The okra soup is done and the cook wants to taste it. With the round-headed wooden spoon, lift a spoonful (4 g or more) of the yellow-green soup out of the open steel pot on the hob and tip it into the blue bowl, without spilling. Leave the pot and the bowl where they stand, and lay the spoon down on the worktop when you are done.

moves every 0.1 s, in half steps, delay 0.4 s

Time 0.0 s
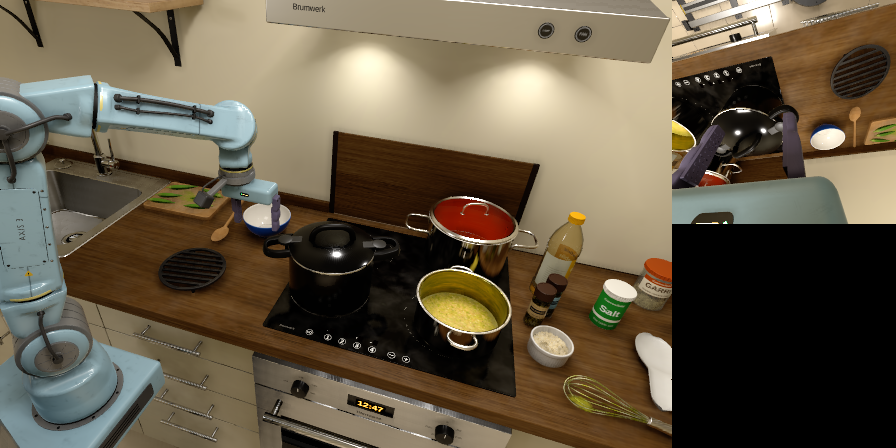C534 R456622430500600500404500529072e387556390

hold
R499502506500504500500
R496508514500512500500
R494516534500524500500
R489524554500538500500
R485532573500552500500
R481536584500560500500
R482538589500564500500
R482540589500566500500
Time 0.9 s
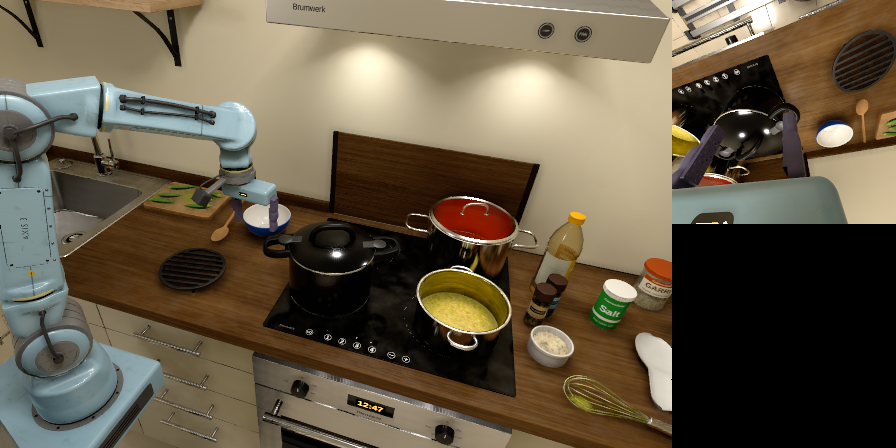C534 R455625437500600500411500546072e390557392

R481540591500568500500
R481540588500566500500
R481540588502566501500
R482540589502566501500
R482540589500566500500
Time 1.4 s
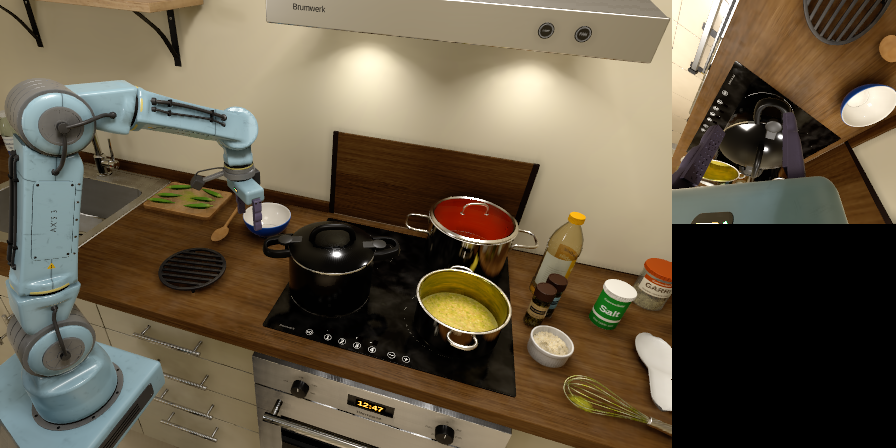C534 R451634459500600499447501585072e395559402

R481540591500566500500
R481538588500566500500
R481540588500566500500
R482540589500566500500
R481540591502566501500
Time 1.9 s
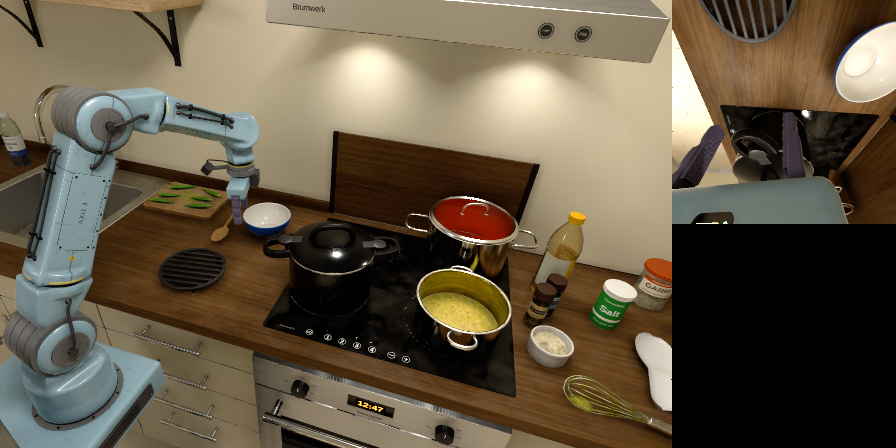C534 R447645483500600499506501600072e400566421

R481540591502566501500
R482540589500566500500
R483540588501566498500
R483540588501566498500
R484540583500562500500
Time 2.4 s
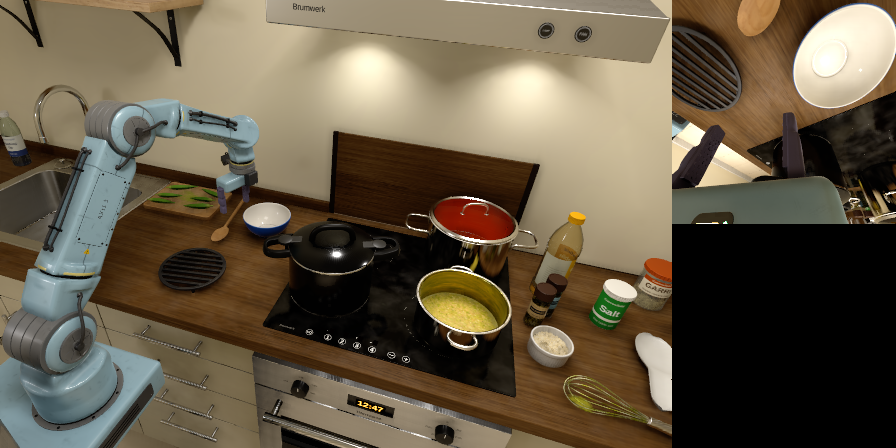C534 R442656508499600500563501577072e400578441

R485544581500560500500
R485548573500554500500
R490552561502546501500
R492552549502536501500
R495548541500530500500
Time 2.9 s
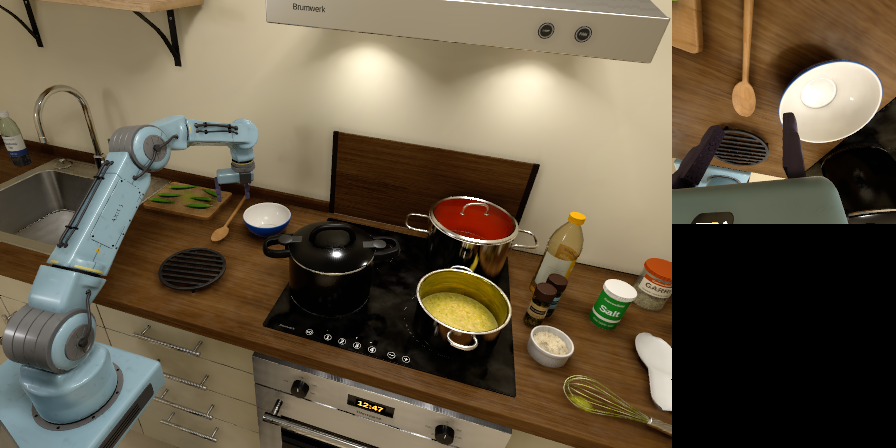C534 R437667532500600499596500527072e398597462

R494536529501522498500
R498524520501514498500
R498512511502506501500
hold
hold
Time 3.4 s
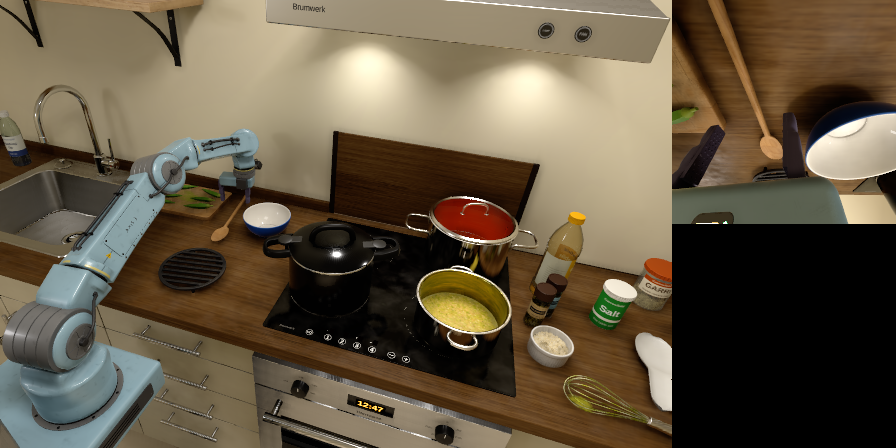C534 R435680547500600499599500489072e399620474

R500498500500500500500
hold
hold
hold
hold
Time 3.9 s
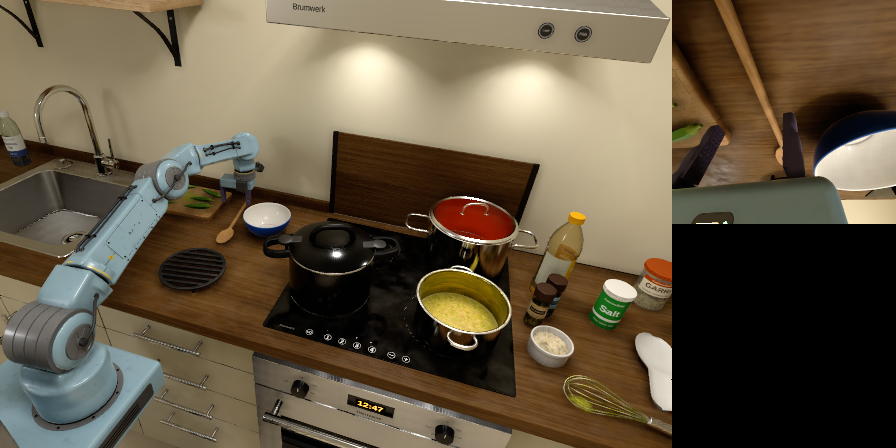C534 R434683549500600500599500485072e400625476

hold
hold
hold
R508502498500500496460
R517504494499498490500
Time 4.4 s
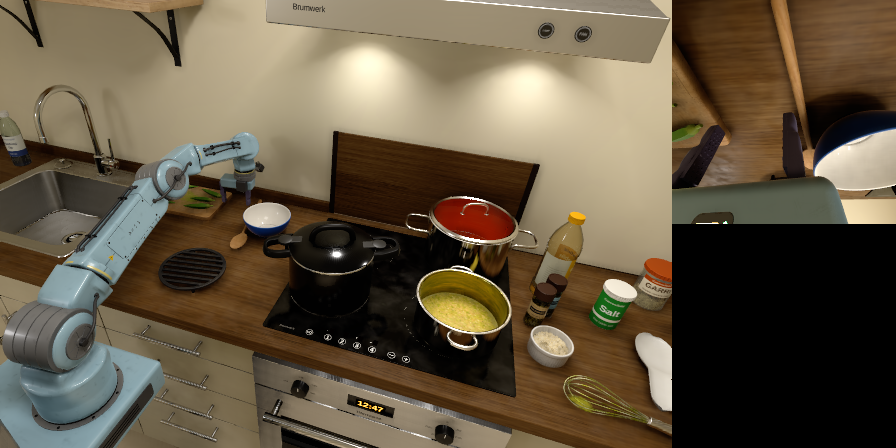C534 R434683549500600500599500485072e400625476

R526508492497496485500
R531510490497496482500
R528510491498498483500
R522506494500498488500
R512502495500498493500
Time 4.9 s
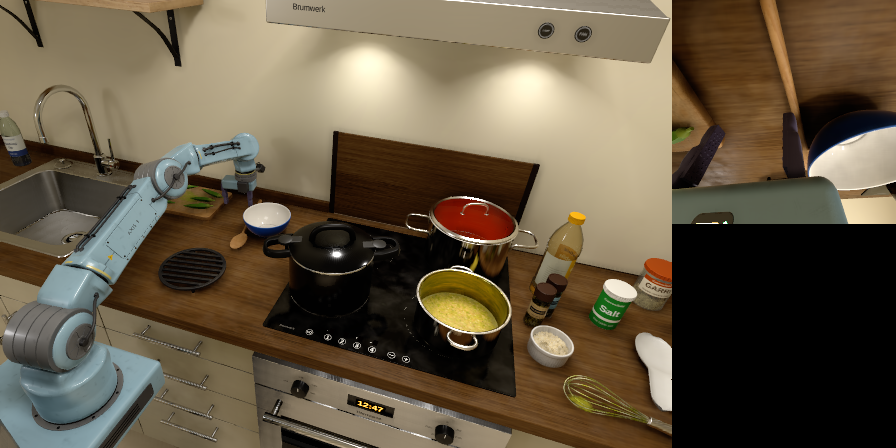C534 R437683548505600499599495486072e399624476

hold
hold
hold
R497516501499500502495
R495528501499498502493
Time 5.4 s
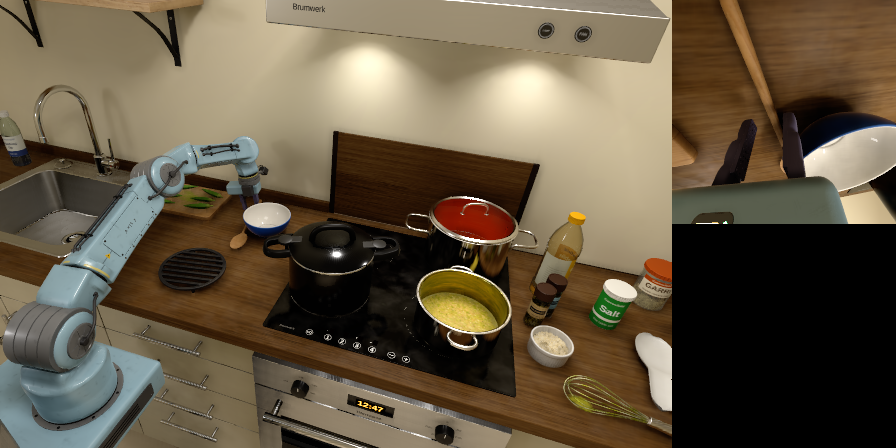C534 R443685546516599498598484488032e397623476

R496534502
R497526501
R497520501
R496514500
R491508499
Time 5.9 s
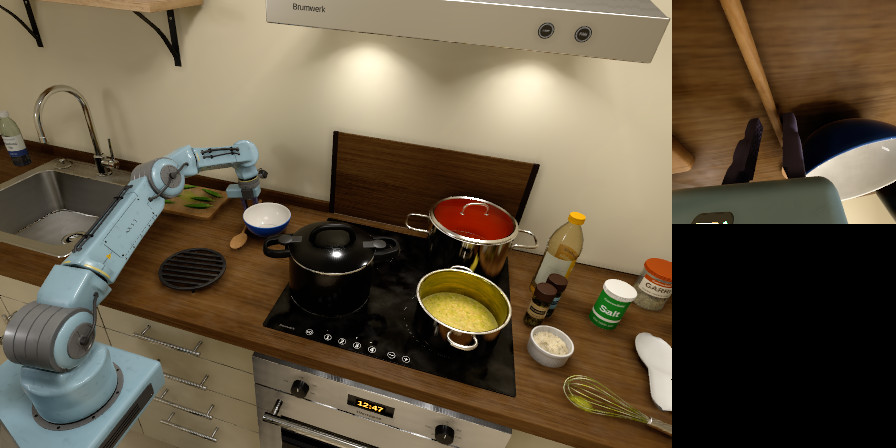C534 R442690546515599498598485489025e397625476

R487504499501500503500
R478506501500500507500
R472506504501500510500
R467506504501500514500
R466506503501500514497
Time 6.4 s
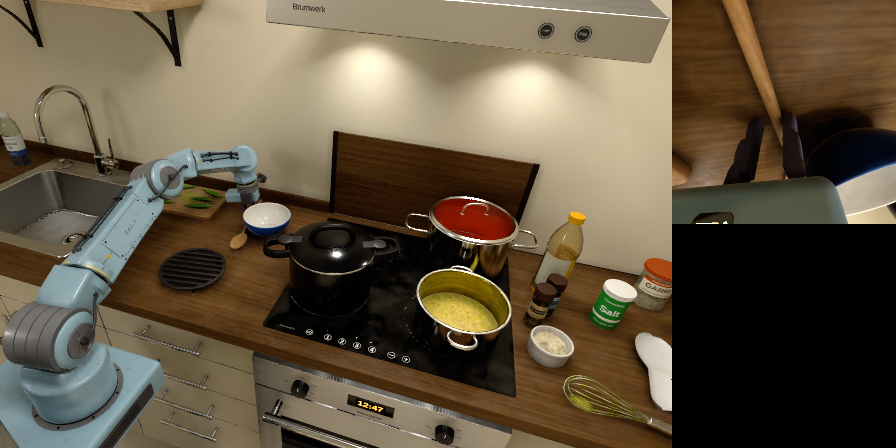C534 R440693546515599498598485489024e396625477

R473506503501500514500
R477508503502500513491
R490506501
R496506500
hold
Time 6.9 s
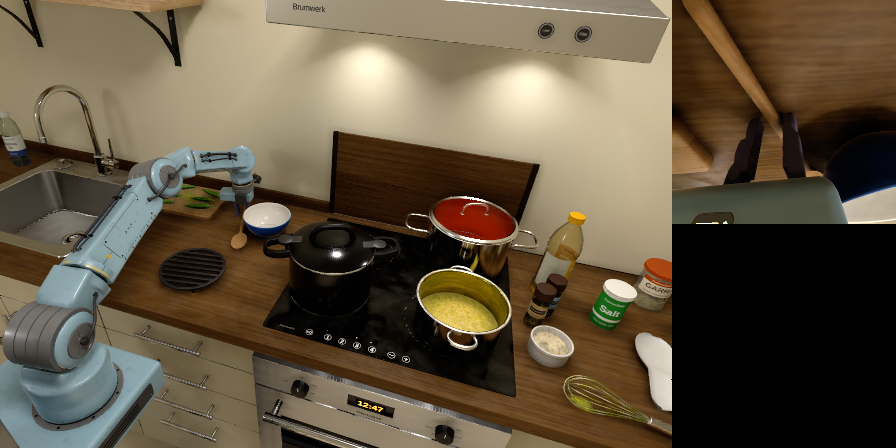C534 R432694547503600499599497489021e396625477

R497506501499500502500
R497506501499500502493
R497506501499500502493
R497506501500500500494
R497506501500500500494
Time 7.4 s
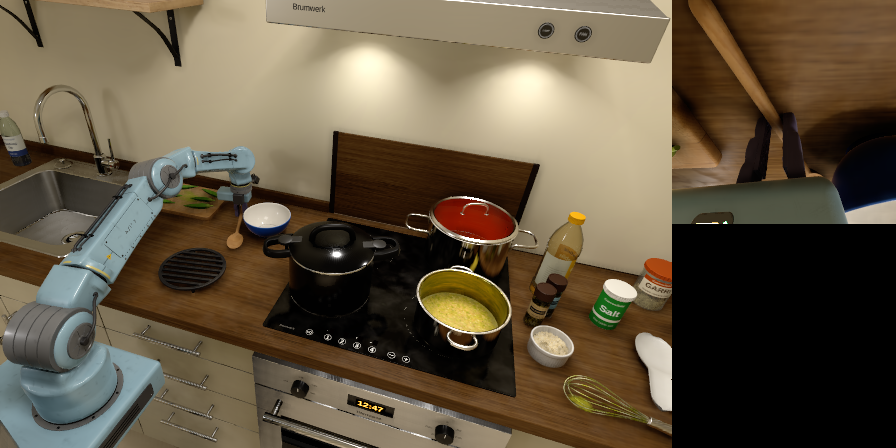C534 R431694547500600500599500489015e396624476

R497506501499500502495
hold
hold
hold
hold
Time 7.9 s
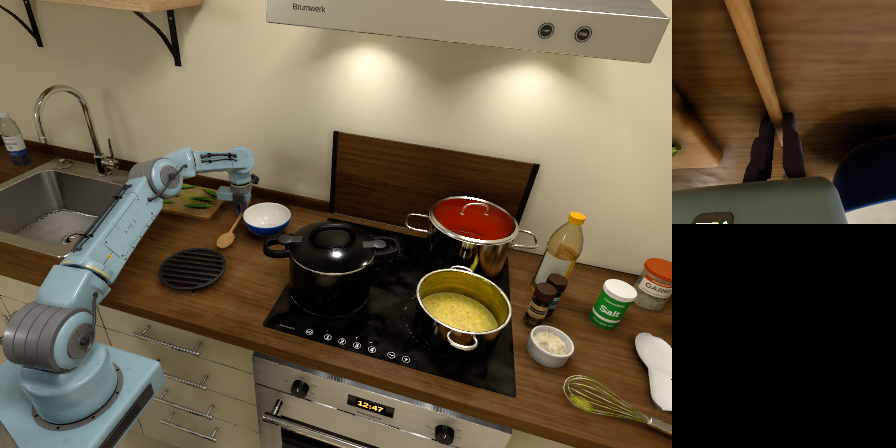C534 R431694548500600500599500489011e396625476

R498494499
R499480497
R501452494
R503430488500496500500
R509418477500488500500
R519414467500480500500
R531416455500470500500e517430459
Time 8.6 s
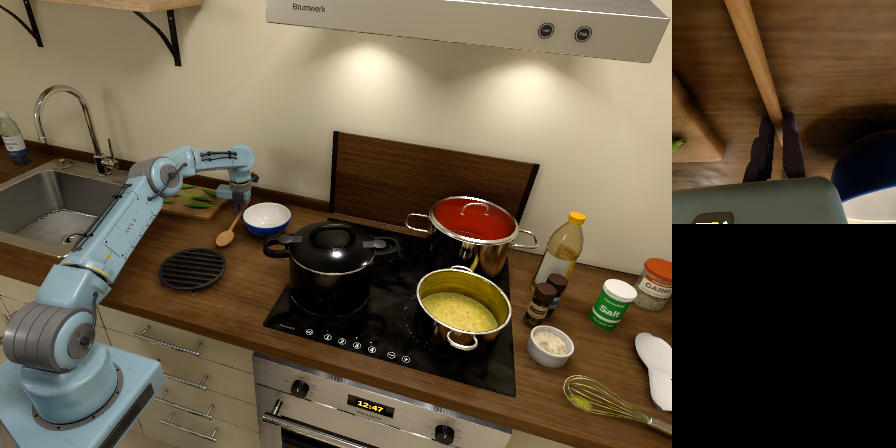C534 R431689547500600500599500489011e396622475

R539418446500460500500
R545420439500454500500
R548422438500452500500
R548424438500450500500
R549424436498450499500
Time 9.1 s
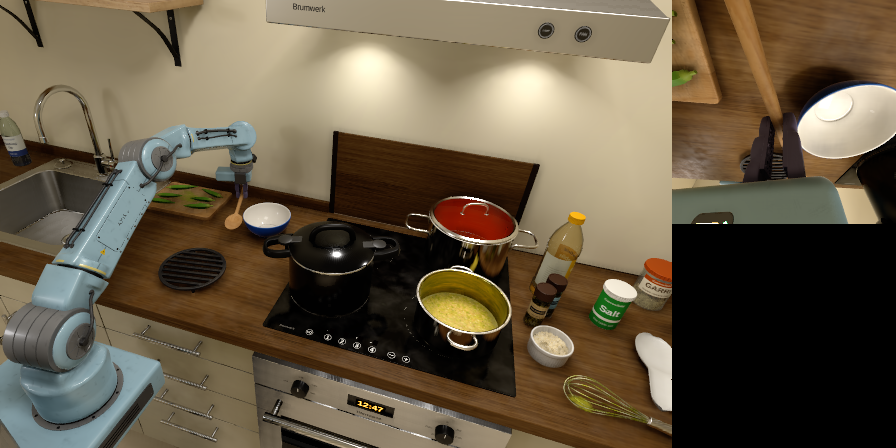C534 R436669538500600500600500508011e397608469

R546424437498452499500
R548424438500452500500
R549428436500452500500
R550438434500450500500
R554452427502444501500
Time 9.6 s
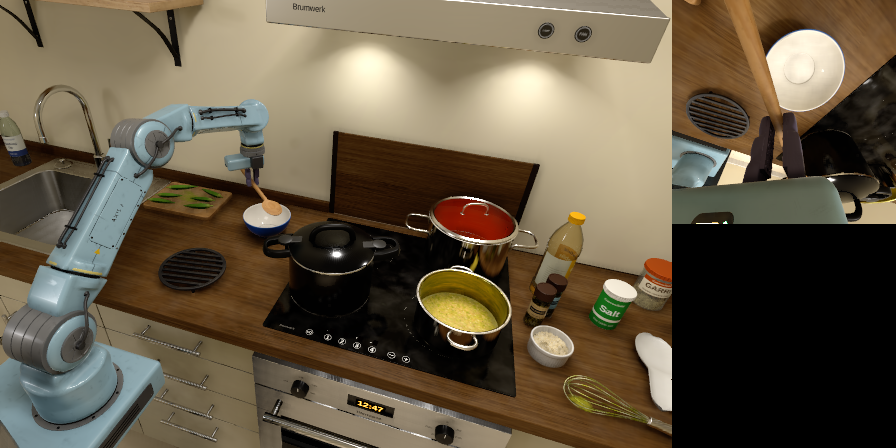C534 R449645519500600500583500556011e404588452

R557466420501440503500
R558480418501438503500
R559490416502436504500
R561494413501436503500
R561494413500436504500
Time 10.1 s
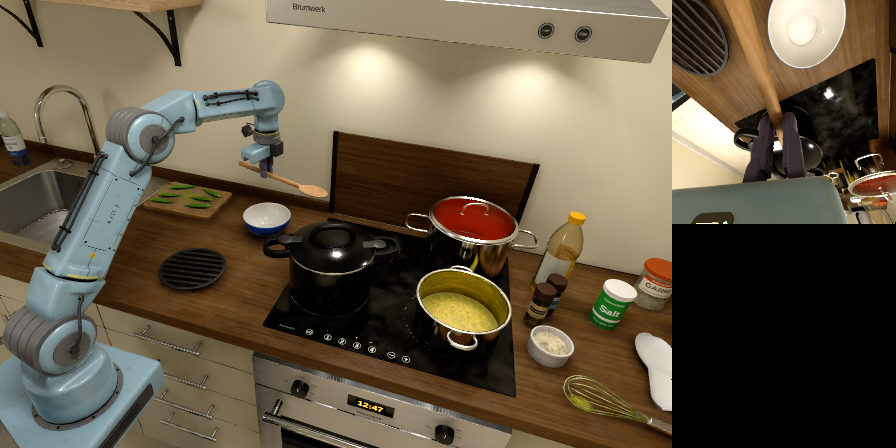C534 R463630499499600501545500589011e411579437

R560494414500436504500
R561494413500436504500
R562494411498434503500
R561494413499434502500
R561496413499434502500
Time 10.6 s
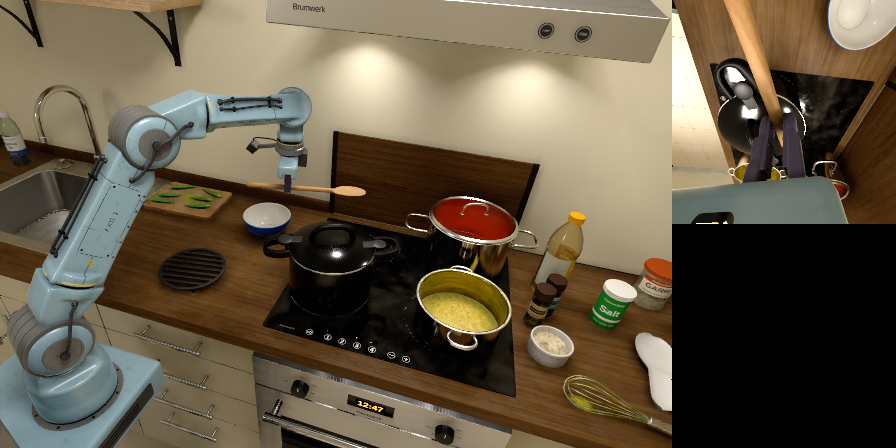C534 R477628478494600500492500600011e418575426

R562494411498436503500
R564494410496436502500
R562494411496434502500
R561494413497434501500
R564494410497434501500
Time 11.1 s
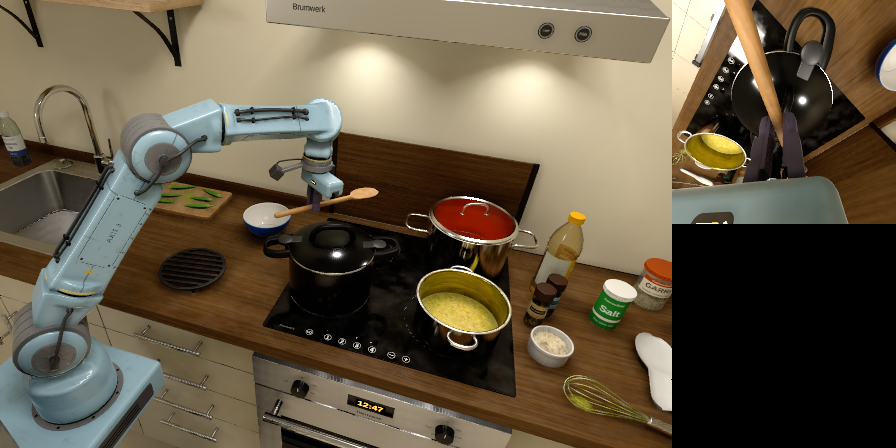C534 R494627453493600494435500576011e427575415

R563496412496436500500
R561494413496436500500
R556494421497442498500
R548496433498450499500
R535496453498464499500
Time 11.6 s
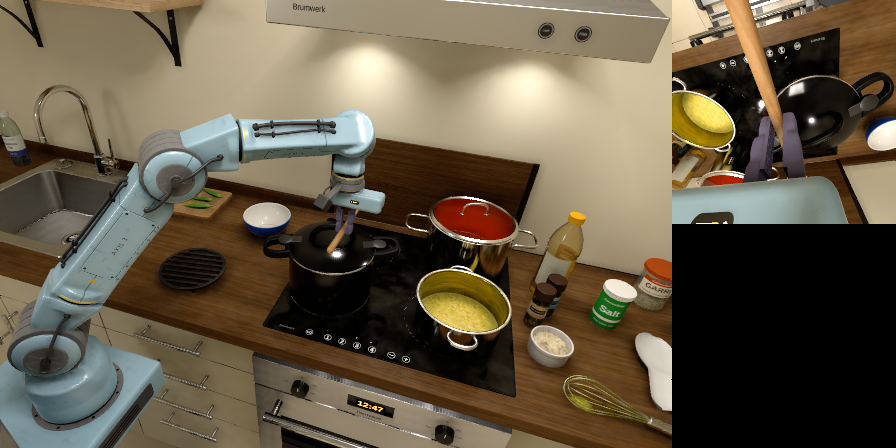C534 R511625428496599487403499525011e436579405

R522498471498478499500
R509500489
R502500497500498500500
hold
hold
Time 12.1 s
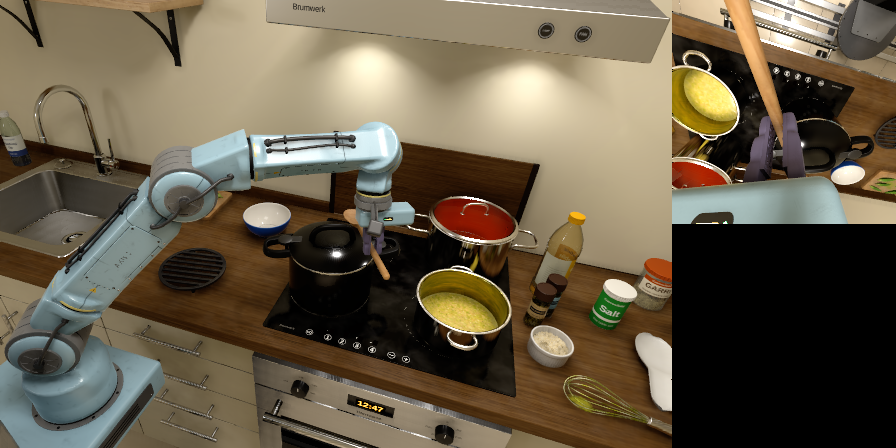C534 R523624410503599484402500478011e444582396

hold
B500494500
B500483500
B500470500
R503502499 B500459499
B500450499
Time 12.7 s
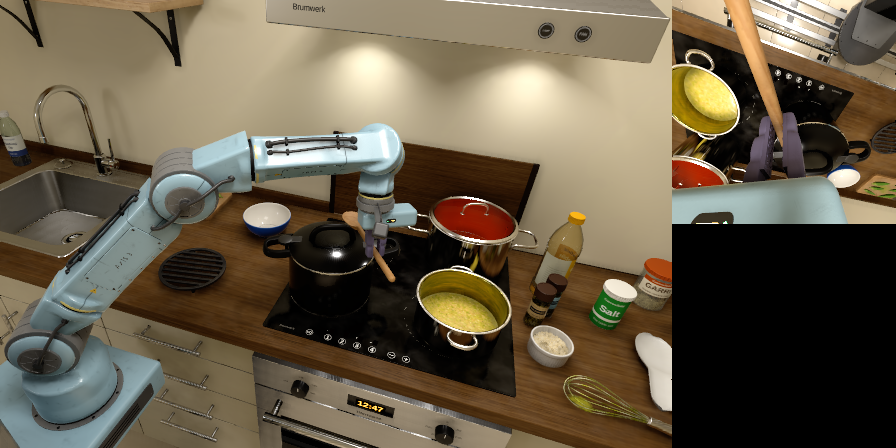C534 R524624409504599484403500477011e444583396

B499445499
B499440499
B500438499
B500439500
B500442500
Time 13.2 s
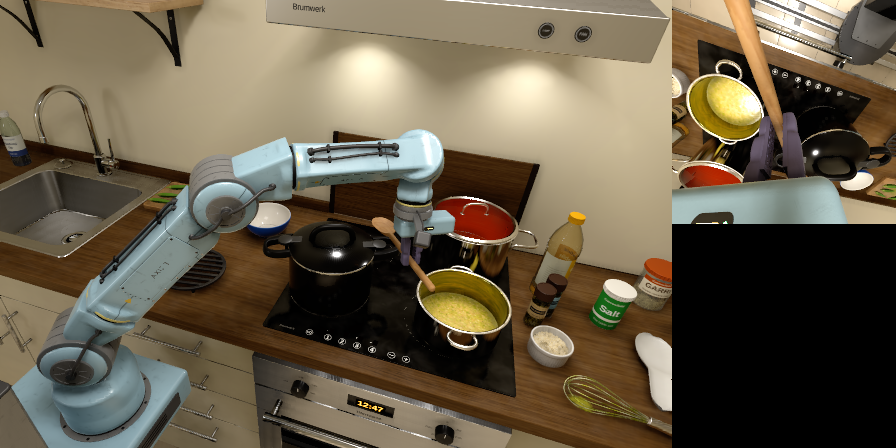C534 R546624402503599484403500478011e466582389

B500448499
B500455499
B500465500
B500476500
B500488500
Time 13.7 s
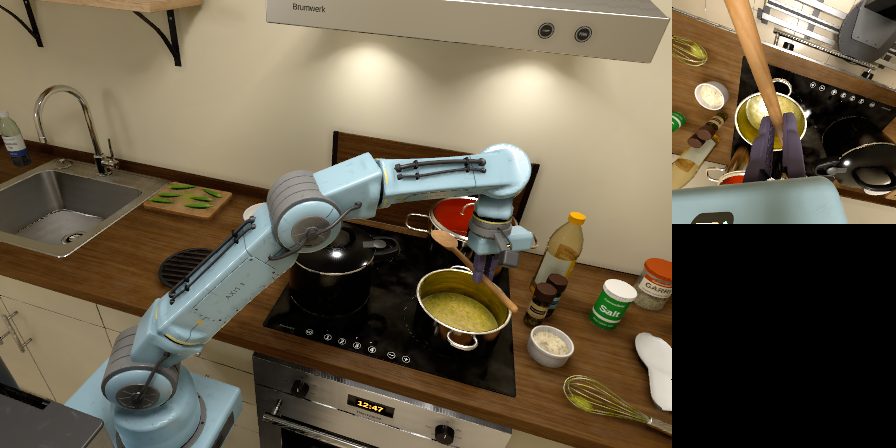C534 R574624393503599484402500478011e492582381

hold
hold
hold
hold
hold
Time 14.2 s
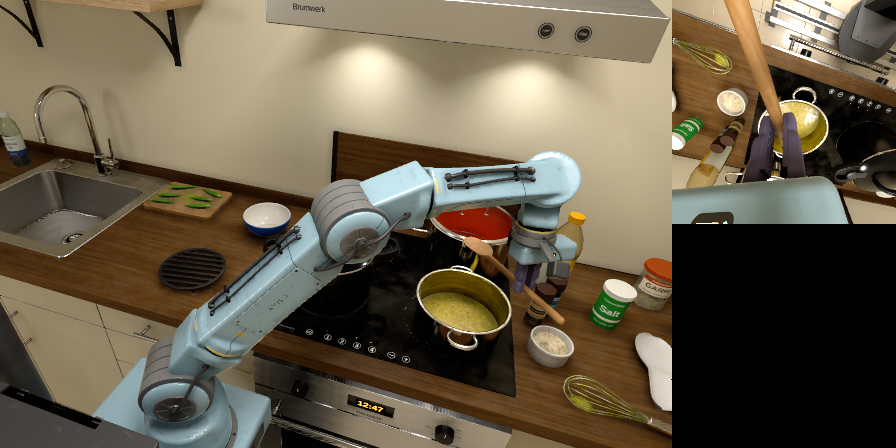C534 R588624388503599484402499478011e508583376

hold
R502508501494500499500
R503516499486500496500
R503526502477500496500
R503532502472500496500
R504536505468500495500
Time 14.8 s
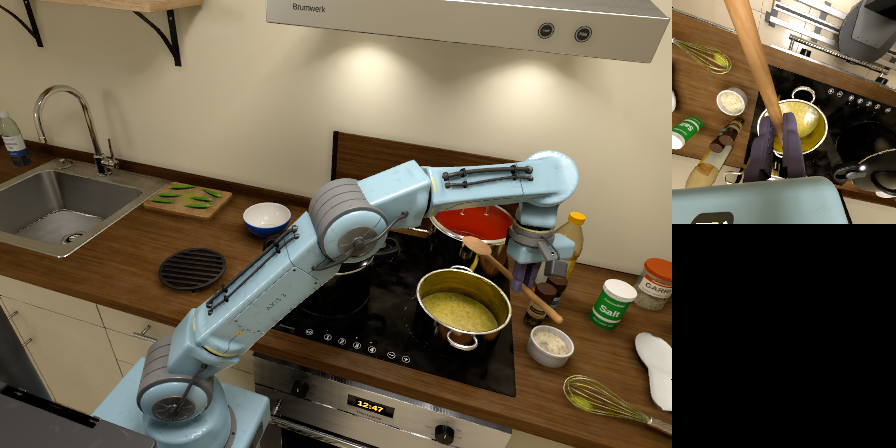C534 R588624388504598482402500478011e508583376

R503538506468500495500
R504540509469500494500
R504540509469500494500
R502540513469502494500
R502542517469502494500
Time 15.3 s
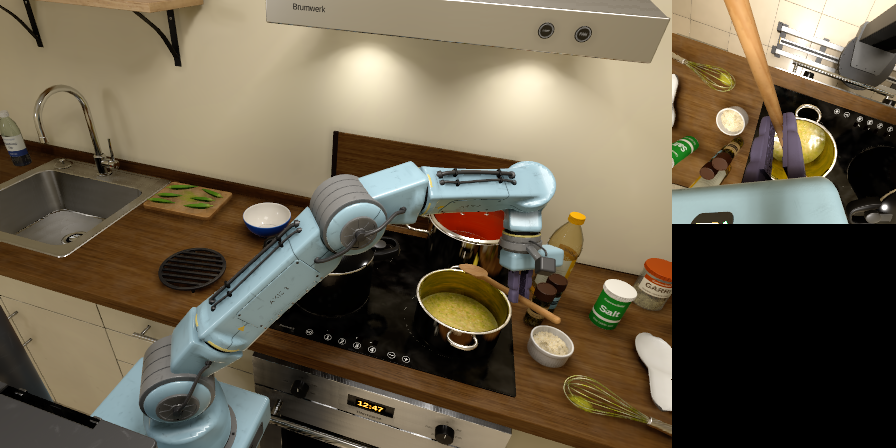C534 R589632389507591460402498479011e508584383

R501542519469500494500
R499546518471500495500
R497560517480500498500
R496570519
R493564528512500503500
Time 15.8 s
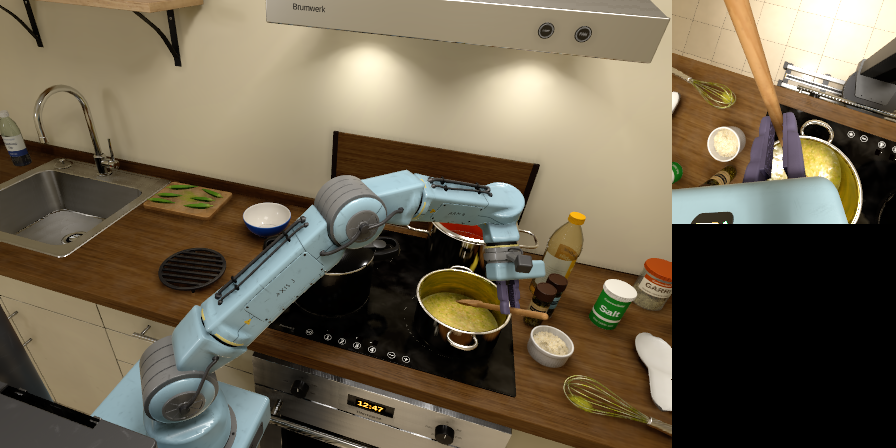C534 R590644393511573433402497480011e510592397

R489554542528500507500
R486548548534502508500
R488540544536502509500
R498506511552500514500e515476426
R507472476573500517500
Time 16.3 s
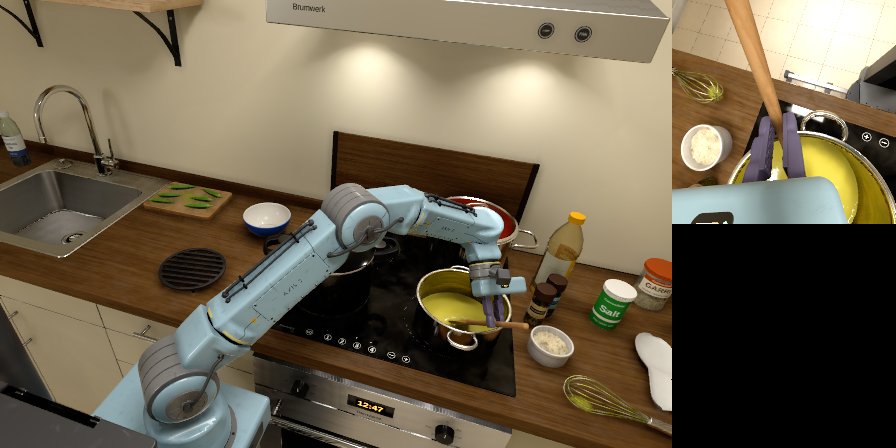C534 R588661400510574433402496480011e513598402

R511462460581502519500
R507478472577500519500
R508488479553500512500
R506486473528500504500
R502490485
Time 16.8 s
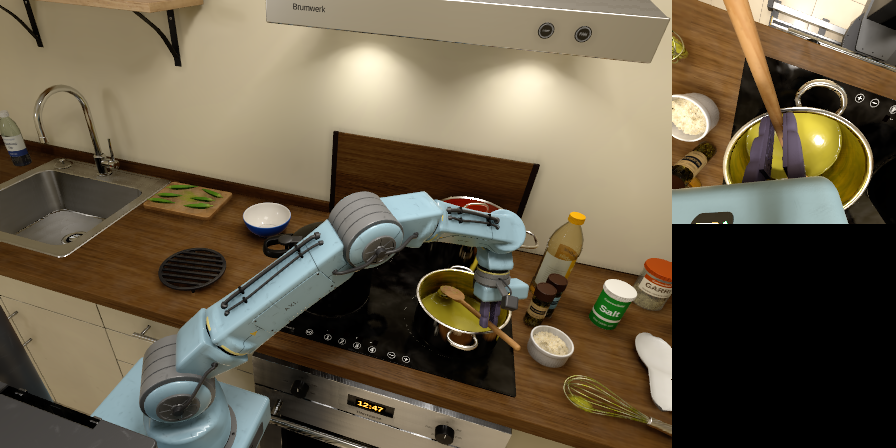C534 R588662401499598482403494478011e517592380

R501496494
hold
hold
hold
hold
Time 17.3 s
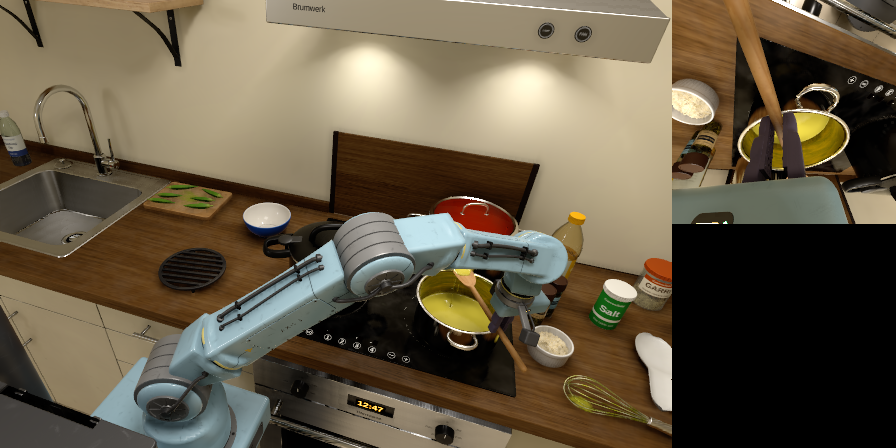C534 R589659397494600507403495476011e518591368

hold
hold
hold
hold
hold
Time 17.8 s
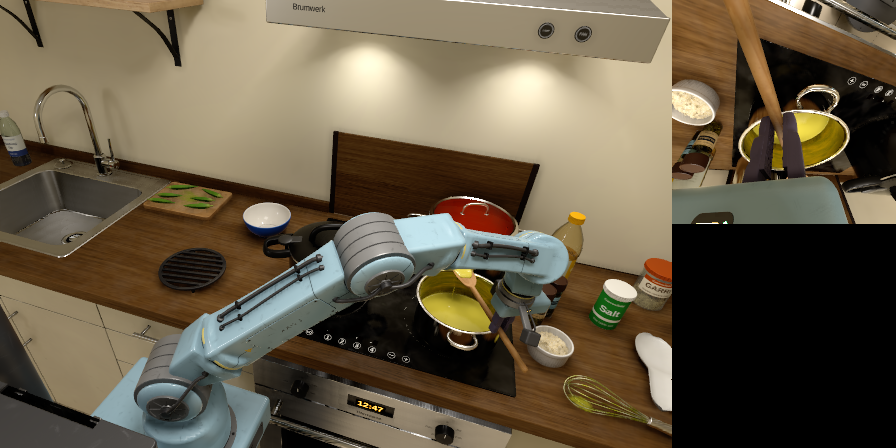C534 R589659397493600506403495476011e518591367

hold
hold
hold
hold
hold
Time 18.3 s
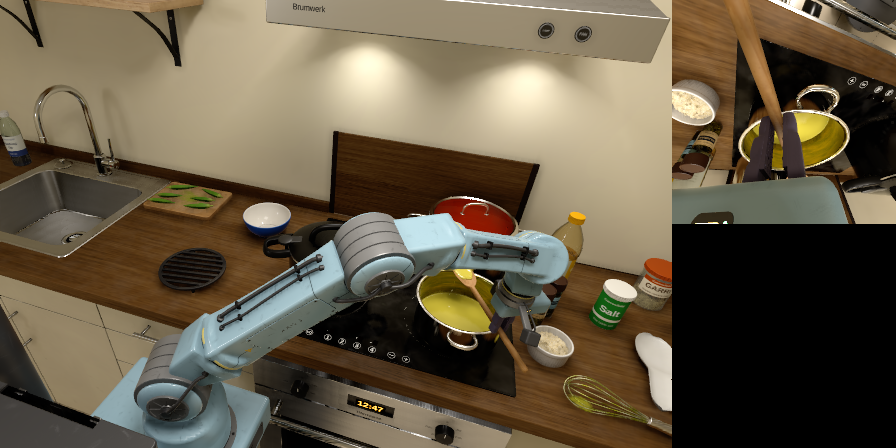C534 R589659397493600506403495476011e518591367

hold
hold
hold
hold
hold
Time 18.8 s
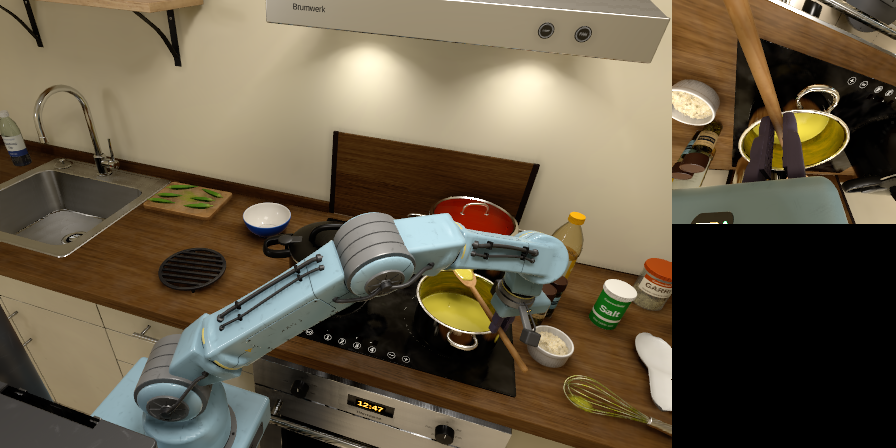C534 R589659397493600506403495476011e518591367

hold
hold
R494494503500502500500
R487484506
R477470512499504502500
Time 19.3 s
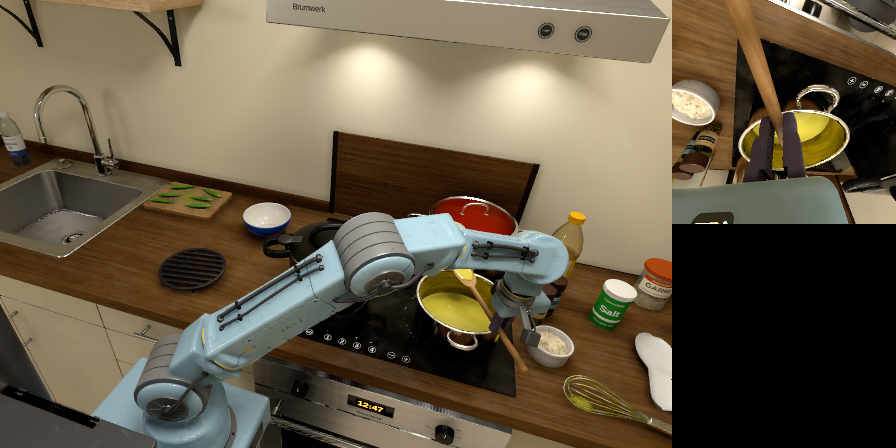C534 R589659397493600506403495476011e518591367

R466456519497504501500
R453442526496506500500
R443430530496508500500
R439426534497508501500
R435430536497508501500
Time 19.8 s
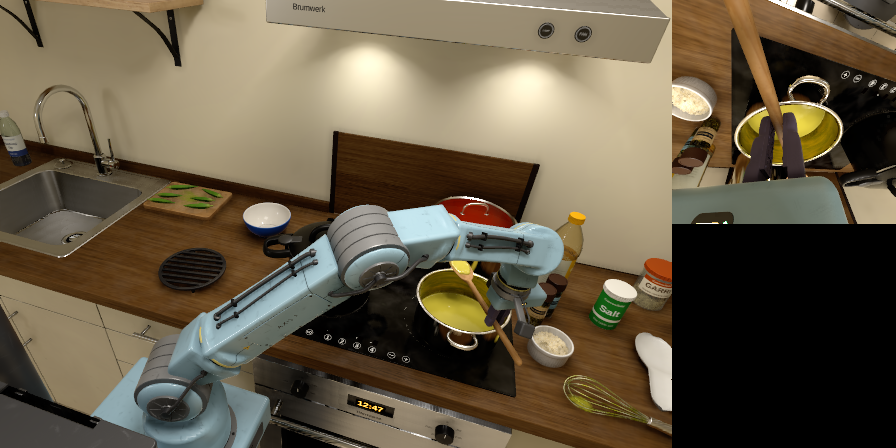C534 R584653400493600506402495479011e513586369

R430442538497508501500
R426454540497510501500
R418470545497512501500
R414484549499512502500
R412492548500510500500
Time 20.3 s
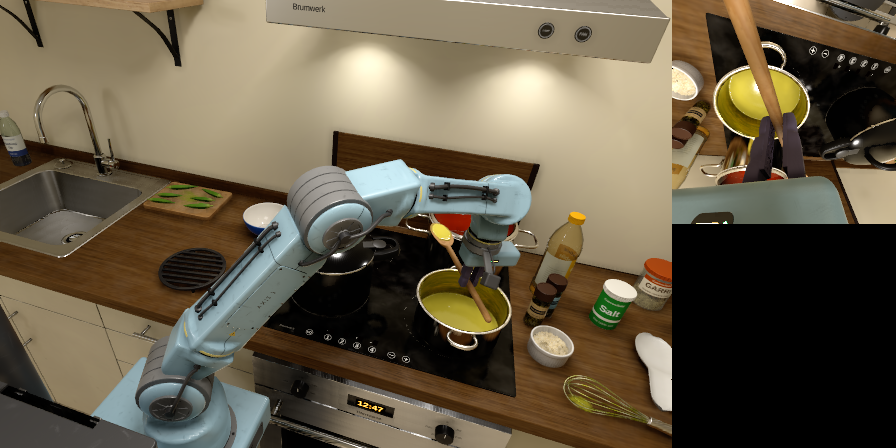C534 R568635409494600503401495487011e498574373

R411496550500510500500
R408498551500512500500
R410500552500512500500
R409500553500512500500
R409498553500512500500
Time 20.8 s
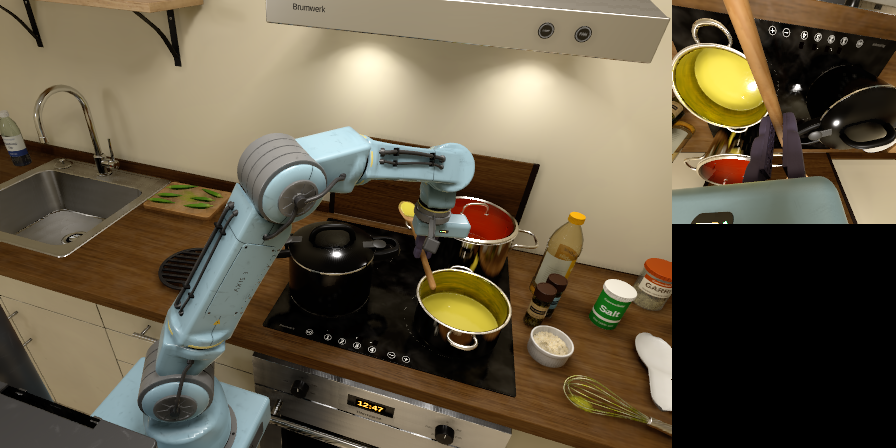C534 R547631421494600502400495496011e485566375

R410498552502512501500
R410498552501512503500
R412500553499510502500e475494504
R412500553500510500500
R409498553500512500500
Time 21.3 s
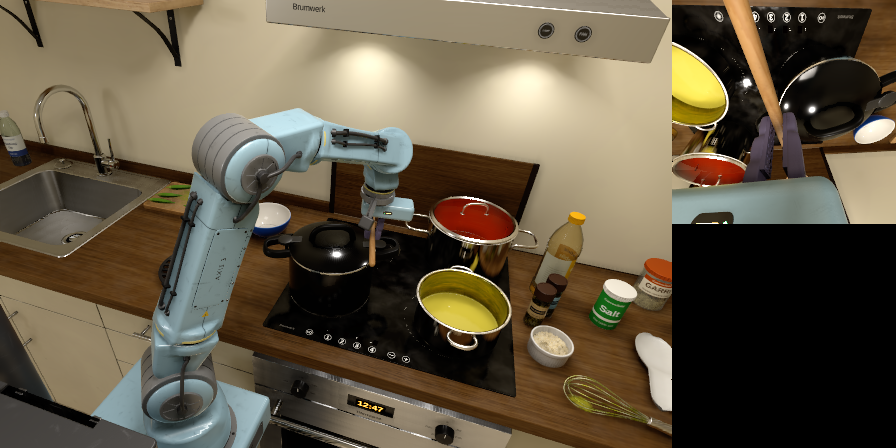C534 R520631437495600503401495509011e468560378

R408498555500512500500
R410500556500512500500
R412500553500512500500
R410500556502512501500
R410500556502512501500
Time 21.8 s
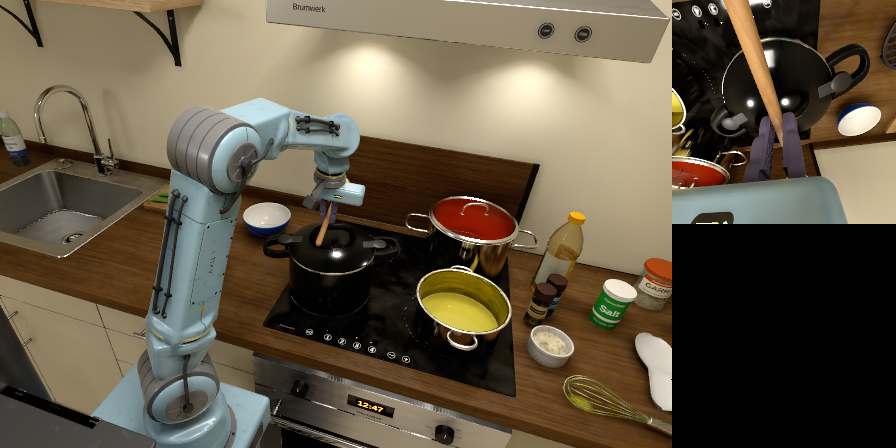C534 R498631451495600503402495519011e462559380

R412504556499512502500
R416510553500510500500
R421524549500510500500
R431536543500510500500
R441554538499508502500
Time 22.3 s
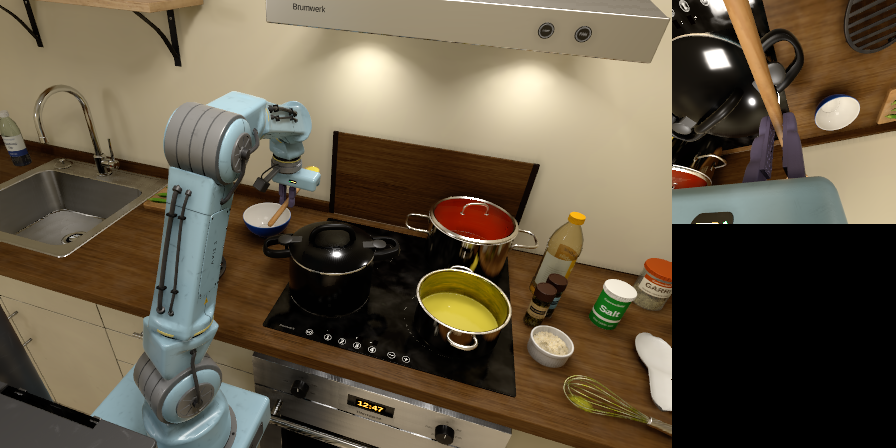C534 R471631468495600504405494531011e458560389

R446568533499506502500e510522550
R449576533500506500500
R452576530500506500500
R453576528500506500500
R455574529500506500500
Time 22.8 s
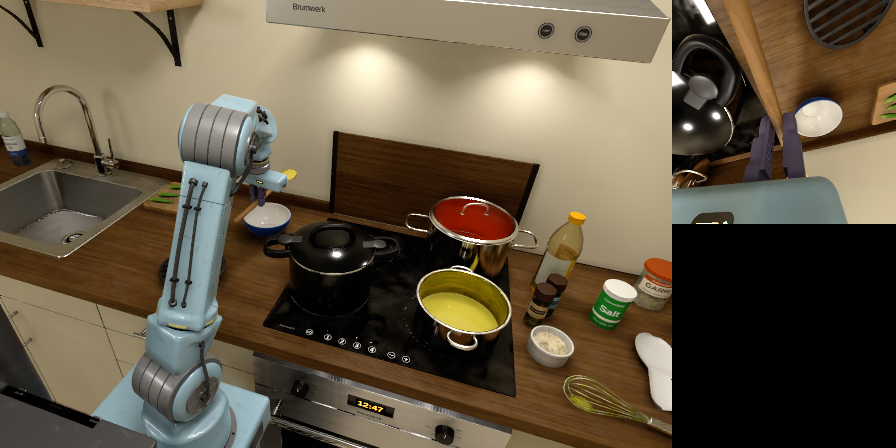C534 R454641479495600503408494538011e458564399

R462564526500506500500
R468550519500504500500
R480534511500504500500
R489518507
R495508504
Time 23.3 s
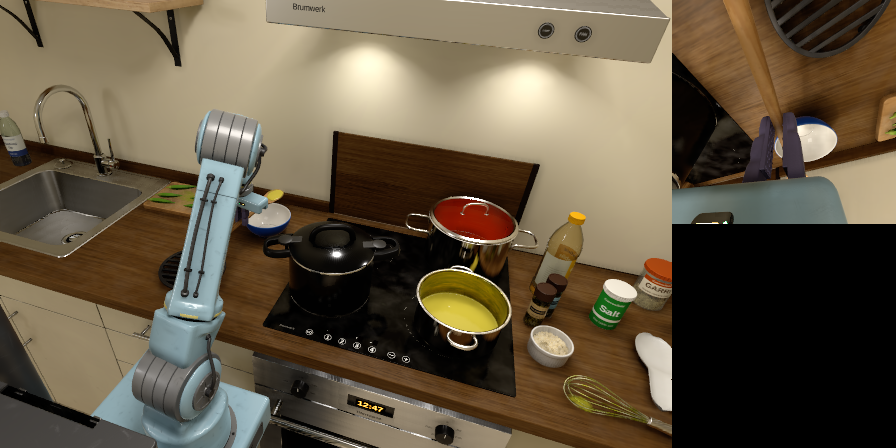C534 R441663488495600503410495544011e458573417

R499502502
hold
hold
R501496498496500495500
R501496498489500487500
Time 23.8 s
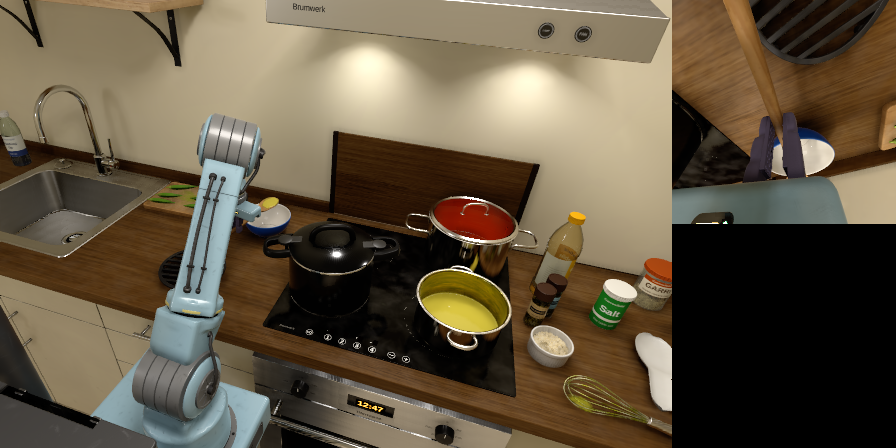C534 R437669490495600503411495546011e457576421

R498494499483498478500
R499492497478498474500
R500492496475498472500
R499492497475496472500
R499490497475496472500
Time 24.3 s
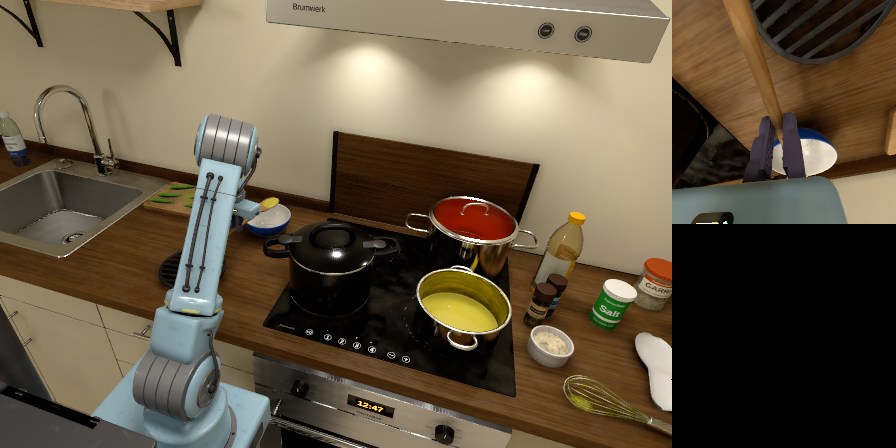C534 R438668490502600497411503546011e455576422

R501490498475496472500
R501490498476494470500
R503490499476494470500
R504490498475494472500
R505490499475494472500
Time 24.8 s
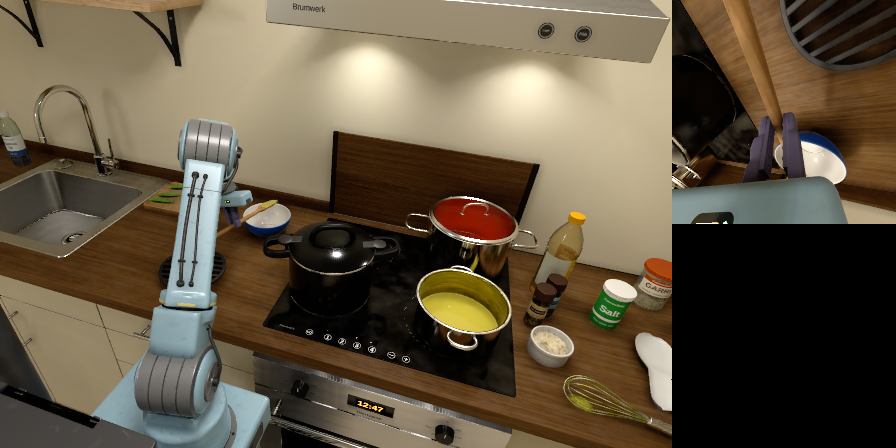C534 R438665489527593475415536539011e444582431

R504490500475492472500
R503488499475492472500
R504488500477490473500
R504488500477490473500
R504488500477490473500
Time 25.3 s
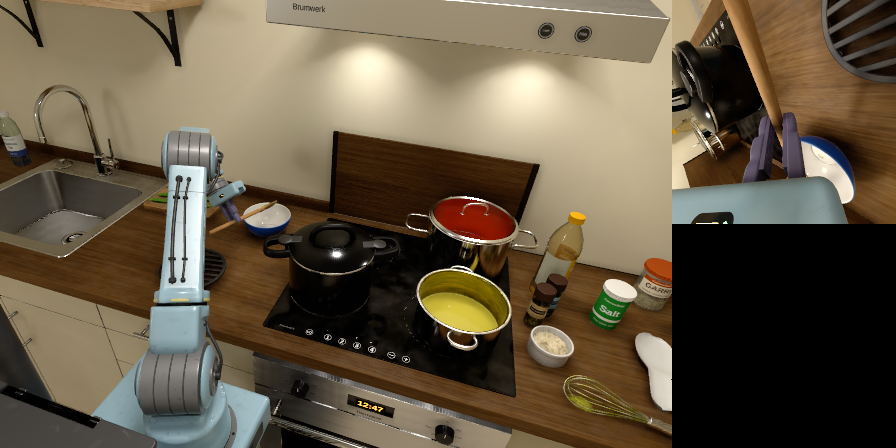C534 R439662489555571455429567520011e430592440

R505488503477488473500
R505488503477488473500
R505488503475488472500
R505488503477488473500
R503488502477486473500
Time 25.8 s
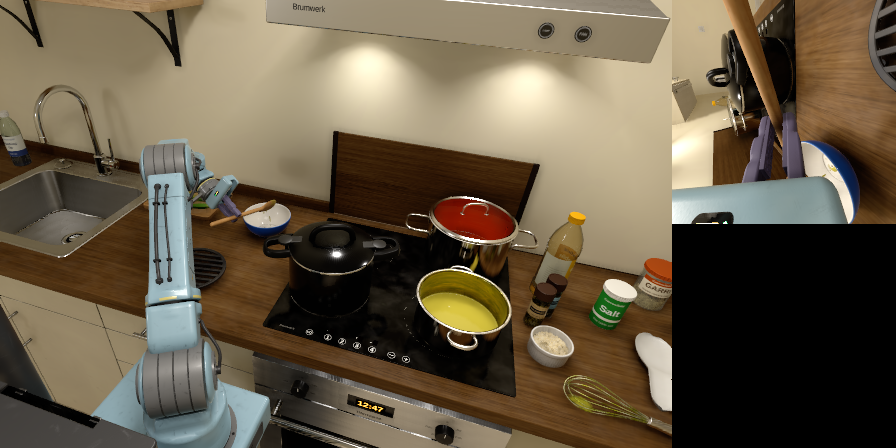C534 R440659489572546448445584499011e419599443

R505488503477484473500
R504488505477484475500
R504488505477486475500
R504486505477484473500e474518497
R504488505477482473500
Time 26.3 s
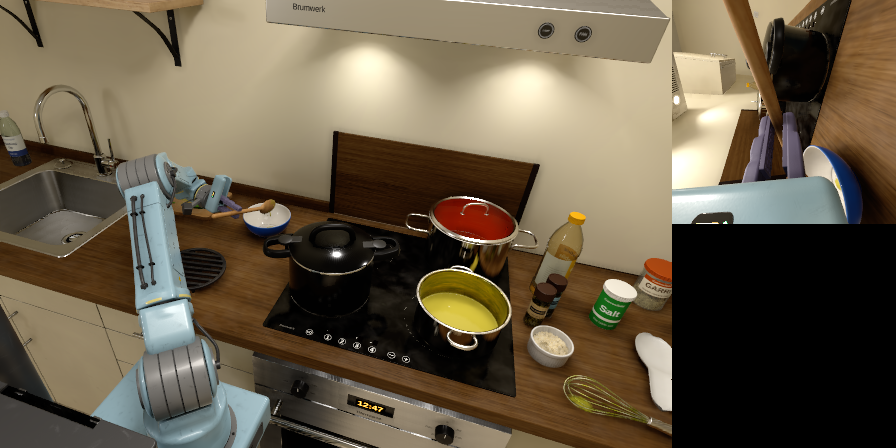C534 R441655490586514451470591473011e405608444

R506488506477482475500
R505486507477482475500
R505486507479482476500
R503490506483486481500
R501494505487490486500
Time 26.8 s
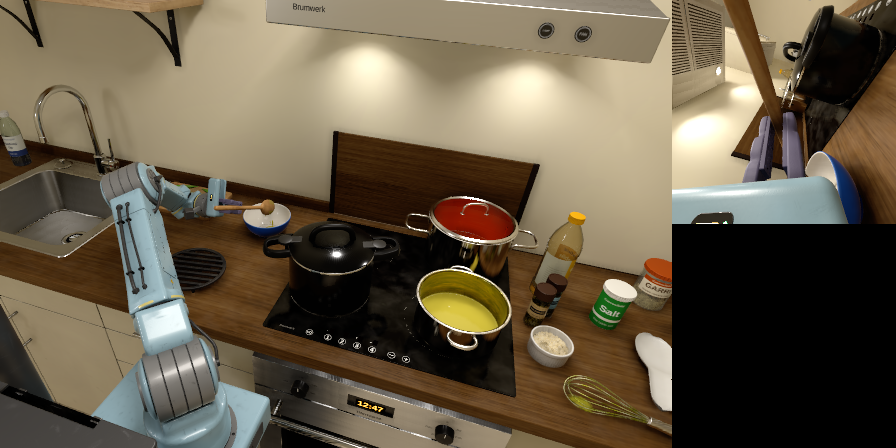C534 R442652491592483465497587450011e397613443

R501498503492494493500
hold
hold
hold
hold
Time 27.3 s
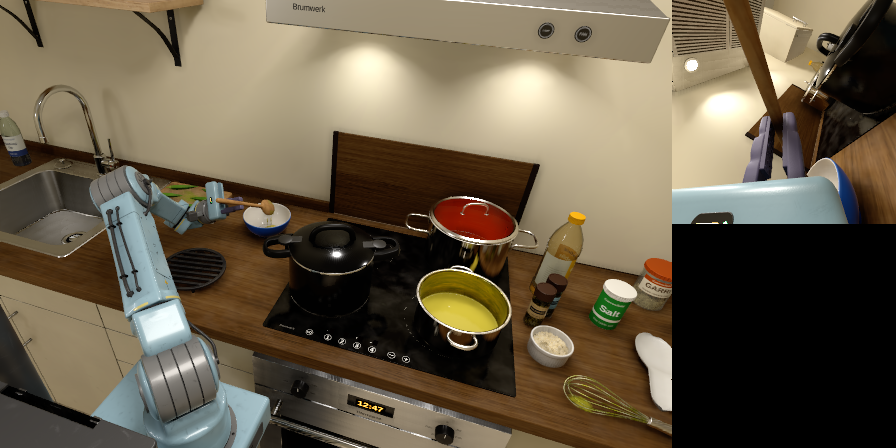C534 R443649493591462481519576438011e392615441

hold
hold
hold
hold
hold
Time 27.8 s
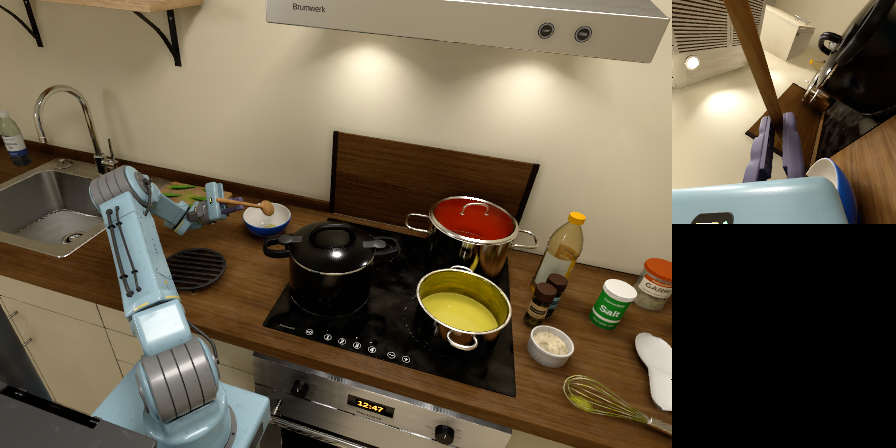C534 R443649493591462482519576437011e392614441

hold
hold
R498500499503504502500
R498504496508506507500
R499508495514510515500
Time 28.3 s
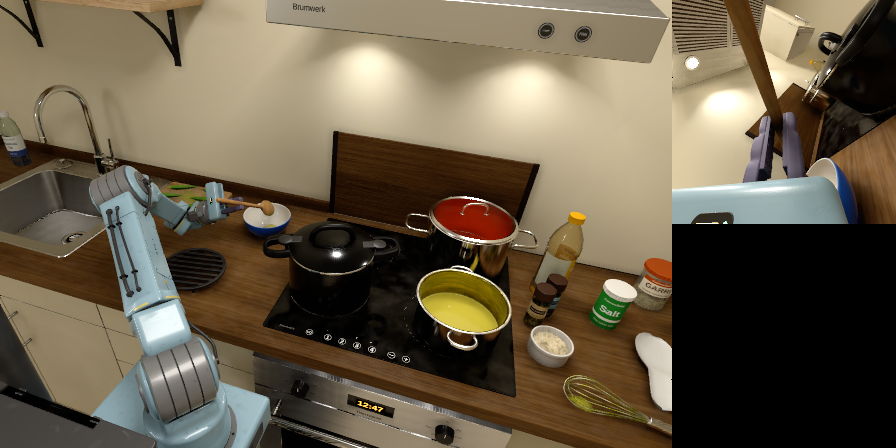C534 R443649493591462482519576437011e392614441

R497510494518516520500
R497512494524518523500
R494514494524518526500
R497514494523518525500
R495514493524516526500
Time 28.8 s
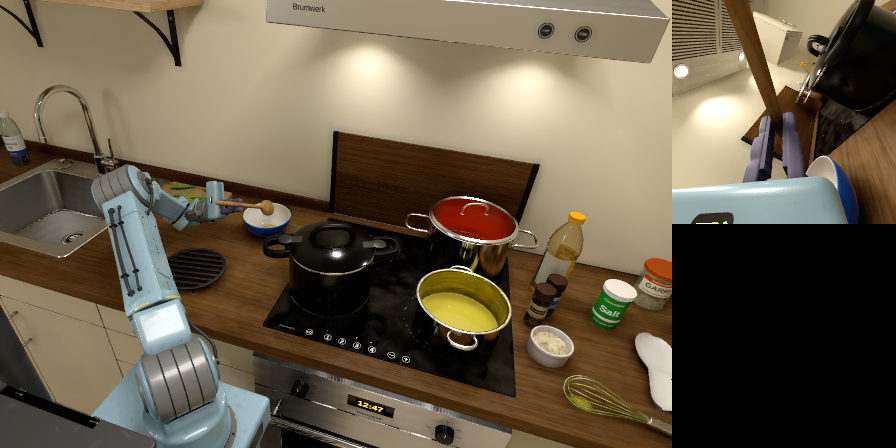C534 R443650492592474471506583444011e394614442

R496514495524516526500e540476507
R496512495523516527500
R496514495523514527500
R494514494524514526500
R495512497524514526500
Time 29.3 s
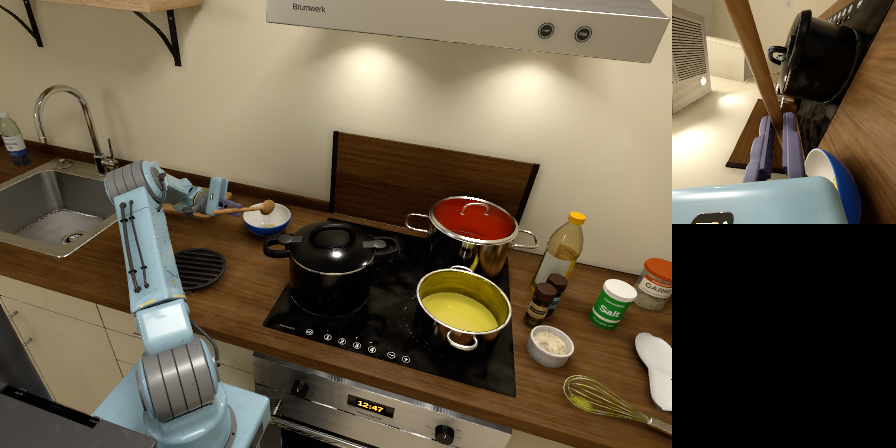C534 R441654490589504454478592466011e402610444

R497514498525512528500
R497512498525512528500
R497512498525512528500
R494514499525510528500
R494512499525510528500
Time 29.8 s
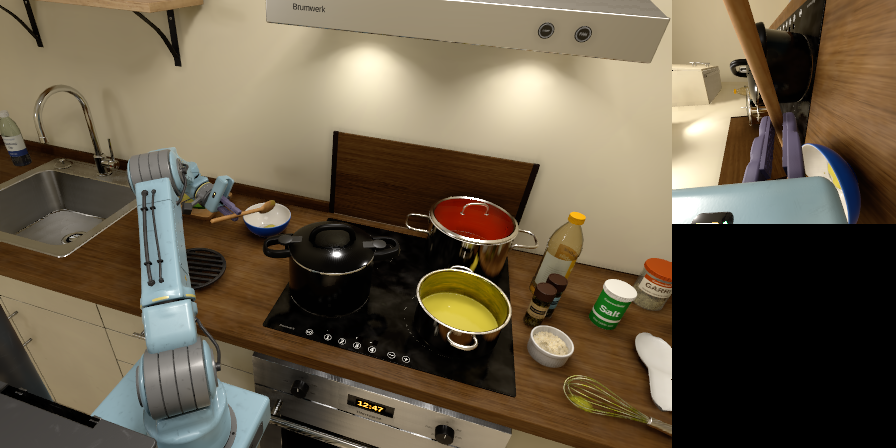C534 R440658489577537448452588492010e414603444

R496512500525510528500
R497514501525508528500
R496512500525508528500e559468479
R495512501527508529500
R496510502527506529500
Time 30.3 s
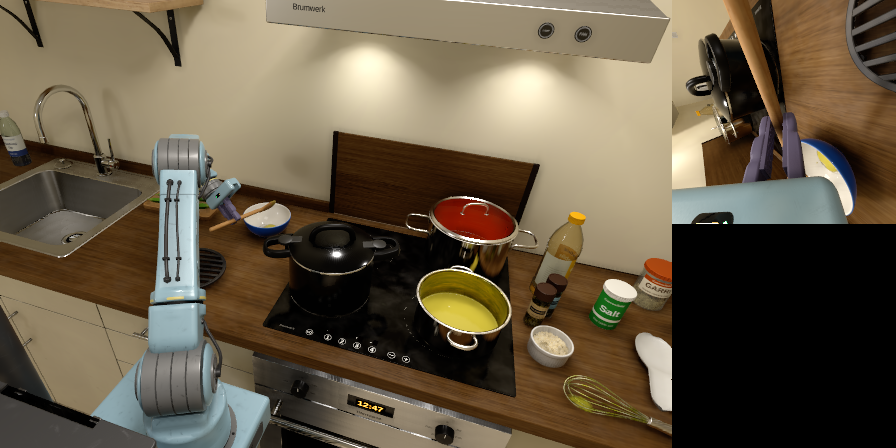C534 R439662489561564453433573514011e426596442

R495510501527504529500
R497510501525504528500
R496512502525504528500
R496510502526504531500
R496510502526502531500
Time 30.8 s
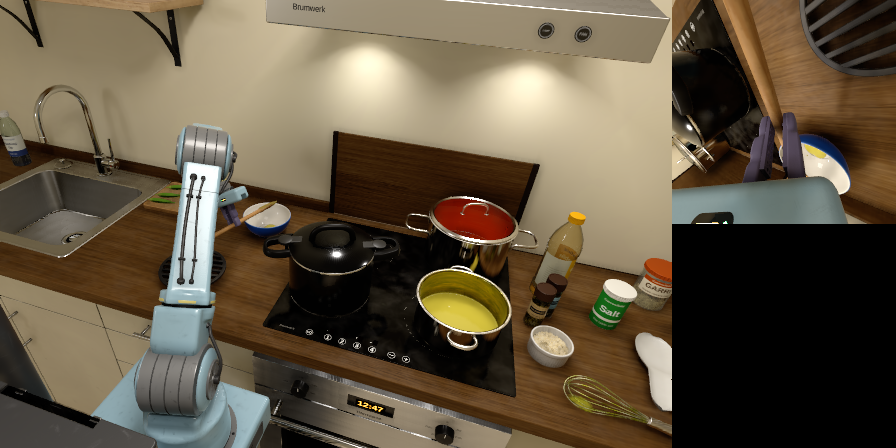C534 R438665489537587469419547534011e440587436

R496508502525502528500
R494506503523502525500
R487504502518500517500
R479504500510498510500
R458506497
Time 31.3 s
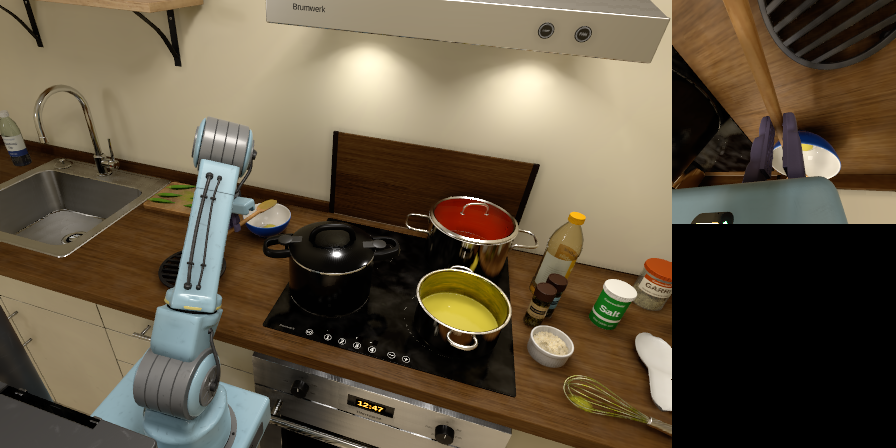C534 R436669490508599493411510545011e454578425

R439506494500496500500
R415508490498494499500
R405508489498492499500
R400510488500492500500e457512519
R399510490500492500500e456516521
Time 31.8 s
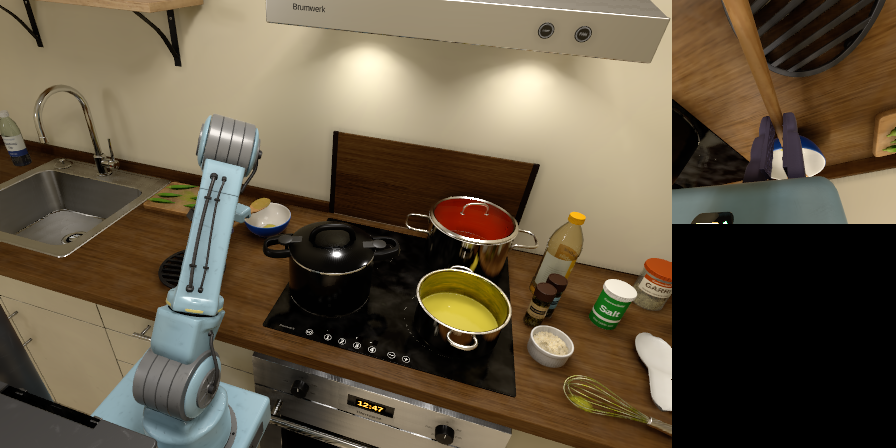C534 R429670489499600502411498545011e455577423

R398510489498492499500e449518521
R400510488498492499500e447518520
R407518490500492500500
R413530491500492500500
R423544493500494500500
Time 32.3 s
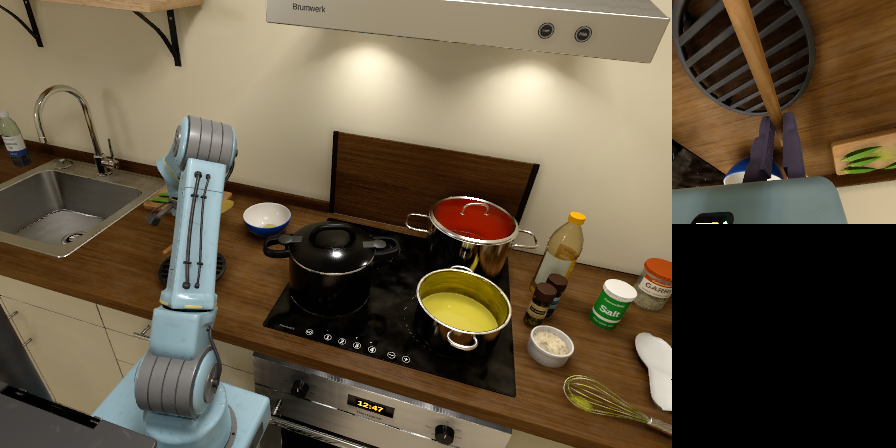C534 R400673487500600501407499537011e440581429

R432552493500496500500
R441556494500496500500
R447556495500496500500
R461546496
R478534499502498501500
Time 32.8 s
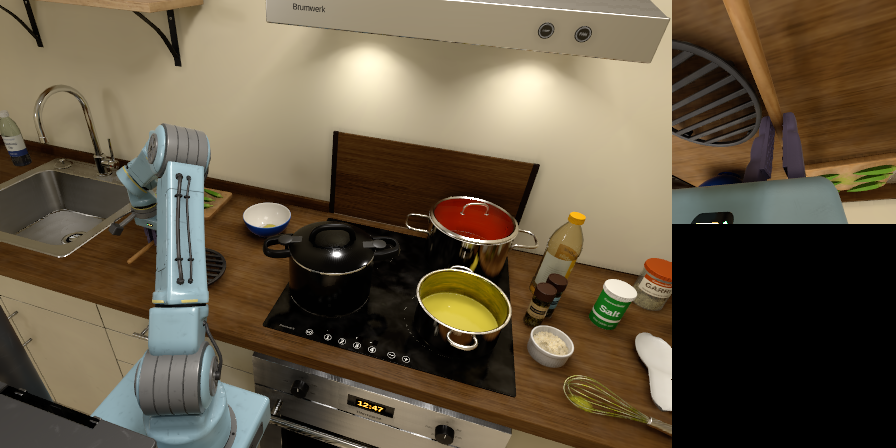C534 R379681485500600500405500532011e429586434

R491522499
R497512501
R500504500
hold
hold
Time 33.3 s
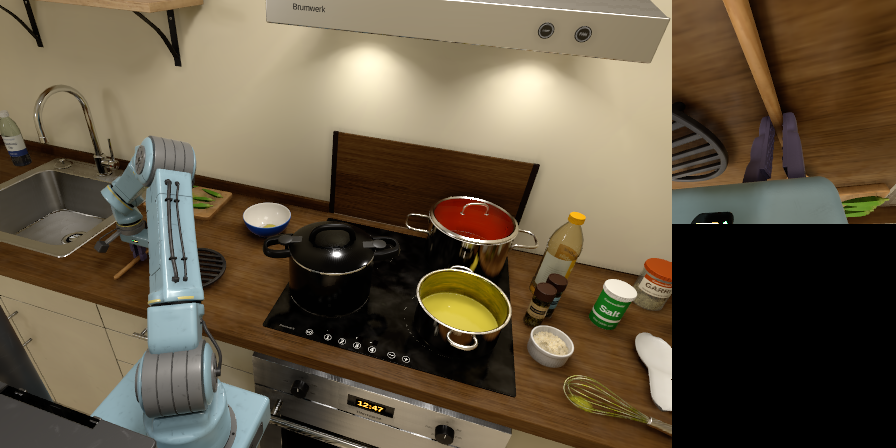C534 R368694484500600501404500529011e419596440

hold
hold
hold
hold
R500500500498500499513
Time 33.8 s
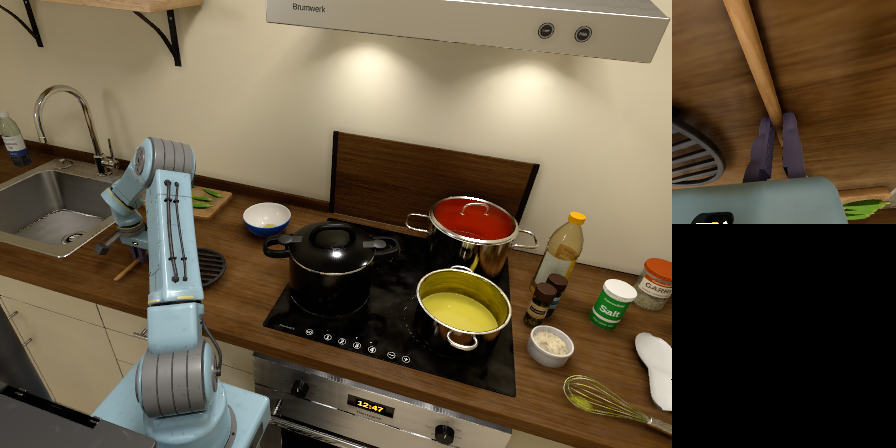C534 R368694484500600501404499529011e419596441

R499500497497500498520
R497500498
R497498501
R497486501
R498472499
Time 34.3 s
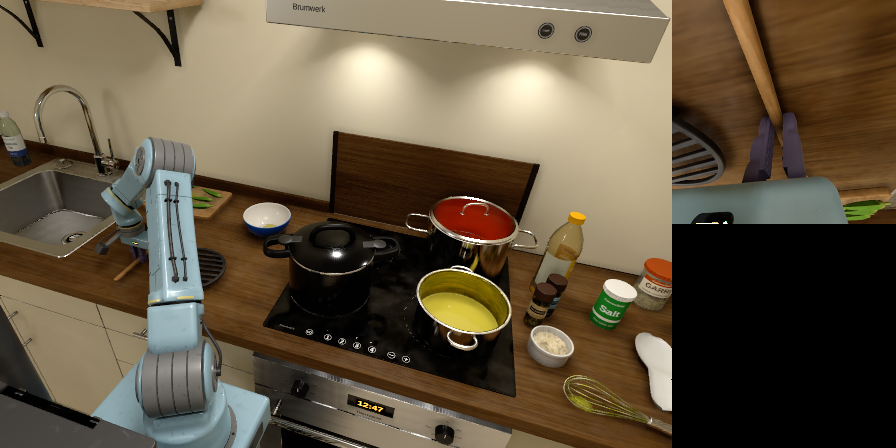C534 R368694484500600500404500529019e418596441

R499448497e513476485
R499430495500500500520e518468478
R497414489
R492404482500500500539
R492406477
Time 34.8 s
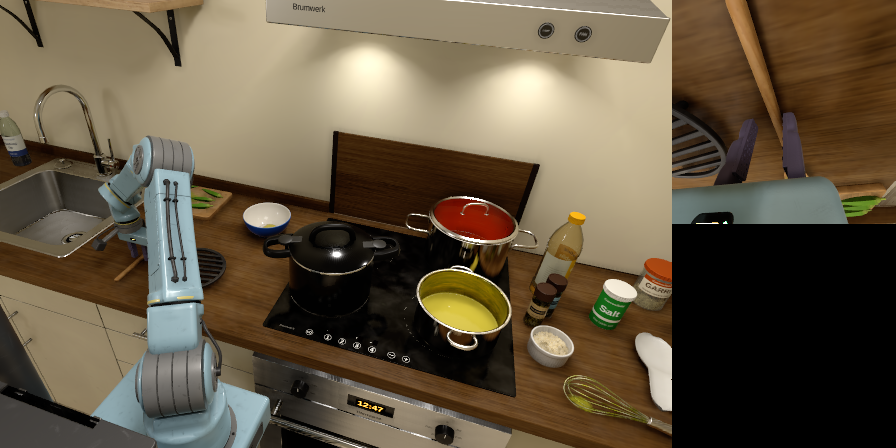C534 R368690484501600499404501529031e418595440

R493418475
R495442481
R495464488
R497484494
hold
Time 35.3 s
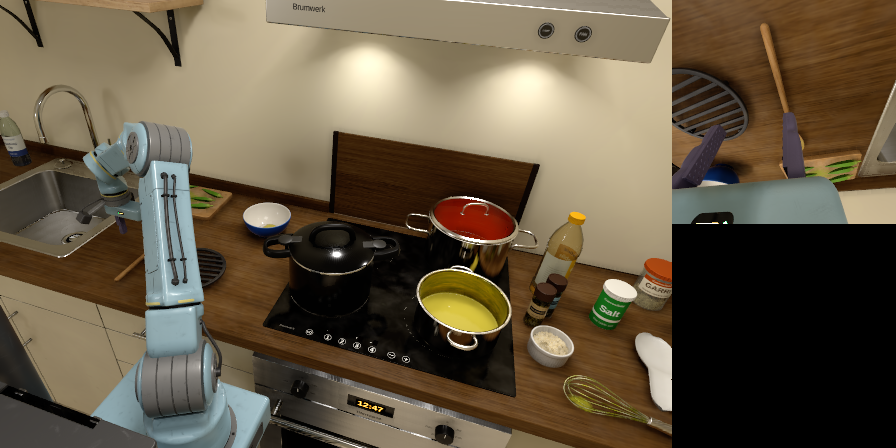C534 R366666480501600500404501529072e421584430

hold
hold
hold
hold
hold
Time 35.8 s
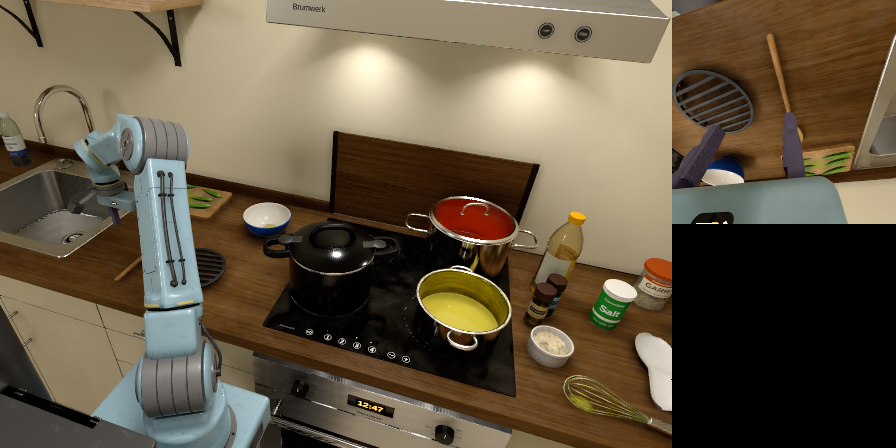C534 R366659477501600500404501529072e422580426

hold
hold
hold
hold
hold
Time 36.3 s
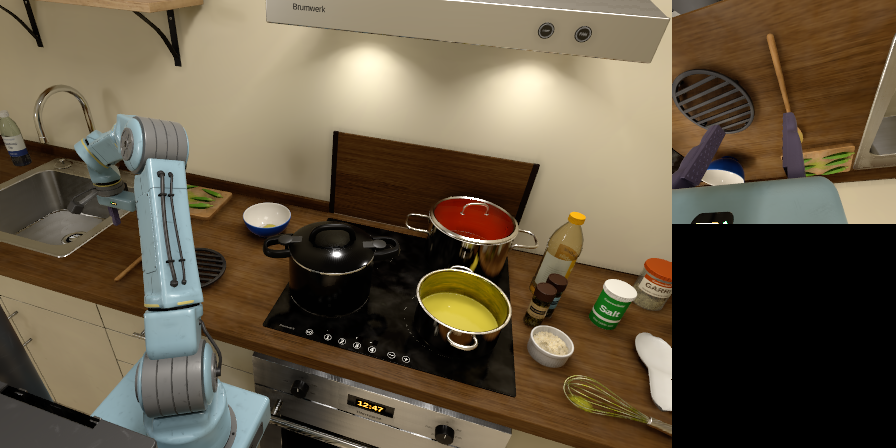C534 R366659477501600500404501529072e422580426

hold
hold
hold
hold
hold
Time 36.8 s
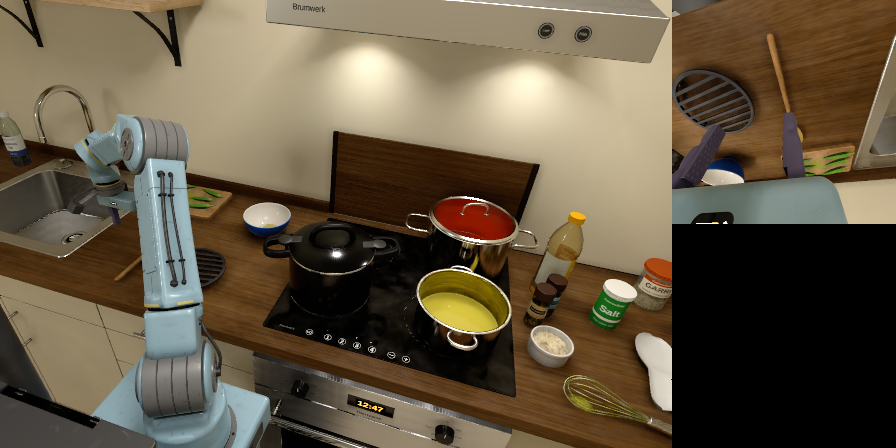C534 R366659477501600500404501529072e422580426

hold
hold
hold
hold
hold
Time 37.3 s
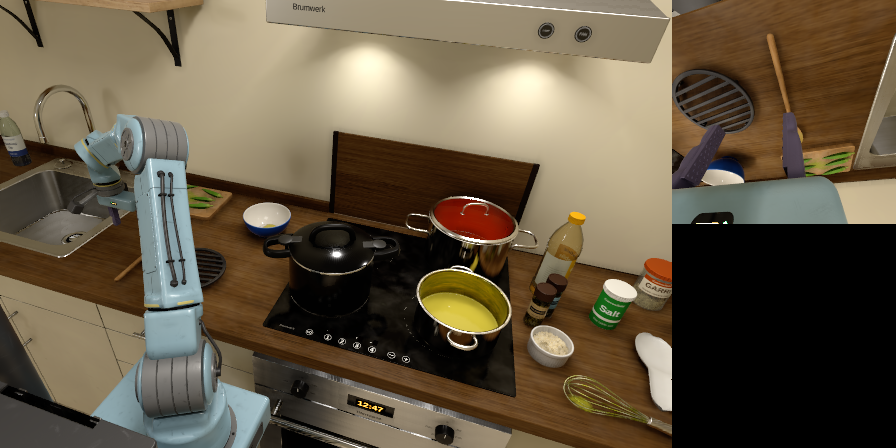C534 R366659477501600500404501529072e422580426

done
